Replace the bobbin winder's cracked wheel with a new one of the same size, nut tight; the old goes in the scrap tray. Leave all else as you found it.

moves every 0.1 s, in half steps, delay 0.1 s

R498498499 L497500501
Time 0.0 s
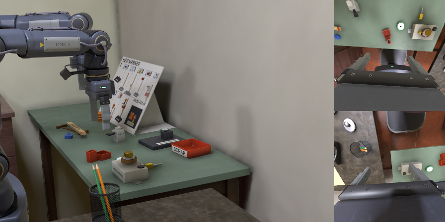C513 R451596631500600500461500592110e390531583 L429589714500600500539500408110e351531722

B505501494
B518504480
L502500501 B533506463
B542507454
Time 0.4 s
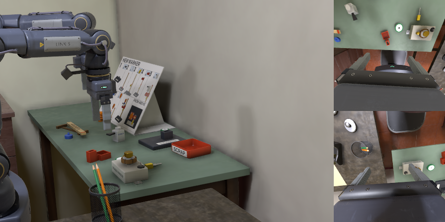C513 R453595629500600500465500594110e390531583 L434589713500600500535500406110e355531724

B540507457
B526505471
hold
R489496498
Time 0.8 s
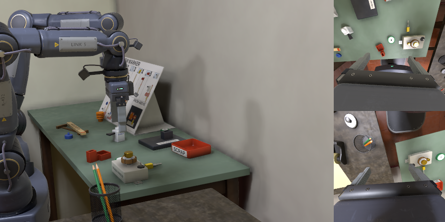C513 R464596626499600500475500597110e396531586 L455589712499600500525500403110e377531730

hold
hold
hold
hold
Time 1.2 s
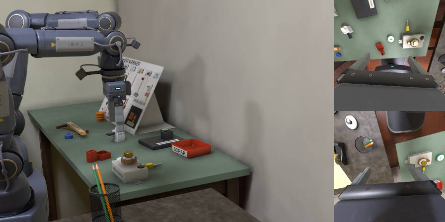C513 R463596625500600500475500597110e396531586 L453589711500600500525500403110e377531729

hold
R497504515500516500460 L493498510
R499512533500532500460 L489500519
R500520558500540500460 L485500533
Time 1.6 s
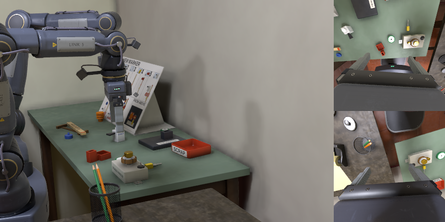C513 R463597627500600500482500598110e396531586 L453589712500600500525500403110e377531730

R500526575500540500500 L482498538
R502532590500542500460 L483498537
R503534596500542500463 L488498525
R503534599501542498500 L492498512
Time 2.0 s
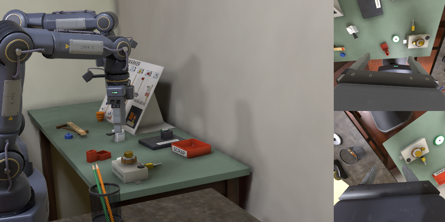C513 R464603643499600500511500599070e404531592 L450589719500600500525500403110e373531732

R502534598501540498500
R500538597501540498500
R501546592500542500500
R501552580500542500500
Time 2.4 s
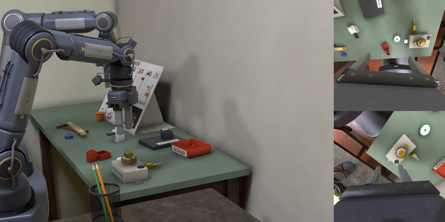C513 R465610663500600500539500592050e415533603 L449589720500600500525500403110e372530732

R501556563501540498500
R500548539501540498500
R500536514501538498500
R499520502503526499500
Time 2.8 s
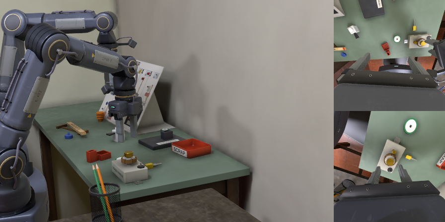C513 R465621675500600499564501577050e422535615 L449589720500600500525500403110e372530732

hold
hold
hold
hold
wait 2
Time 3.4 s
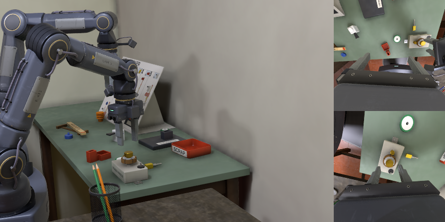C513 R465623675500600500569500572050e422535616 L449589720500600500525500403110e372530732

R497498498
hold
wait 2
R499510502500516500490
R499522502500534500500
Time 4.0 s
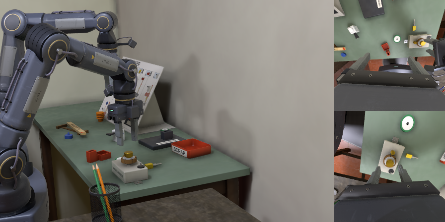C513 R465623675500600500569500572050e422535616 L449589720500600500525500403110e372530732

R499538502500542500500
R499544502500540500500
R500542500500540500500
R498528499500542500500
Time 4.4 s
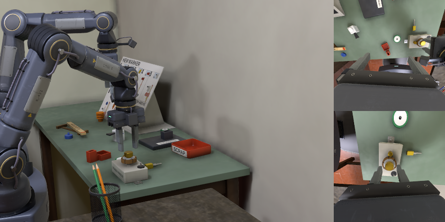C513 R465630675500600500585500552040e423536619 L449589720500600500525500403110e372530732

R498514499500550500500 L497498498
R498504499500562500500
R498500499498584499500
R497500501498600499500
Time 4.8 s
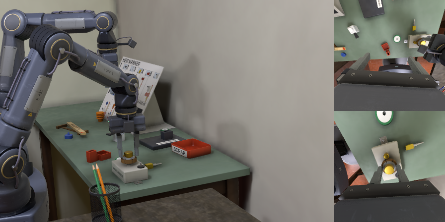C513 R465634675499600500598501518040e422536623 L449589720500600500525500403110e372530732

R497500501501592498500
R498500499501572498480
R499500497500544500500 L498498499
R498500499500520500500e492500516
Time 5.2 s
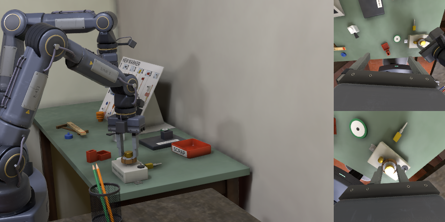C513 R465634675500600500590500457040e418535627 L449589720500600500525500403110e372530732

hold
hold
hold
hold
hold
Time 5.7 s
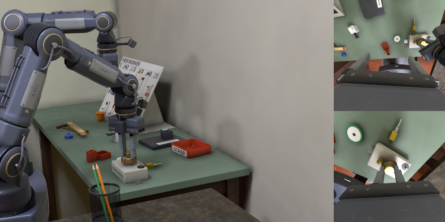C513 R465634675500600500586500449027e417535629 L449589720500600500525500403110e372530732

R498498499500470500490
R498498499500440500500
R498498499500412500500
R498498499500394500500
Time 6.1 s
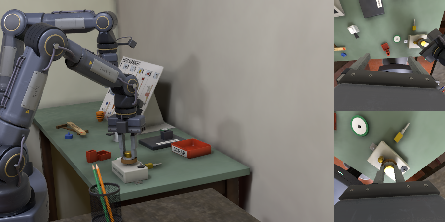C513 R465634675500600500597500474026e418535627 L449589720500600500525500403110e372530732

R498498499500384500500
R498498499500382500500
R498498499500382500500
R498498499500384500500
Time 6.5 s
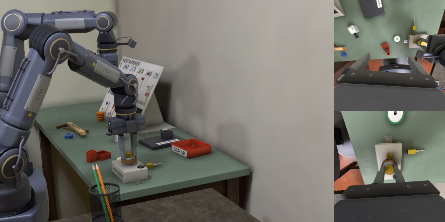C513 R465634675500600500585500553026e422536623 L449589720500600500525500403110e372530732

R498498499500382500500
R498498499500384500500
R498498499500384500500
R498498499500382500500
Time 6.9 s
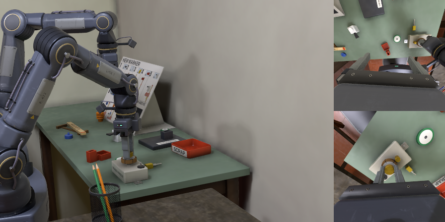C513 R465634675500600500519500598026e426538618 L449589720500600500525500403110e372530732

R498498499499382502500e527516477
R498498499499384502500
R498498499500384500500
R498498499500382500500
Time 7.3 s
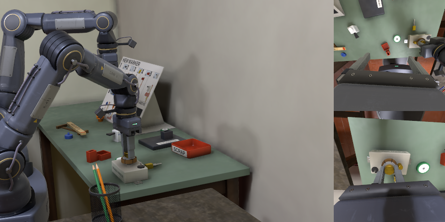C513 R465634675500600500439500579026e431541614 L449589720500600500525500403110e372531732

R498498499500384500500
R498498499500384500500
R498498499500384500500
R498498499500382500500
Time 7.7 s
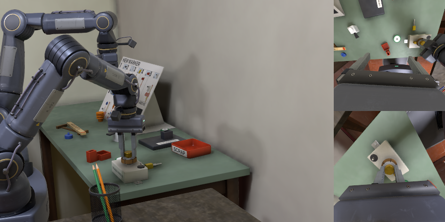C513 R465634675500600500400500509026e435544610 L449589720500600500525500403110e372531732

R498498499500382500500
R498498499500382500500e527524482
R498498499500384500500
R498498499500382500500
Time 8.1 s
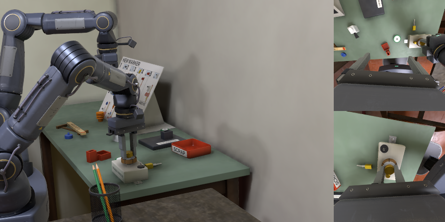C513 R465634675500600500427500432026e439547607 L449589720500600500525500403110e372531732

R498498499500382500500
R498498499500382500500
R498498499500380500500
R498498499500382500500e526532486
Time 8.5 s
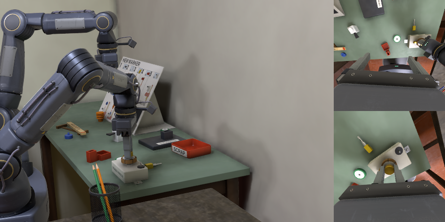C513 R465634675500600500502500400026e444552604 L449589720500600500525500403110e372530732

R498498499500384500500
R498498499500386500500
R498498499500402500500
R498498499500424500510
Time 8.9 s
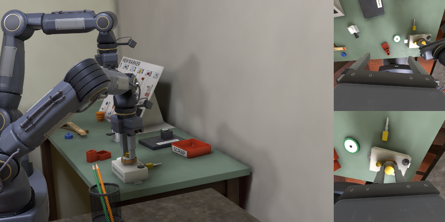C513 R465634675500600500574500433026e448558601 L449589720500600500525500403110e372531732

R498498499500454500500
hold
hold
hold
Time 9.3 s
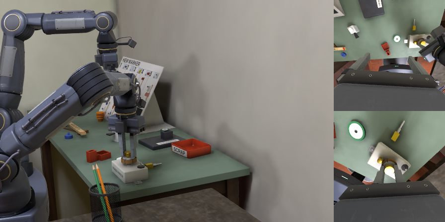C513 R465634675500600500590500456029e450560600 L449589720500600500525500403110e372531732

hold
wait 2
R497500501500528500500
R497500501500558500500
R500498500500586500500e488482507
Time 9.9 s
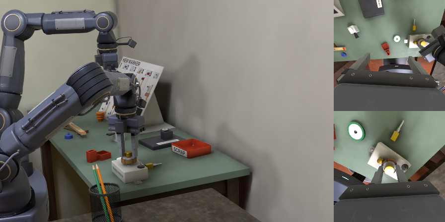C513 R465634675500600500586500450036e450560600 L449589720500600500525500403110e372531732

R500498500500606500500
R498498499500616500500
R497498501500618500500
R498498499500614500500
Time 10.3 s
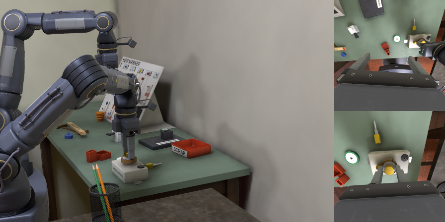C513 R465634675500600500533500406036e446555602 L449589720500600500525500403110e372530732

R500498500498618499500e481480514
R498498499498618499500
R498498499500618500500
R498498499500616500500
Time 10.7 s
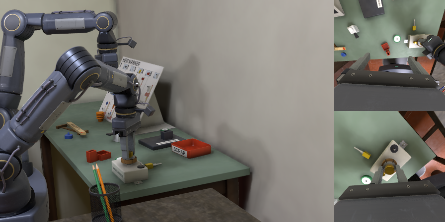C513 R465634675500600500453500412036e442550605 L449589720500600500525500403110e372531732

R498500499500618500500
R497498501500618500500
R498498499500618500500
R498498499498616499500
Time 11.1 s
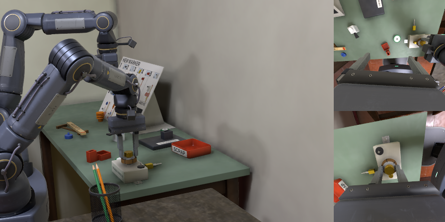C513 R465634675500600500403500476036e437546608 L449589720500600500525500403110e372531732

R498498499498618499500
R497498501500618500500e484488516
R500498500500618500500
R500500500500618500500
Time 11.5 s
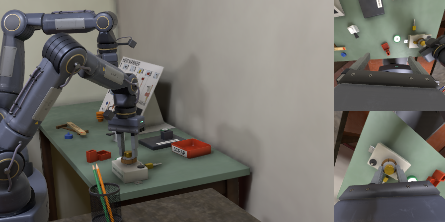C513 R465634675500600500417500555036e433542612 L449589720500600500525500403110e372531732

R498498499500616500500
R498498499500616500500
R498498499500618500500
R498500499498618499500
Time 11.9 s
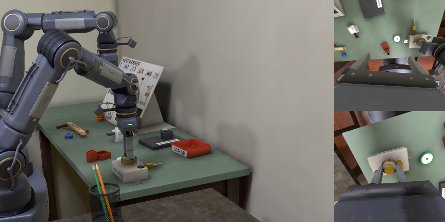C513 R465634675499600500484500599036e429539616 L449589720500600500525500403110e372531732

R498500499498618499500
R498500499501616498500
R498498499501618498500
R498498499500618500500e483494518
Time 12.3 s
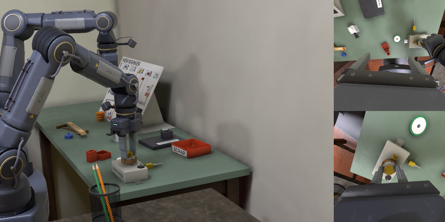C513 R465634675500600500563500578036e424537621 L449589720500600500525500403110e372531732

R498498499500618500500
R498500499500618500500
R497498501500612500500
R498498499500598500500
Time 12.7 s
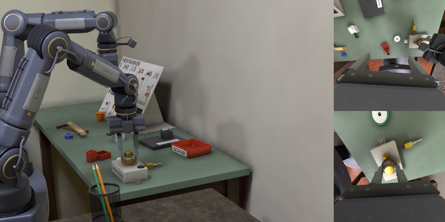C513 R465634675500600500600500505036e420536625 L449589720500600500525500403110e372531732

R498498499500578500485
R498500499500546500500
R500500500498518499500
hold
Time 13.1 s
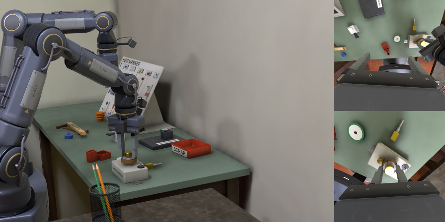C513 R465634675500600500587501451036e417535629 L449589720500600500525500403110e372531732

R498498499
hold
hold
R498498499500500500493
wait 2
R498498499500472500504
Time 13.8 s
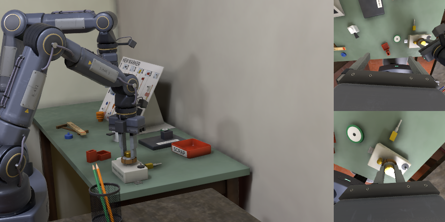C513 R465634675500600500586500450027e417535629 L449589720500600500525500403110e372531732

R498498499500440500500
R498498499500412500500
R498498499502394501500
R498498499502386501500
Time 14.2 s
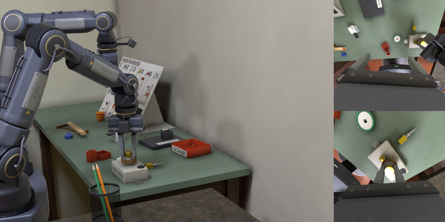C513 R465634676500600500600500494027e419535627 L449589720500600500525500403110e372531732

R498498499500384500500
R498498499500382500500e528508473
R498498499500382500500
R500498500502382501500
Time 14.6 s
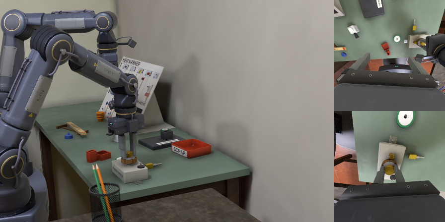C513 R465634675500600500572500569027e423537622 L449589720500600500525500403110e372531732

R500498500502382501500
R500498500500384500500
R500498500500382500500
R500498500500384500500
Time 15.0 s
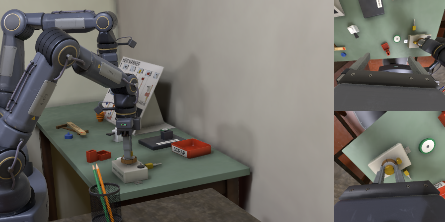C513 R465634675500600500496500600027e428539617 L449589720500600500525500403110e372530732

R500498500500384500500
R500498500500382500500
R499498502500382500500
R499498502502384501500
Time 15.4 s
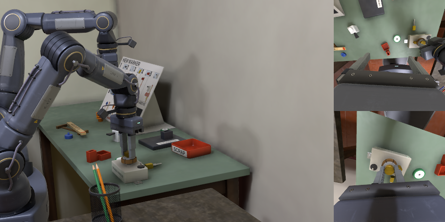C513 R465634675500600500424500565026e432541613 L449589720500600500525500403110e372530732

R499498502502384501500e526520479
R499498502502382501500
R499498502502382501500
R499498502502384501500
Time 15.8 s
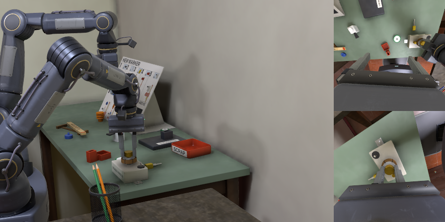C513 R465634675500600500401500488026e436545609 L449589720500600500525500403110e372530732

R499498502502382501500
R499498502502382501500
R497498501500382500500
R497498501500384500500e526528483
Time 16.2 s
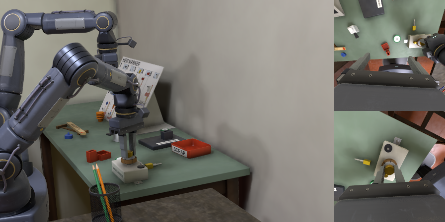C513 R465634675500600500443500418026e441548606 L449589720500600500525500403110e372530732

R497498501500384500500
R497498501502382501500
R497498501500380500500
R497498501500382500500
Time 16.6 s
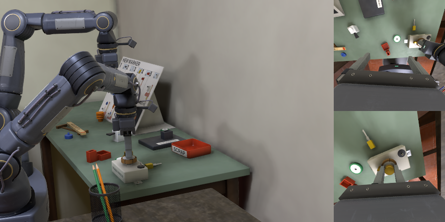C513 R465634675500600500523500403026e445554603 L449589720500600500525500403110e372531732

R497498501500386500500
R497498501500400500500
R497498501500420500510e520528492
R497498501500454500500
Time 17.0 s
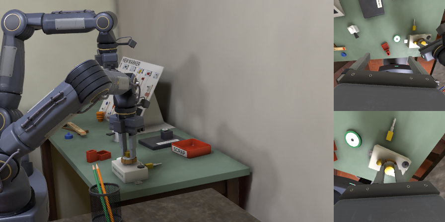C513 R465634675500600500583500444026e449559600 L449589720500600500525500403110e372530732

hold
hold
hold
hold
R498500499500528500500
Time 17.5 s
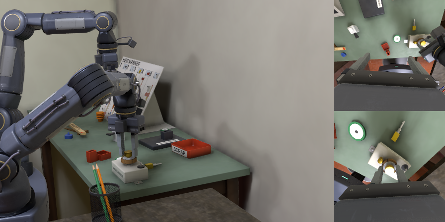C513 R465634675500600500590500456036e451561600 L449589720500600500525500403110e372531732

R498500499500558500500
R498498499500588500500
R498498499500606500500
R498498499500616500500
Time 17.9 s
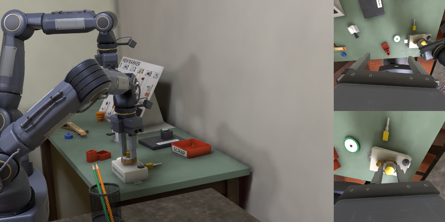C513 R465634675500600500561500421036e449558601 L449589720500600500525500403110e372531732

R498498499500618500500
R498498499500618500500
R500498500500618500500e482480512
R498498499500618500500
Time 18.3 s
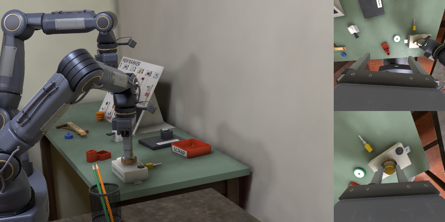C513 R465634675500600500483500402036e444552604 L449589720500600500525500403110e372531732

R498498499500618500500
R498498499500618500500
R498500499500618500500
R498498499498618499500
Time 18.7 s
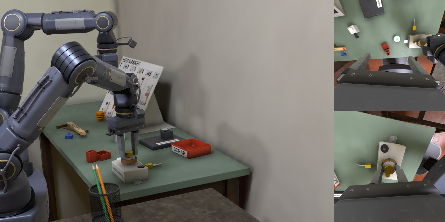C513 R465634675500600500415500447036e440548606 L449589720500600500525500403110e372531732

R498498499498616499500
R500498500500616500500
R498500499500616500500
R498500499500618500500e486488514
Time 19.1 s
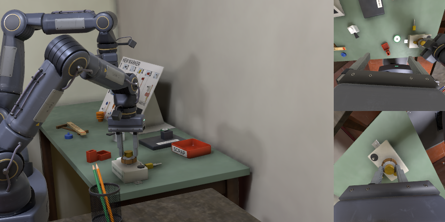C513 R465634675500600500404500527036e435544610 L449589720500600500525500403110e372531732

R498498499500616500500
R498498499500616500500
R498498499500616500500
R498498499500616500500
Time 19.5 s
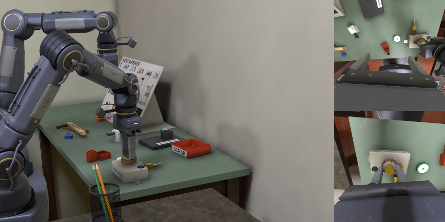C513 R465634675500600500456500590036e431541614 L449589720500600500525500403110e372530732

R498498499500618500500
R498498499498618499500
R498500499498616499500
R500500500500620500500
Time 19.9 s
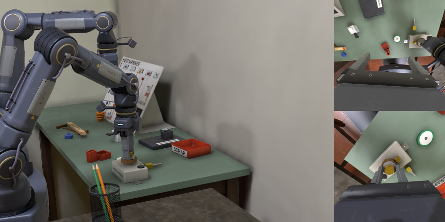C513 R465634675500600500536501593036e427538618 L449589720500600500525500403110e372530732

R498500499501620498500
R498498499501618498500e483494518
R498498499500616500500
R500498500500616500500
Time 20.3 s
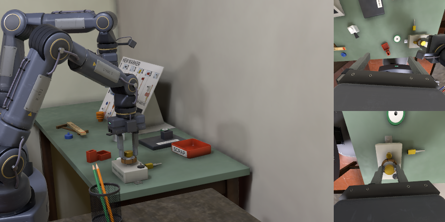C513 R465634675500600500594500535036e422536622 L449589720500600500525500403110e372530732

R498498499500612500500
R498498499500598500500
R498500499500576500485
R498500499498546499500
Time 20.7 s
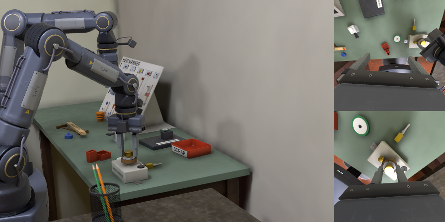C513 R465634675500600500593501463036e418535627 L449589720500600500525500403110e372530732

R498498499498520499500
hold
hold
R498498499500500500493
R498498499500500500504
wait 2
R498498499500472500500
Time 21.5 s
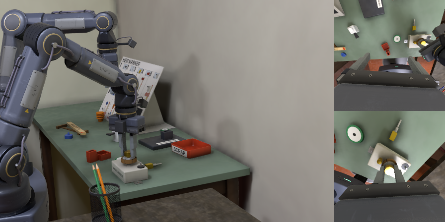C513 R465634675500600500586500449026e417535629 L449589720500600500525500403110e372530732

R498498499500440500500
R498498499500410500500
R498498499500394500500
R499498497502386501500
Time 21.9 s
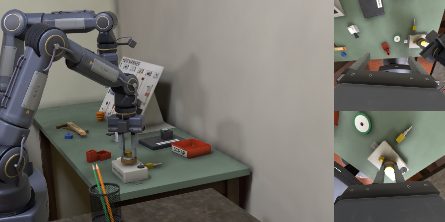C513 R465634675500600500599500484026e419535627 L449589720500600500525500403110e372530732

R499498497502384501500
R499498497500382500500e526510472
R499498497500382500500
R499498497500384500500
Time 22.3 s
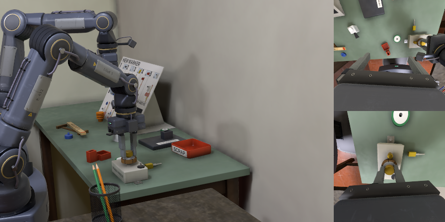C513 R465634675500600500579500562026e423537621 L449589720500600500525500403110e372531732

R500498500500382500500
R500498500500382500500
R500498500500384500500
R500498500500382500500
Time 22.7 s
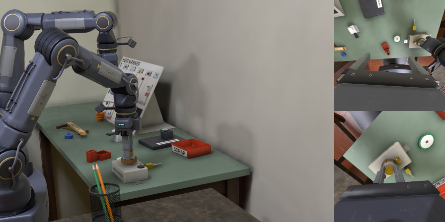C513 R465634675500600500508500600026e428539617 L449589720500600500525500403110e372531732

R500498500500384500500
R500498500500384500500
R500498500500382500500
R500498500500382500500e526518479
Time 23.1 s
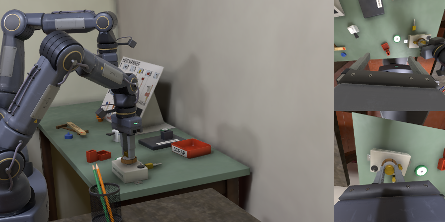C513 R465634675500600500432500573026e432541613 L449589720500600500525500403110e372531732

R500498500500382500500
R500498500500384500500
R500498500500382500500
R500498500500382500500
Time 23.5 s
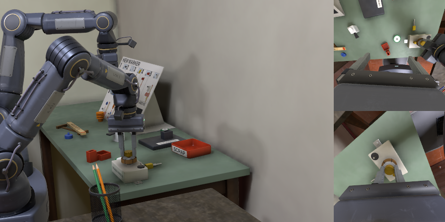C513 R465634675500600500400500498026e436545609 L449589720500600500525500403110e372530732

R498498499500384500500
R498498499500384500500
R497498501500382500500e527528485
R497498501500382500500
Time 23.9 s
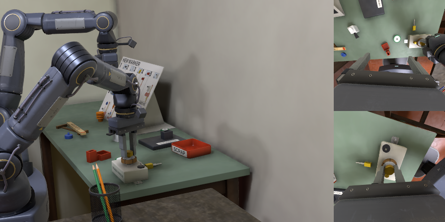C513 R465634675500600500434500425026e440548606 L449589720500600500525500403110e372530732

R498498499500384500500
R498498499500382500500
R498498499499382502500
R498498499499382502500
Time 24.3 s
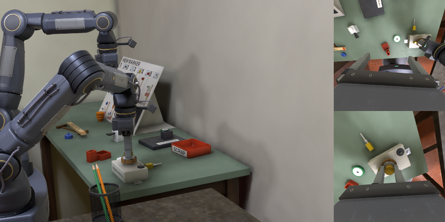C513 R465634675500600500511500401026e445554602 L449589720500600500525500403110e372531732

R498498499500384500500
R498498499500400500500e522530488
R498498499500422500510
R498498499500454500500
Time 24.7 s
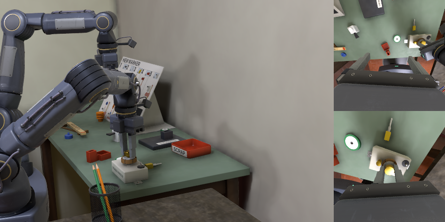C513 R465634675500600500579500438026e450559600 L449589720500600500525500403110e372531732

hold
R498498499500498500500
hold
hold
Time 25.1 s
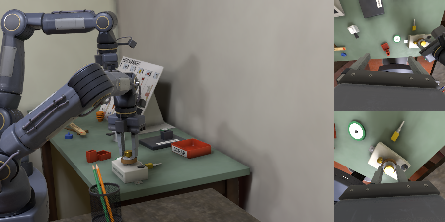C513 R465633675500600500590500456036e451561600 L449589720500600500525500403110e372531732

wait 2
R498498499500528500500
R498498499500558500500
R497498501500586500500
R498500499500606500500
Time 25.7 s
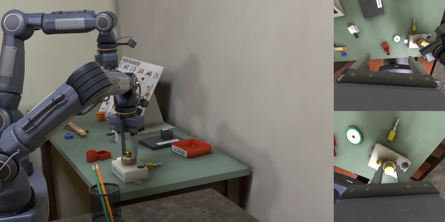C513 R465633675500600500579500439036e450559600 L449589720500600500525500403110e372531732

R498498499500616500500
R498498499500616500500e482476512
R498498499500618500500
R498500499500616500500
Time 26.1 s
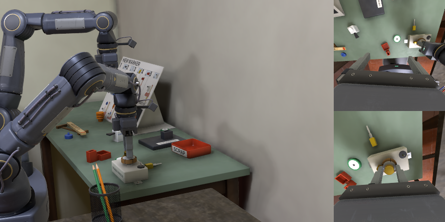C513 R465633675500600500513500401036e445554602 L449589720500600500525500403110e372530732

R498498499498618499500
R497498501498618499500
R497498501500618500500
R498500499500618500500
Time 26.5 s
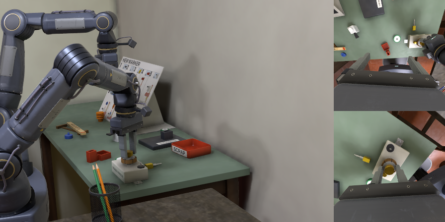C513 R465633675500600500436500423036e441548606 L449589720500600500525500403110e372530732

R498498499500616500500e484486513
R500498500500616500500
R498498499500618500500
R498498499500618500500
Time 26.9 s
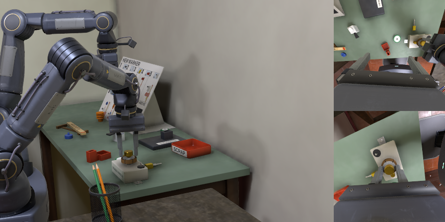C513 R465634675500600500400500496036e437545609 L449589720500600500525500403110e372530732

R498498499500614500500
R498500499498616499500
R500498500498616499500
R498498499500620500500
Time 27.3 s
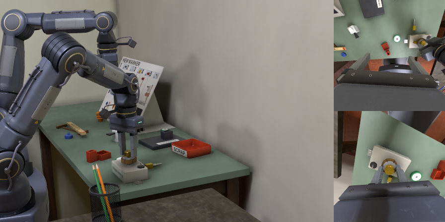C513 R465634675500600500429500571036e432541613 L449589720500600500525500403110e372530732

R498498499500618500500
R498500499500618500500
R498498499500618500500e484492516
R498498499500616500500
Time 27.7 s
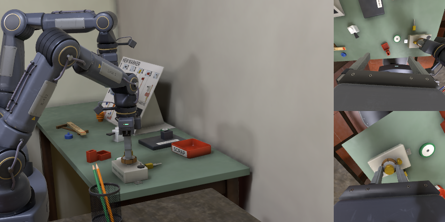C513 R465634675500600500506500600036e427539617 L449589720500600500525500403110e372530732

R498498499500616500500
R500500500499616497500
R498500499499616497500
R498498499500616500500
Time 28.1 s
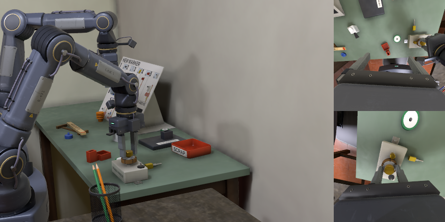C513 R465634675500600500578500563036e424537621 L449589720500600500525500403110e372530732

R498498499500618500500
R498498499500614500500
R498500499500600500500
R498500499500578500485e489498512
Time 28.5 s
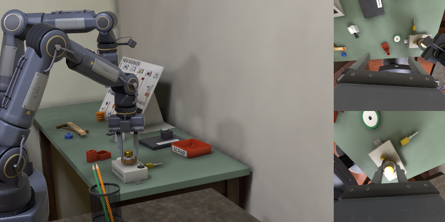C513 R465633675500600500599500485036e419535626 L449589720500600500525500403110e372530732

R498498499500546500500
R498498499500520500500
hold
hold
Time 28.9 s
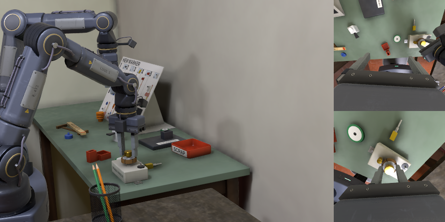C513 R465633675499600500586501450036e417535628 L449589720500600500525500403110e372530732

hold
hold
R498498499501500498493
hold
hold
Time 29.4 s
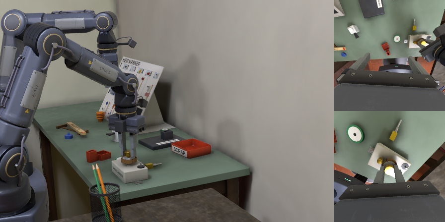C513 R465634675500600500586500449027e417535628 L449589720500600500525500403110e372530732

R498498499500466500504
R498498499500430500500
R498498499500402500500
R498498499500390500500
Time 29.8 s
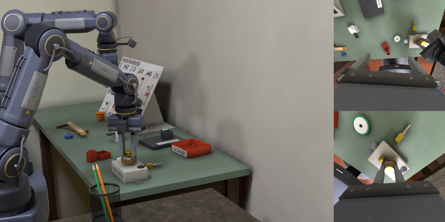C513 R465634675500600500598500479027e418535626 L449589720500600500525500403110e372530732

R498498499500386500500
R498498499500382500500
R498498499500382500500
R498498499500384500500
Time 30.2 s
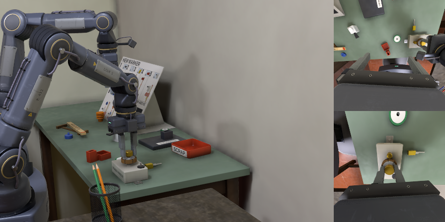C513 R465634675500600500582500557027e423536622 L449589720500600500525500403110e372530732

R498498499500382500500
R498498499500382500500e527512475
R498498499502382501500
R498498499502382501500
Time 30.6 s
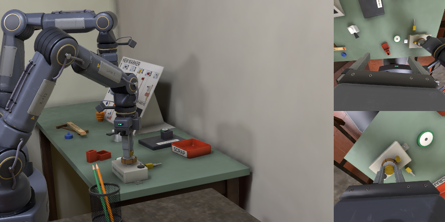C513 R465633675500600500513500599027e427538618 L449589720500600500525500403110e372530732

R498498499500382500500
R498496499500382500500
R498496499500384500500
R498496499500382500500
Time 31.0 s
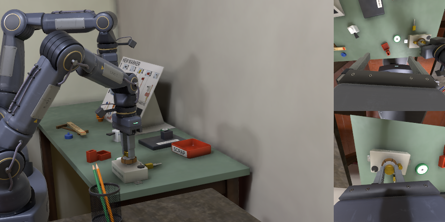C513 R465633675500600500435500576026e431541613 L449589720500600500525500403110e372530732

R498496499500382500500
R498496499500384500500
R498496499500382500500
R498496499500382500500e525522481
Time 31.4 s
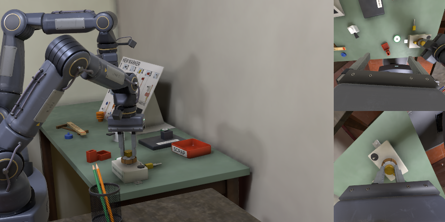C513 R465633675500600500400500504026e435544610 L449589720500600500525500403110e372530732

R498496499500382500500
R498496499500382500500
R498496499500382500500
R498496499500384500500
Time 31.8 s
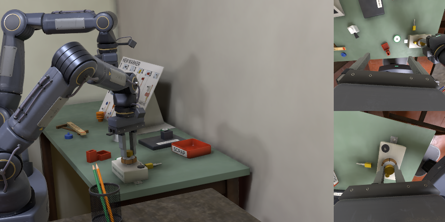C513 R465633675500600500431500428026e440548606 L449589720500600500525500403110e372530732

R498496499500382500500
R498496499500382500500
R498496499500384500500e527532485
R498496499499382502500
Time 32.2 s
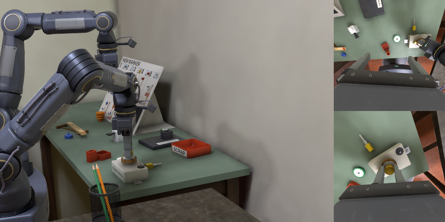C513 R465633675500600500506500400026e444552603 L449589720500600500525500403110e372530732

R498496499499380502500
R498496499500386500500
R498496499500394500500
R498494499500412500500
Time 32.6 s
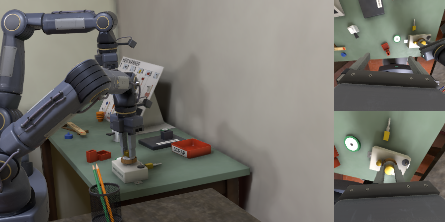C513 R465633675500600500578500437026e449558600 L449589720500600500525500403110e372531732

R498496499500448500500
R498496499500480500500
hold
hold
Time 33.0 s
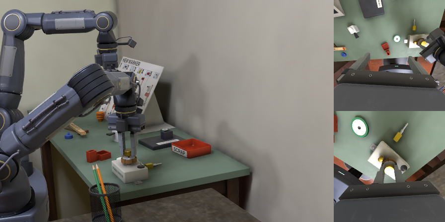C513 R465633675500600500594500465026e451561599 L449589720500600500525500403110e372530732

R500484500500500500500
R500470500502502501500
R507460497504512505500
R516462491506522509500 L499500497500500500460
R529476486509532511500 L505508486501506498500
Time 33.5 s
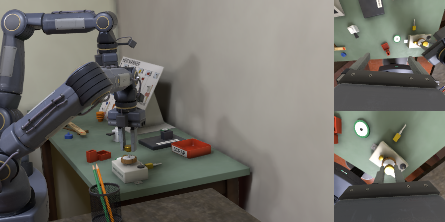C513 R466628675499600501593502462026e450560599 L449589720500600500525500403110e372531732

R538492482511536512500 L508520470499512497500
R541504482511536512500e510522475 L516536448499520494500
R541506482509534511500 L524546429500524493500
R543508483509536511500 L529554418499530490500
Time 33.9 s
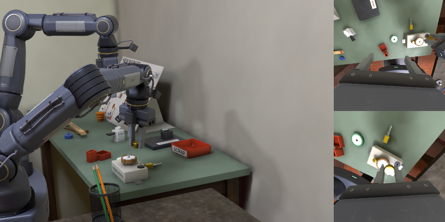C513 R473626672491599509580513442026e450561594 L451593714502600500518499402083e374531731

R543506483510536514500 L530558412499532490500
R543506483510536514500 L532562410499534490500
R543506483511534512500 L530562412499534490500
R543506483511534512500 L529562414498534492500
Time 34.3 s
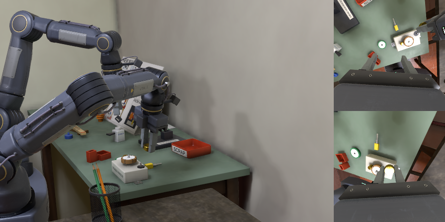C513 R482627668485597519561524425026e451565590 L458605697508600499495499400070e382532727

R544506481511536512500 L527568417497534491500
R543508483509536511500 L524578432498532489500
R542506485509536511500 L518588445499530490500
R538504487509532511500 L510582468500520493500
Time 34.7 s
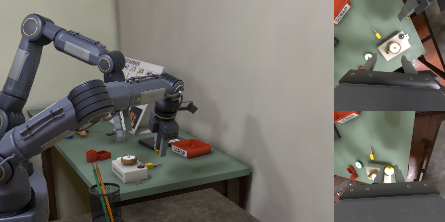C513 R492629664483594531538535414026e452569586 L464620680513599495471499404070e393535721

R532502488508526510500 L503570485498512496500
R517502492504516505500 L499552497
R506500499502506501500 L499534502
L497516501
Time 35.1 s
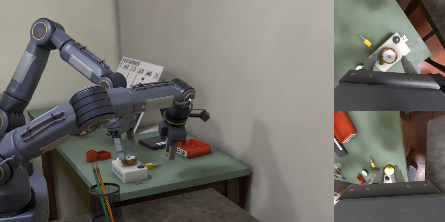C513 R499630662483591539519542411026e453572584 L465635675515599493462500408070e400538718

L497504501
hold
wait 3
R496498502 L499498502
hold
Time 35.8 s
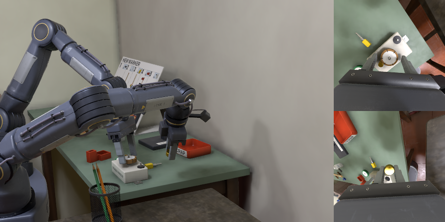C513 R499630662484591539519542411026e453572584 L465637675516599493462499408070e401539718

hold
hold
L497500501501500498487
L498500499501500498474
L498500499500500500500
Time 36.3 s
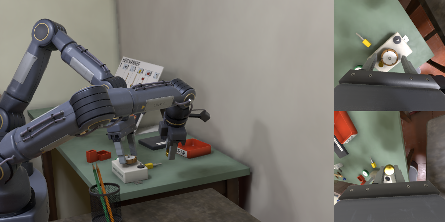C513 R499630662484591539519542411026e453572584 L465637675516598493462500408070e401538718

L500500500
hold
hold
hold
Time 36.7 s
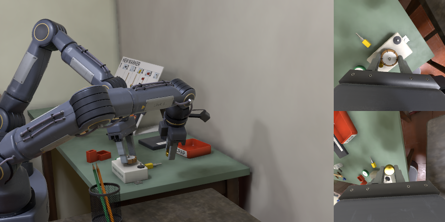C513 R499630662484591539519542411026e453572584 L465638675516599493462500408048e401539718

hold
L497500501500500500495
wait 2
L497484501
L497468501
L501452503
L506446509500496500500
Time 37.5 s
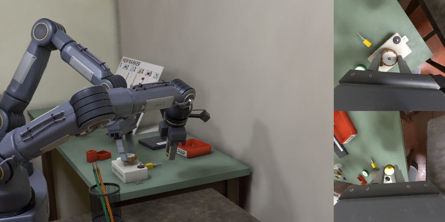C513 R499630662484591539519542411026e453572584 L465635675516599493462500408047e400538718

L531454533500494500500
L553472557500492500500
L568490577500490500500
L572496580501490498500
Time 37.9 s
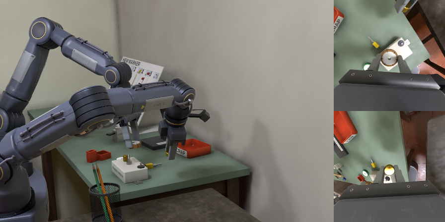C513 R498630662484591539519542411026e453572584 L471626681516599494465500406047e399538721

L575498582501490498500
L574498579500490500500
L575500582500490500500
L573500581501490498500
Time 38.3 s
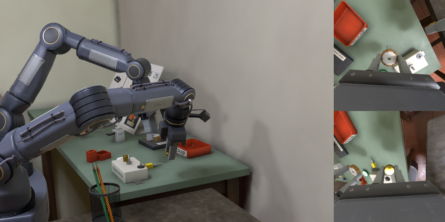C513 R499630662484591539519542411026e453572584 L487626697516599495472500404047e407544724

L573498581501490498500
L574498579501490498500
L573506578499490497500
L573516578499490497500
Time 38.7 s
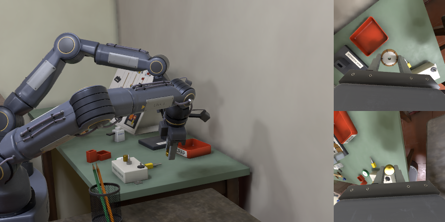C513 R499630662484591539519542411026e453572584 L503626714516599496479500402047e417553727

L562534569500490500500
L547548548500492500500
L527550528501494498500
L510540514
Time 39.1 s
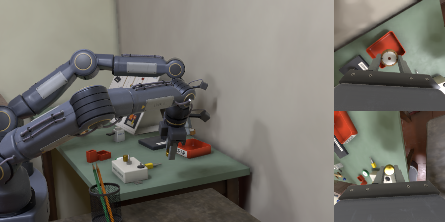C513 R499630662484591539519542411026e453571584 L516632727516599497485499401047e428568728

R497496501 L499520502501498498500
hold
hold
hold
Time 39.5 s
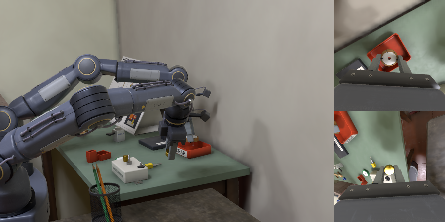C513 R499630662484591539519542411026e453571584 L518638729517599498487500401047e429571729

L496512502
L494528501
L494540501
L496540502
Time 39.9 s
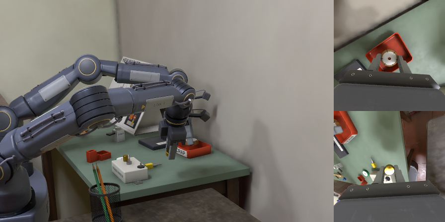C513 R499630662484591539519542411026e453571584 L517642729517599498487500401047e429571729

L497532501
L497520501500500500511
hold
L497502501
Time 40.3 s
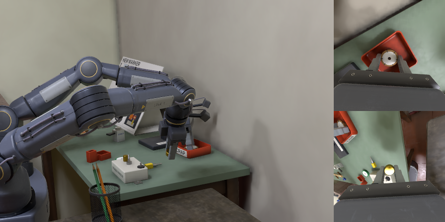C513 R499630662484591539519542411026e453571584 L517648729517599498487500401047e430573730

L498498499
hold
hold
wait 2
L497482501
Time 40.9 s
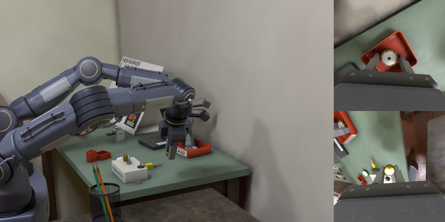C513 R499630662484591539519542411026e453571584 L517648729517599498487500401058e430573730

L497462501
L494434498500502500500
L484420494501506503511
L454424486501508506500
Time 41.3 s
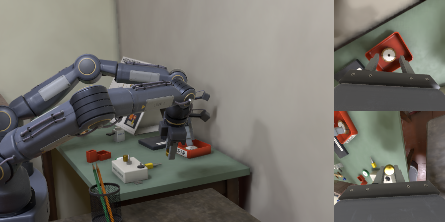C513 R499630662484591539519542411026e453571584 L517639729517599498486500401058e429571729

L425442476501510506500
L403470468503510507500
L394488465502510508500
L394500465502512508500
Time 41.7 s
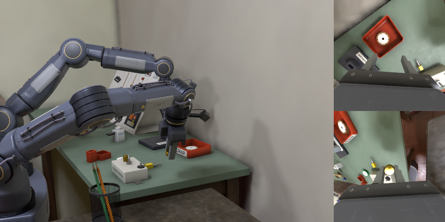C513 R498630662484591539519542411026e453571584 L501630724512599498479501402069e419556730

L394500465502512508500
L392500463502510508500
L392500463502510508500
L392506463502510508500
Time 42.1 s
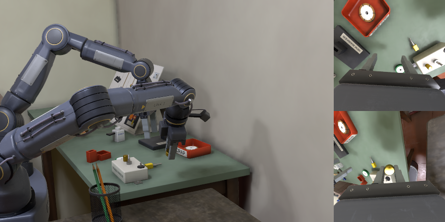C513 R499630662484591539519542411026e453572584 L480630717507600499472501404069e405544731

L396514464502512508500
L411534471500510507500
L430548479500510507500
L457550488501506506500
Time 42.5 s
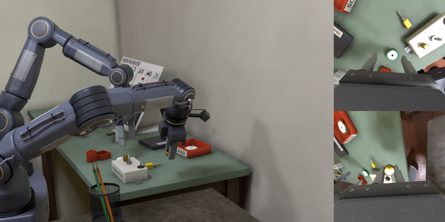C513 R498630662484591539519542411026e453572584 L460635710502600500465500406069e394538731

L483538493501504503500
L494522498
hold
hold
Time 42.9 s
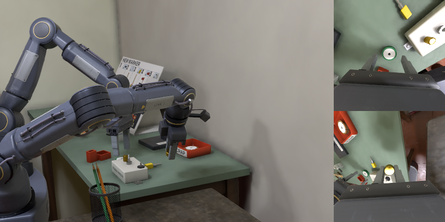C513 R499630662484591539519542411026e453572584 L456642709500600500462500408069e395538731

hold
L500516500
L500534500500500500487
L499542502
L497534501500500500474
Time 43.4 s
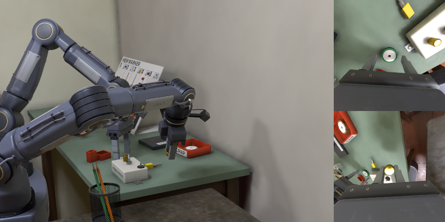C513 R499630662484591539519542411026e453572584 L457646709500600500462500407069e397539731

L498520499
L498508499
hold
hold
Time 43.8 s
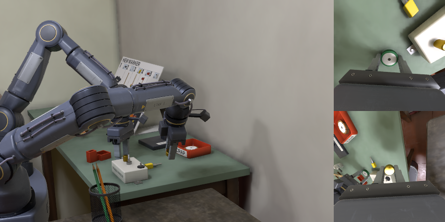C513 R499630662484591539519542411026e453572584 L457650709500600500462500407048e400541731

hold
L500500500500500500494
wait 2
L497500501
hold
L497490501
L497472501
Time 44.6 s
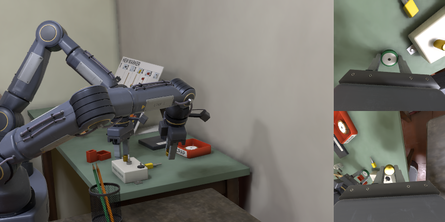C513 R499630662484591539519542411026e453572584 L457650709500600500462500407048e400541731

L499442497
L501414491
L507402471
L514410447
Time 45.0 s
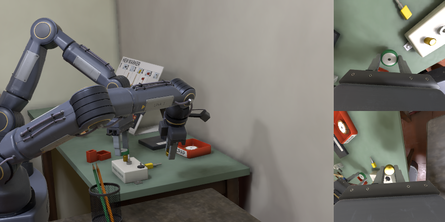C513 R499630662484591539519542411026e453572584 L457639708500600500462500407048e395538731

L521432418
L525462399
L528490391
L527508395
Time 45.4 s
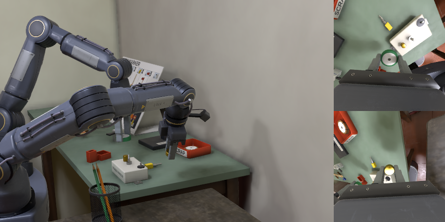C513 R498630662484591539519542411026e453572584 L461625693500600500462500407048e395537725

L520518417
L511526447
L506522477
L502512494
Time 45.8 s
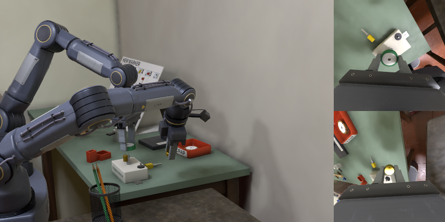C513 R499630662484591539519542411026e453572584 L465629676500600500462500407048e404540715

hold
hold
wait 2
L497502501
L494506501
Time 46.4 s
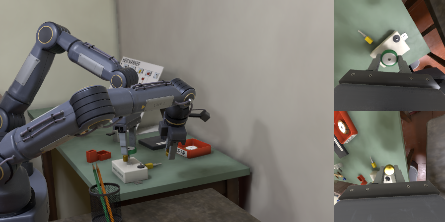C513 R499630662484591539519542411026e453572584 L466630675500600500462500407048e405541714

L494508501
L496508502
L499510502
L499510502
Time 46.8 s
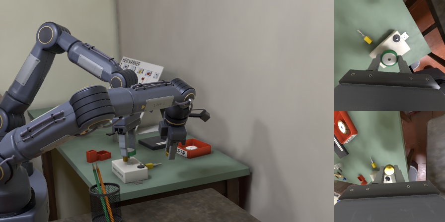C513 R499630662484591539519542411026e453572584 L465632675500600500462500407048e405541714

L497510501
L497508501
L497510501
L499510502
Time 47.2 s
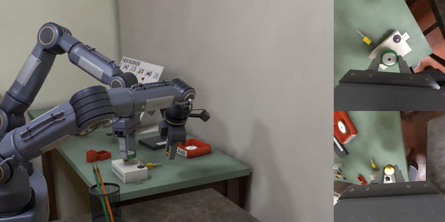C513 R499630662484591539519542411026e453572584 L465634675500600500462500407048e406542714

L497510501
L497508501
L497508501
L497510501
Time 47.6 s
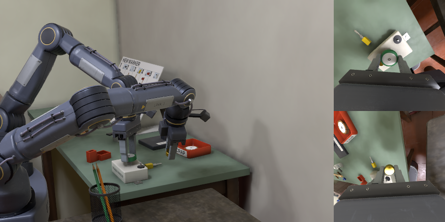C513 R499630662484591539519542411026e453572584 L465637675500600500462500407048e407542714

L497508501
hold
hold
L497502501500500500518
hold
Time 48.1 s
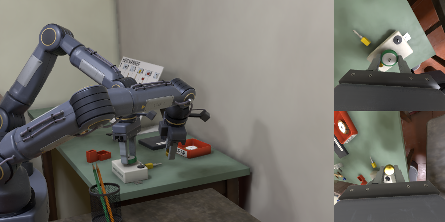C513 R499630662484591539519542411026e453572584 L465638675500600500462500407048e407542714

hold
L499500502
hold
hold
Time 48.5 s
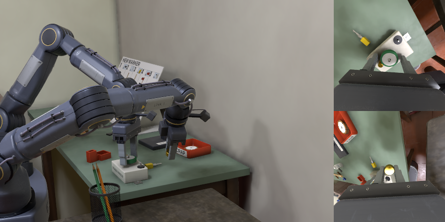C513 R499630662484591539519542411026e453572584 L465639675500600500462500407066e407543714

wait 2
L497488501
L497470501
R491496503498494499500 L489450509
R477496509494484494500 L474432528
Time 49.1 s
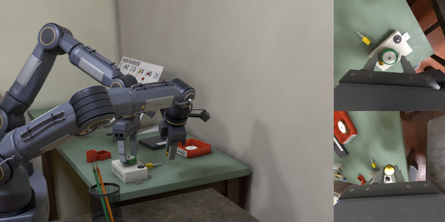C513 R499630662484591539519542411026e453572584 L465635675500600500462500407066e406542714

R464492514492474490500 L452436550
R456490516492468487500 L433458571
R454492515491466489500 L421482582
R456492516489466488500 L419490588
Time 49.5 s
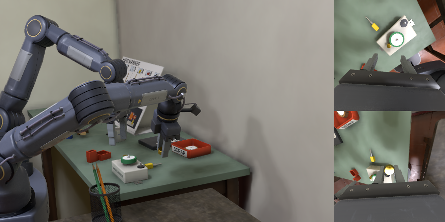C513 R491629665483594531538535415026e452569586 L455624686500600500462500407066e394536722

R456490516489466488500 L417490587
R454490518490466486500 L417488587
R454490518492466487500 L420488583
R454490518491466489500 L424490581
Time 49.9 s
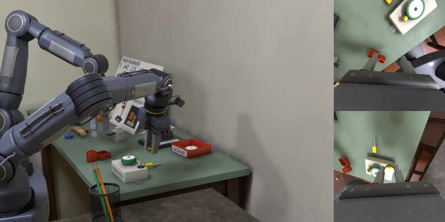C513 R483627668486597520561524424026e451565589 L438622704501600500462500407066e375531732

R456492516491466489500 L436492566
R456492516489466488500 L453494548
R458490515489468488500e498490521 L472496527
R458490515492468487500
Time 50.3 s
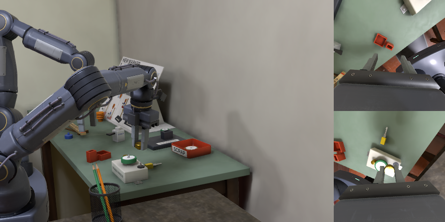C513 R474626672491599510579513440026e450562593 L427621717500600499462500407066e358531736

R458498515492466487500 L496498502
R464510514491466489500
R473522511492472490500
R485526504494482494500
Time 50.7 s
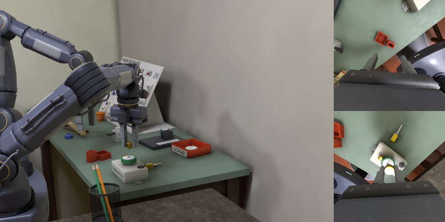C513 R466627675498600502592503460026e449560598 L426621718500600500462500407066e357531737

R494520498
R498510499
hold
hold
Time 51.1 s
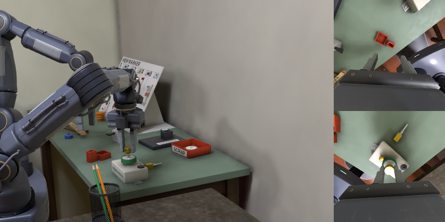C513 R465631675500600500594500465026e450561600 L426621718500600500462500407066e357531737

hold
hold
hold
R499498497
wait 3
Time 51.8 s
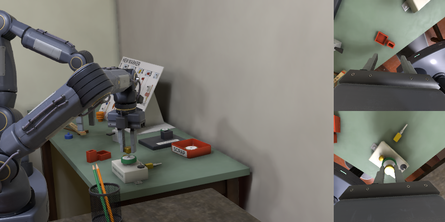C513 R465630675500600500594500465026e450561599 L426621718500600500462500407066e357531737

R498500499
R498502499
R498506499
R498508499
R498510499
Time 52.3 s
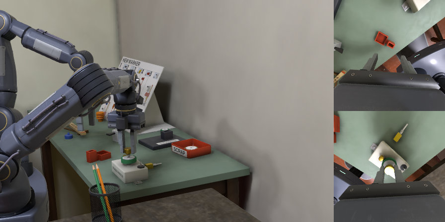C513 R465631675500600500594500465026e451561599 L426621718500600500462500407066e357531737

R498510499
R498508499
hold
hold
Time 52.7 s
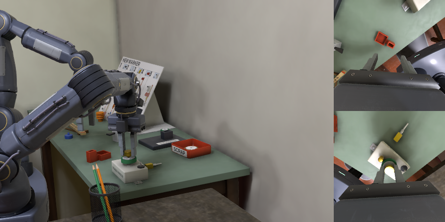C513 R465633675500600500594500465026e451562599 L426621718500600500462500407066e357531737

R498500499500534500500
R498500499500570500500
R498500499500598500500
R498500499500608500500e483476510
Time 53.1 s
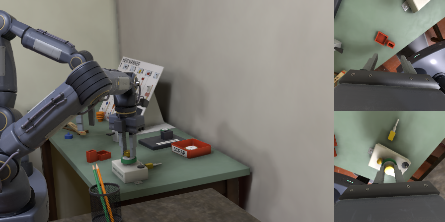C513 R465633675500600500578500438026e450560600 L426621718500600500462500407066e357531737

R498500499500616500500
R498500499500620500500
R498500499498620499500
R498500499498618499500
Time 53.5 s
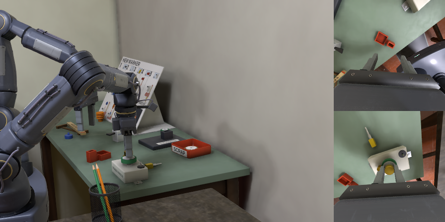C513 R465633675500600500507500400026e445554602 L426621718500600500462500407066e357531737

R498500499500616500500e484482513
R498500499500618500500
R498500499500618500500
R498500499500616500500
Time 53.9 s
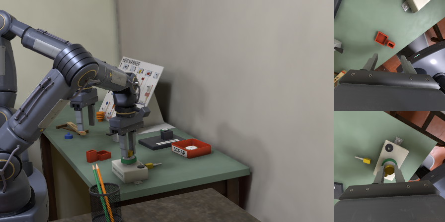C513 R465633675500600500431500427026e441549605 L426621718500600500462500407066e357530737

R498500499500618500500
R498500499500618500500
R498500499499616502500
R498500499500618500500
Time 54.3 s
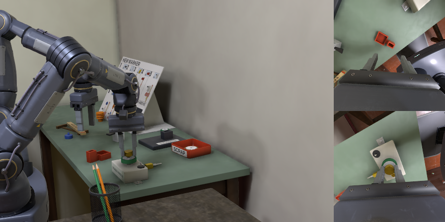C513 R465633675500600500400500502026e436545609 L426621718500600500462500407066e357530737

R498500499500618500500
R498500499500620500500
R498500499500614500500e486490514
R498500499500618500500
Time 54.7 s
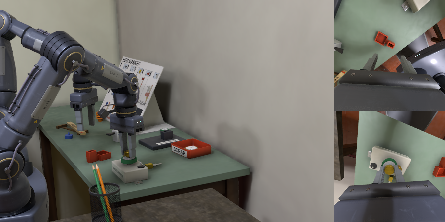C513 R465633675500600500435500576026e432541613 L426621718500600500462500407066e357530737

R498500499500616500500
R498500499500618500500
R498500499500616500500
R498500499500618500500
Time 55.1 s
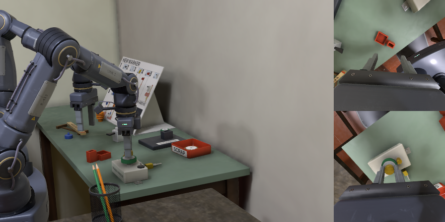C513 R465633675500600500513500599026e428539616 L426621718500600500462500407066e357530737

R498500499500616500500
R498500499500618500500
R498500499500616500500
R498500499500618500500
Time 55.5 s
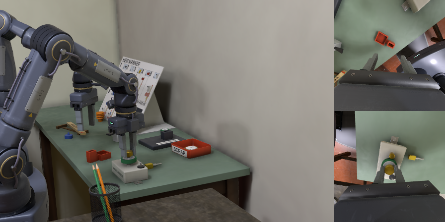C513 R465633675500600500581500559026e424537621 L426621718500600500462500407066e357530737

R498500499500620500500e484496520
R498500499500616500500
R498500499500604500500
R498500499500588500510
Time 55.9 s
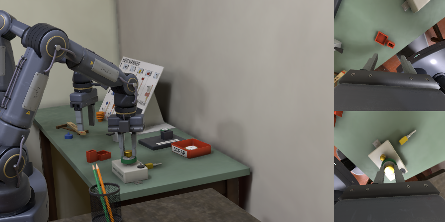C513 R465634675500600500598500479026e420535625 L426621718500600500462500407066e357531737

R498500499500554500500
hold
hold
hold
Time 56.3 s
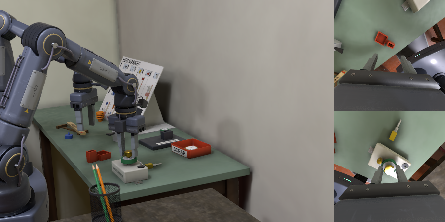C513 R465634675500600500586500449036e417535628 L426621718500600500462500407066e357531737

hold
R498498499500472500500
R498498499500442500500
R498498499500414500500
R498498499500394500500
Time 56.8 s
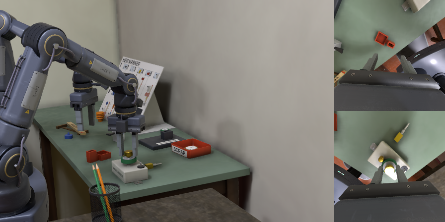C513 R465634675500600500596500474036e418535627 L426621718500600500462500407066e357531737

R498500499500384500500
R498500499502382501500
R498498499502384501500
R498498499500382500500
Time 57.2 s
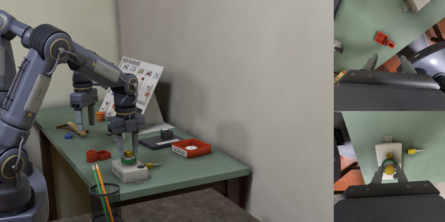C513 R465634675500600500585500552036e422536622 L426621718500600500462500407066e357531737

R498498499500382500500e526512476
R498500499500382500500
R501500498500382500500
R498498499500382500500
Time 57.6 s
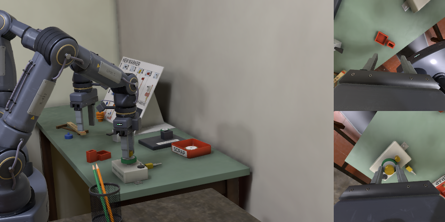C513 R465634675500600500519500598036e427538618 L426621718500600500462500407066e357531737

R498498499500382500500
R498500499500384500500
R498500499500382500500
R498500499500382500500
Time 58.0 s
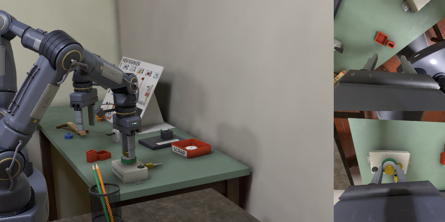C513 R465634675500600500440500580036e431541614 L426621718500600500462500407066e357531737

R498498499500382500500
R498498499500382500500e526520479
R498498499500382500500
R498500499500382500500
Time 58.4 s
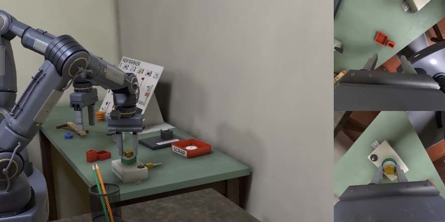C513 R465633675500600500400500509036e435544610 L426621718500600500462500407066e357531737

R498500499500384500500
R498498499500384500500
R498498499500384500500
R500500500500384500500
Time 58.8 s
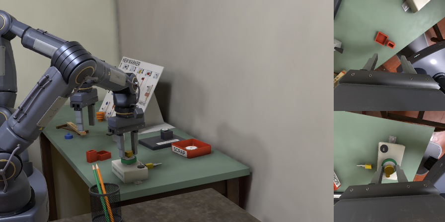C513 R465633675500600500426500432036e439548606 L426621718500600500462500407066e357531737

R500500500500382500500
R498498499500380500500e528530483
R498498499500384500500
R498500499500382500500
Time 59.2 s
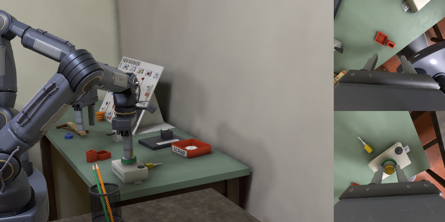C513 R465633675500600500501500400036e444552603 L426621718500600500462500407066e357531737

R498500499500384500500
R498498499500388500500
R498498499502402501500
R497500501500424500485
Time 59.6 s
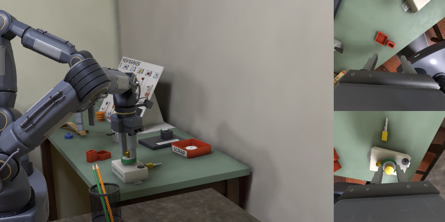C513 R465633675500600500573500432036e449558601 L426621718500600500462500407066e357530737

R498500499500452500500
R498498499500480500500
hold
hold
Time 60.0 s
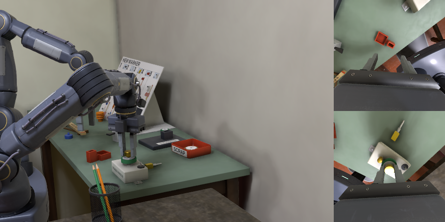C513 R465634675500600500590500455027e450560600 L426621718500600500462500407066e357530737

R500498500500500500500
R500498500500500500493
R500498500500500500504
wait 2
R500498500500528500500
R500498500500560500500e492490504
R500498500500590500500
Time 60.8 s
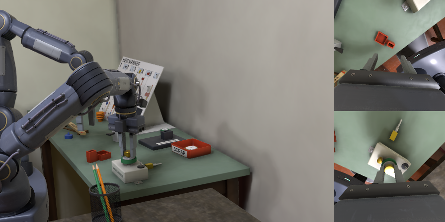C513 R465634675500600500583500445026e450560600 L426621718500600500462500407066e357530737

R500498500500608500500
R500498500500616500500
R500498500500618500500
R500498500498620499500e481476514
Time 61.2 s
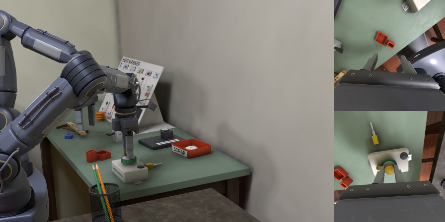C513 R465634675499600500524500403026e446555602 L426621718500600500462500407066e357531737

R500498500498620499500
R498498499498620499500
R499498497498618499500
R499498497498618499500
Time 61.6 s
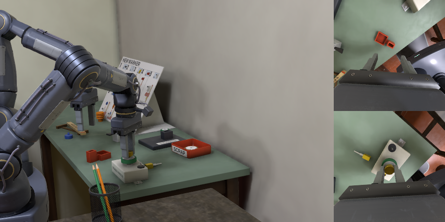C513 R465634675500600500443500418026e442550605 L426621718500600500462500407066e357531737

R499498497498616499500
R499498497498618499500
R499498497500616500500e483486515
R499498497500618500500
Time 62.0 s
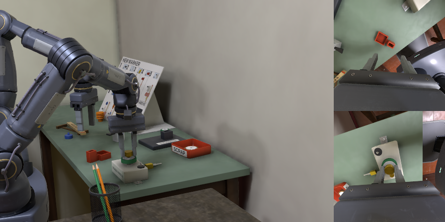C513 R465634675500600500401500486026e437545608 L426621718500600500462500407066e357531737

R499498497500618500500
R498498499499616502500
R497498498499618502500
R497498498500616500500
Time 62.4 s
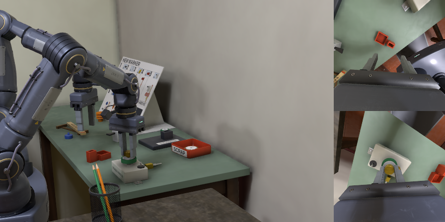C513 R465634675500600500424500565026e433542612 L426621718500600500462500407066e357531737

R497498498500618500500
R497498498500620500500
R497498498500616500500
R497498498500616500500
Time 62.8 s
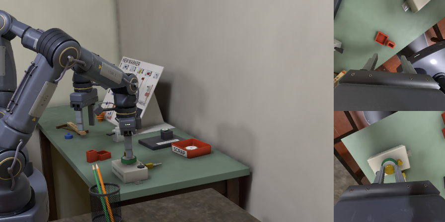C513 R465634675500600500497500600026e429539616 L426621718500600500462500407066e357531737

R497498498500616500500e486492517
R498498499500616500500
R498498499500618500500
R498498499500618500500
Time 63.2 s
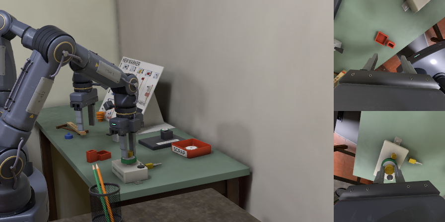C513 R465634675500600500571500570026e425537619 L426621718500600500462500407066e357530737

R498498499500620500500
R498498499500620500500
R498498499500616500500
R498498499500600500500
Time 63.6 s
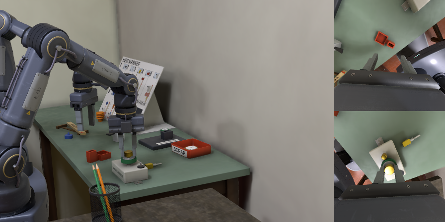C513 R465634675500600500600500494026e420535624 L426621718500600500462500407066e357530737

R498498499500578500510
R498498499500544500500
R498498499500516500500
R500498500500502500500
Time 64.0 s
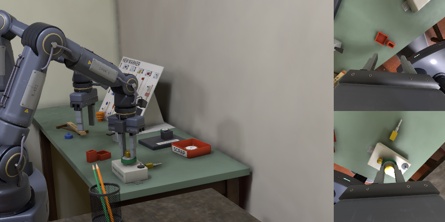C513 R465634675500600500586500450028e417535628 L426621718500600500462500407066e357530737

hold
hold
hold
hold
R497498498500472500500
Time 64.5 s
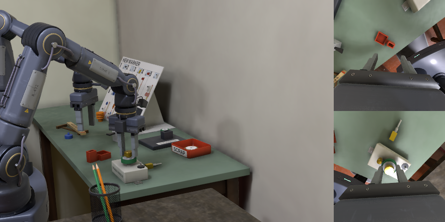C513 R465634675500600500586500449036e417535628 L426621718500600500462500407066e357530737

R497498498500442500500
R498500499500412500500e521506476
R498500499500394500500
R498498499500386500500
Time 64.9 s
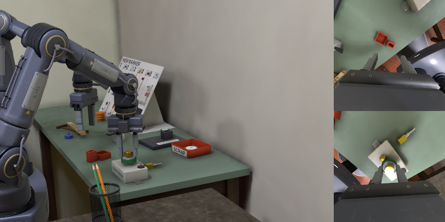C513 R465634675500600500600500492036e419535626 L426621718500600500462500407066e357531737

R498498499500382500500
R498500499500382500500
R498500499500384500500
R498498499500382500500
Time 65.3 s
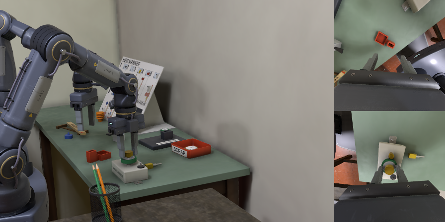C513 R465634675500600500573500568036e424537621 L426621718500600500462500407066e357531737

R498498499500382500500
R498498499500384500500
R498500499499384502500
R500500500499384502500e527516477
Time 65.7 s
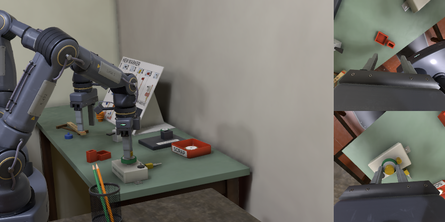C513 R465634675501600500499500600036e427539617 L426621718500600500462500407066e357531737

R500500500500382500500
R498498499502384501500
R497498498500382500500
R498498499500382500500
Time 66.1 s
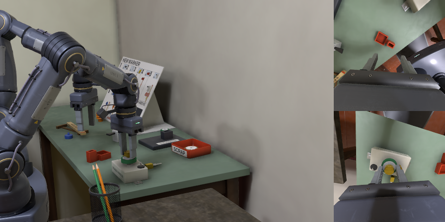C513 R465634675500600500425500566036e432542613 L426621718500600500462500407066e357531737

R498500499500382500500
R500500500500382500500
R498500499500382500500
R498498499500382500500
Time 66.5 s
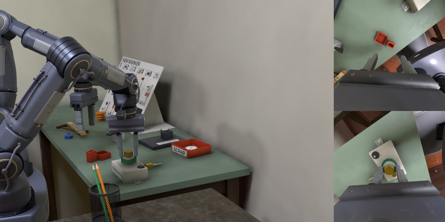C513 R465634675500600500401500489036e436545609 L426621718500600500462500407066e357531737

R498498499500382500500e525524481
R498498499500382500500
R498500499500384500500
R498498499500380500500
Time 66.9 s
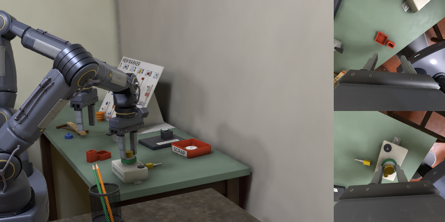C513 R465634675500600500441500419036e441549605 L426621718500600500462500407066e357531737

R498500499500382500500
R500500500500382500500
R498500499500382500500e527532485
R498498499502382501500
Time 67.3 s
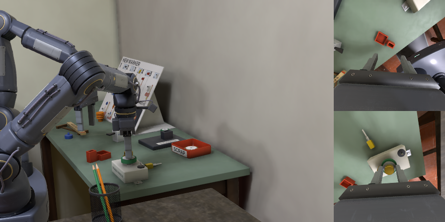C513 R465634675500600500522500402036e445554603 L426621718500600500462500407066e357531737

R498498499502388501500
R498498499500400500500
R497500501500424500485
R498500499500456500500
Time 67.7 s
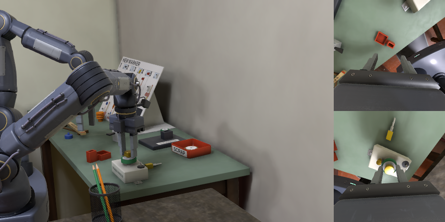C513 R465634675500600500582500443036e450560600 L426621718500600500462500407066e357531737

R498500499500480500500
hold
hold
hold
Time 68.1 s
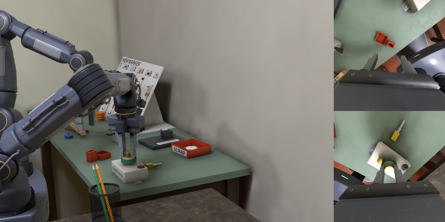C513 R465634675500600500590500456027e451561600 L426621718500600500462500407066e357531737

R498498499500500500493
R498498499500500500504
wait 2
R498498499500528500500
R498498499500560500500
R498498499500590500500
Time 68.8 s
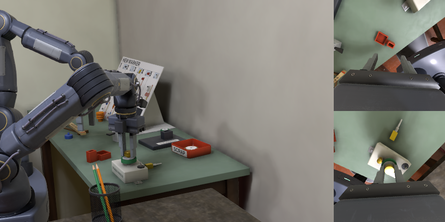C513 R465634675500600500584500445026e450561600 L426621718500600500462500407066e357531737

R498498499500608500500e484478509
R498498499500618500500
R498498499500616500500
R498498499498618499500
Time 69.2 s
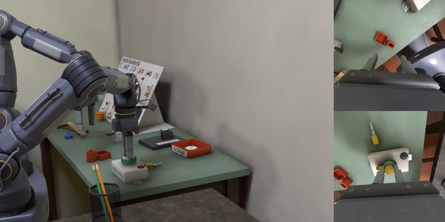C513 R465634675500600500523500403026e447556601 L426621718500600500462500407066e357531737

R498498499498616499500
R498498499500618500500
R499498497500616500500
R499498497498618499500e483482515
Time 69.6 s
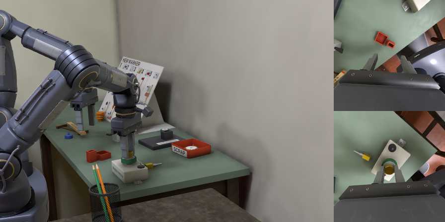C513 R465634675500600501443500418026e442550605 L426621718500600500462500407066e357531737

R499498497498616499500
R499498497500616500500
R499498497500618500500
R499498497499616502500
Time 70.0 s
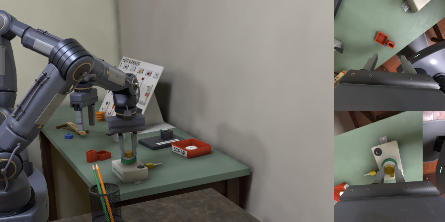C513 R465634675500600501401500486026e438546608 L426621718500600500462500407066e357530737

R498498496499618502500
R498498496498616499500
R497498498497618501500
R497498498499618502500
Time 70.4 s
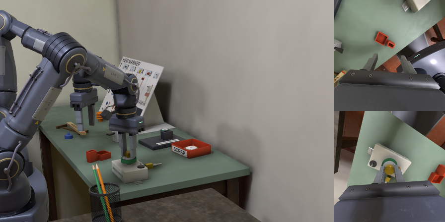C513 R465634675500600500424500565026e433542612 L426621718500600500462500407066e357530737

R497498498500616500500
R497498498500616500500e483490515
R497498498500618500500
R497498498500618500500
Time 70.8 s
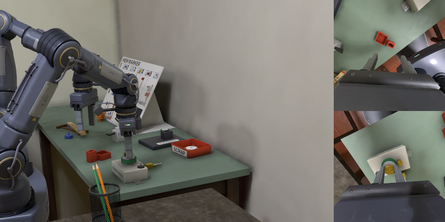C513 R465634675500600500496500600026e429539616 L426621718500600500462500407066e357530737

R497498498500618500500
R497498498500616500500
R497498498500618500500
R498498499500616500500
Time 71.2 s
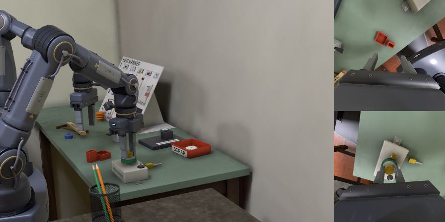C513 R465634675500600500572500570026e425537620 L426621718500600500462500407066e357531737

R498498499500618500500
R498498499500618500500e484494520
R498498499500614500500
R498498499500600500500
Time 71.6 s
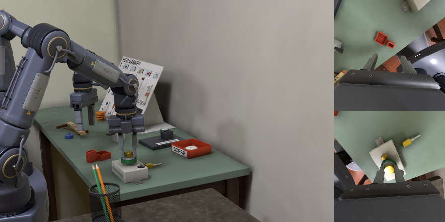C513 R465634675500600500600500494026e421536624 L426621718500600500462500407066e357530737

R498498499500580500510
R498498499500544500500
R498498499500516500500
hold
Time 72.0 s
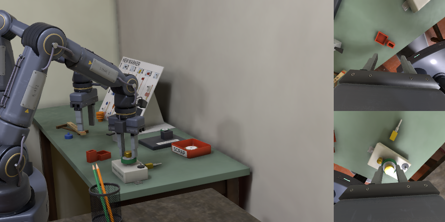C513 R465634675500600500586500449036e418535628 L426621718500600500462500407066e357530737

hold
hold
R498498499500472500500
R498498499500442500500
R498498499500414500500
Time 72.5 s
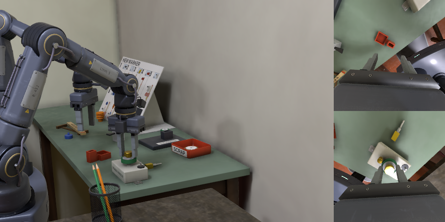C513 R465634675500600500592500461036e418535627 L426621718500600500462500407066e357530737

R498500499500396500500
R498500499500386500500
R498500499500382500500
R498498499500382500500
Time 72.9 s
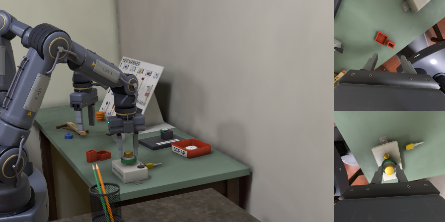C513 R465634675500600500594500533036e421536624 L426621718500600500462500407066e357530737

R498498499500382500500
R498498499502382501500e528514473
R499500497502384501500
R501500498500384500500
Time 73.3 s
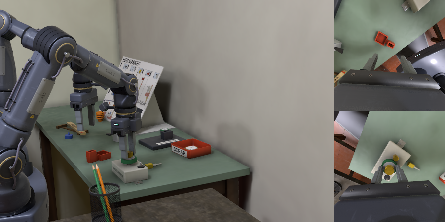C513 R465634675500600500539500592036e426538619 L426621718500600500462500407066e357530737

R498498499500384500500
R497498501500382500500
R498500499500384500500
R498500499500382500500
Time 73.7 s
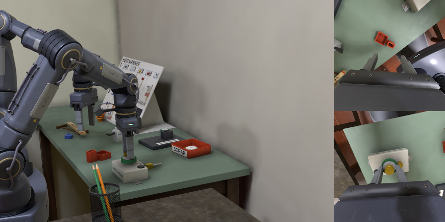C513 R465634675500600500457500590036e430540614 L426621718500600500462500407066e357531737

R498500499500384500500
R498498499500382500500
R498498499500382500500
R500498500500382500500e526522479
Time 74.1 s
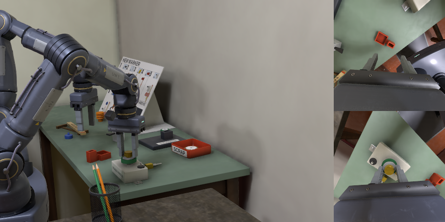C513 R465634675500600500404500529036e434543611 L426621718500600500462500407066e357531737

R498500499500382500500
R498500499500384500500
R498498499500386500500
R497498501500382500500
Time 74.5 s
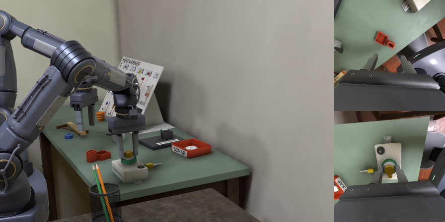C513 R465634675500600500414500449036e439547607 L426621718500600500462500407066e357531737

R498500499500382500500
R498500499500382500500
R498500499500384500500e526528483
R500498500502382501500
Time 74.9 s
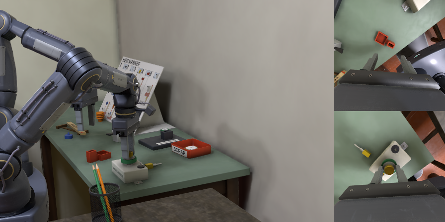C513 R465634675500600500480500402036e443551604 L426621718500600500462500407066e357531737

R498498499502382501500
R498498499500382500500
R498500499500386500500
R500500500500402500500
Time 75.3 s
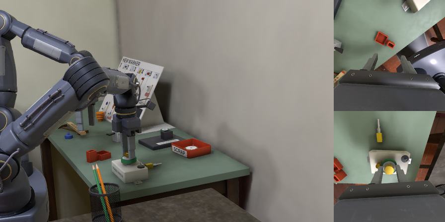C513 R465634675500600500559500419036e448557601 L426621718500600500462500407066e357531737

R498500499500422500485e517524492
R497498501500454500500
R497500501500480500500
R500498500
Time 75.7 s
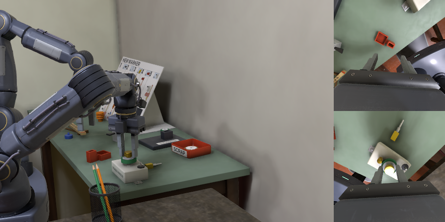C513 R465634675500600500589500455032e451562600 L426621718500600500462500407066e357531737

R498498499
hold
R498498499500500500493
R498498499500500500504
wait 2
R498498499500546500500
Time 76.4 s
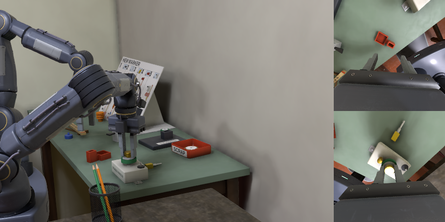C513 R465634675500600500590500456026e451562600 L426621718500600500462500407066e357531737

R498498499500590500500
R498498499500612500500
R498498499500612500500
R498498499500614500500e481476511
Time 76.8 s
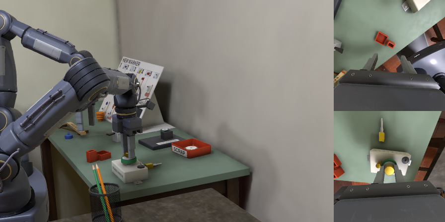C513 R465634675500600500548500412026e448558601 L426621718500600500462500407066e357531737

R498498499498612499500
R498498499498616499500
R498498499498614499500
R498498499500612500500
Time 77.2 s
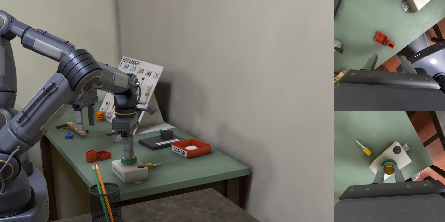C513 R465634675500600500470500405026e444552604 L426621718500600500462500407066e357531737

R498498499500612500500e484482513
R498498499498614499500
R498498499498612499500
R498498499500614500500
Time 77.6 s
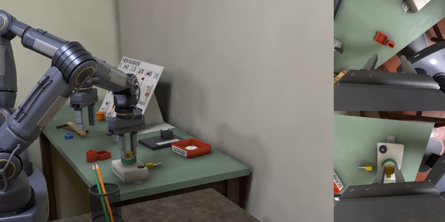C513 R465634675500600500411500455026e440548606 L426621718500600500462500407066e357530737

R498498499500614500500
R498498499500616500500
R498498499500614500500
R498498499500612500500
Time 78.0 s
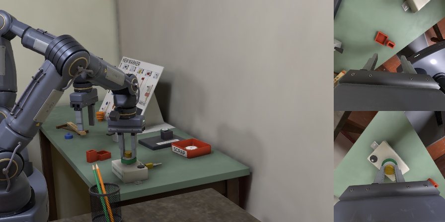C513 R465634675500600500406500533026e435544610 L426621718500600500462500407066e357530737

R498498499500614500500e484490516
R498498499500614500500
R498498499500612500500
R498498499500614500500
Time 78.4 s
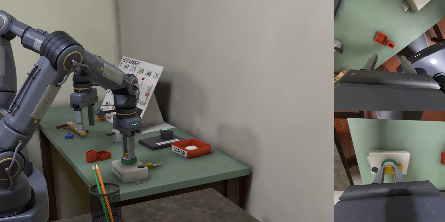C513 R465634675500600500459500591026e431541613 L426621718500600500462500407066e357531737

R498498499500614500500
R498498499500614500500
R498498499500616500500
R498498499500616500500
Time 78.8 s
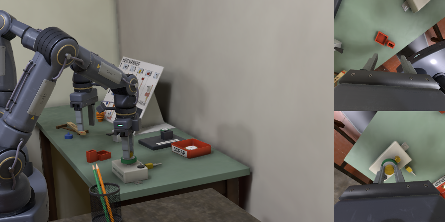C513 R465634675500600500538500593026e427538618 L426621718500600500462500407066e357531737

R498498499500612500500
R498498499500614500500e485494519
R498498499500610500500
R498498499500600500500
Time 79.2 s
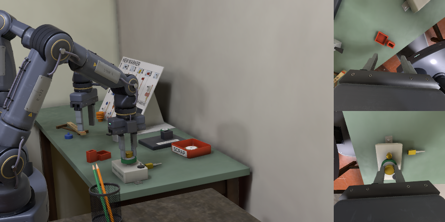C513 R465634675500600500593500537026e423537622 L426621718500600500462500407066e357531737

R498498499500588500500
R498498499500572500500
R498498499500558500500
R498498499500542500500
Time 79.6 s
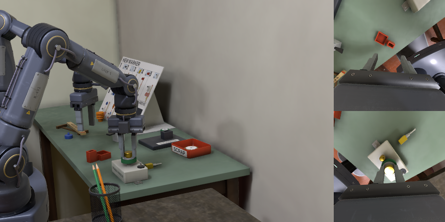C513 R465634675500600500598500480026e420535626 L426621718500600500462500407066e357531737

R498498499500528500500
R498498499500516500500
hold
hold
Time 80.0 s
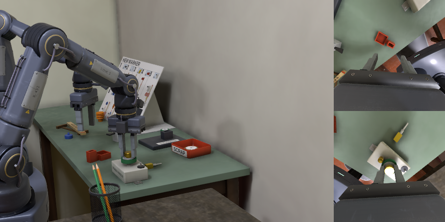C513 R465634675500600500593500464027e418535627 L426621718500600500462500407066e357531737

R499498497500504500518
hold
hold
hold
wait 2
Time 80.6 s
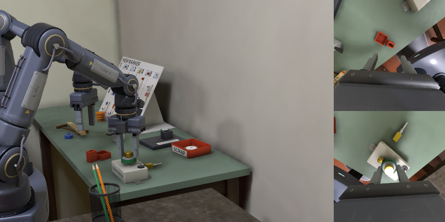C513 R465634675500600500593500463045e418535627 L426621718500600500462500407066e357531737

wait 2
R497498501
R498486499
R498472499
R498452499
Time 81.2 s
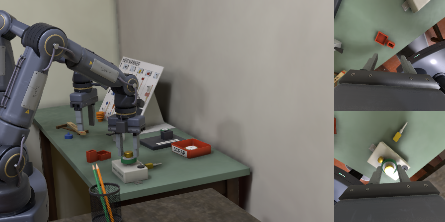C513 R465633675500600500593500462045e418535627 L426621718500600500462500407066e357531737

R498440499
R498432499
R498434499
R498448499
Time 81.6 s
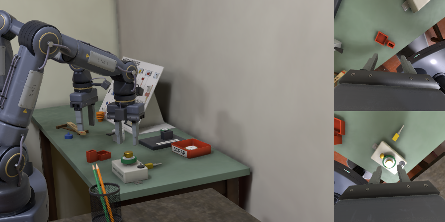C513 R465622675500600500593500462045e415533623 L426621718500600500462500407066e357531737

R498464499
R498482499
R498494499
hold
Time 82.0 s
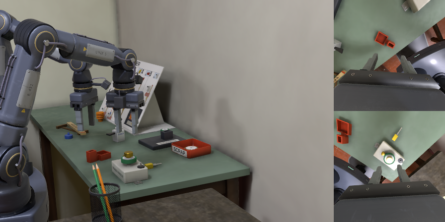C513 R465614675500600500593500462045e413532622 L426621718500600500462500407066e357531737

hold
hold
hold
hold
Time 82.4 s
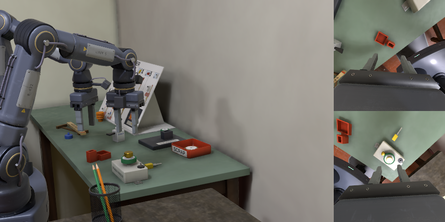C513 R465614675500600500593500462045e413532622 L426621718500600500462500407066e357531737

hold
hold
hold
hold
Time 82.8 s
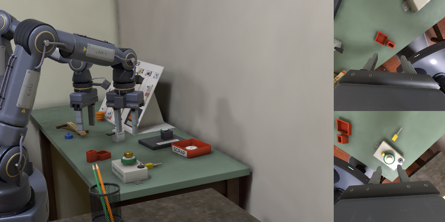C513 R465614675500600500593500462045e413532622 L426621718500600500462500407066e357531737

done
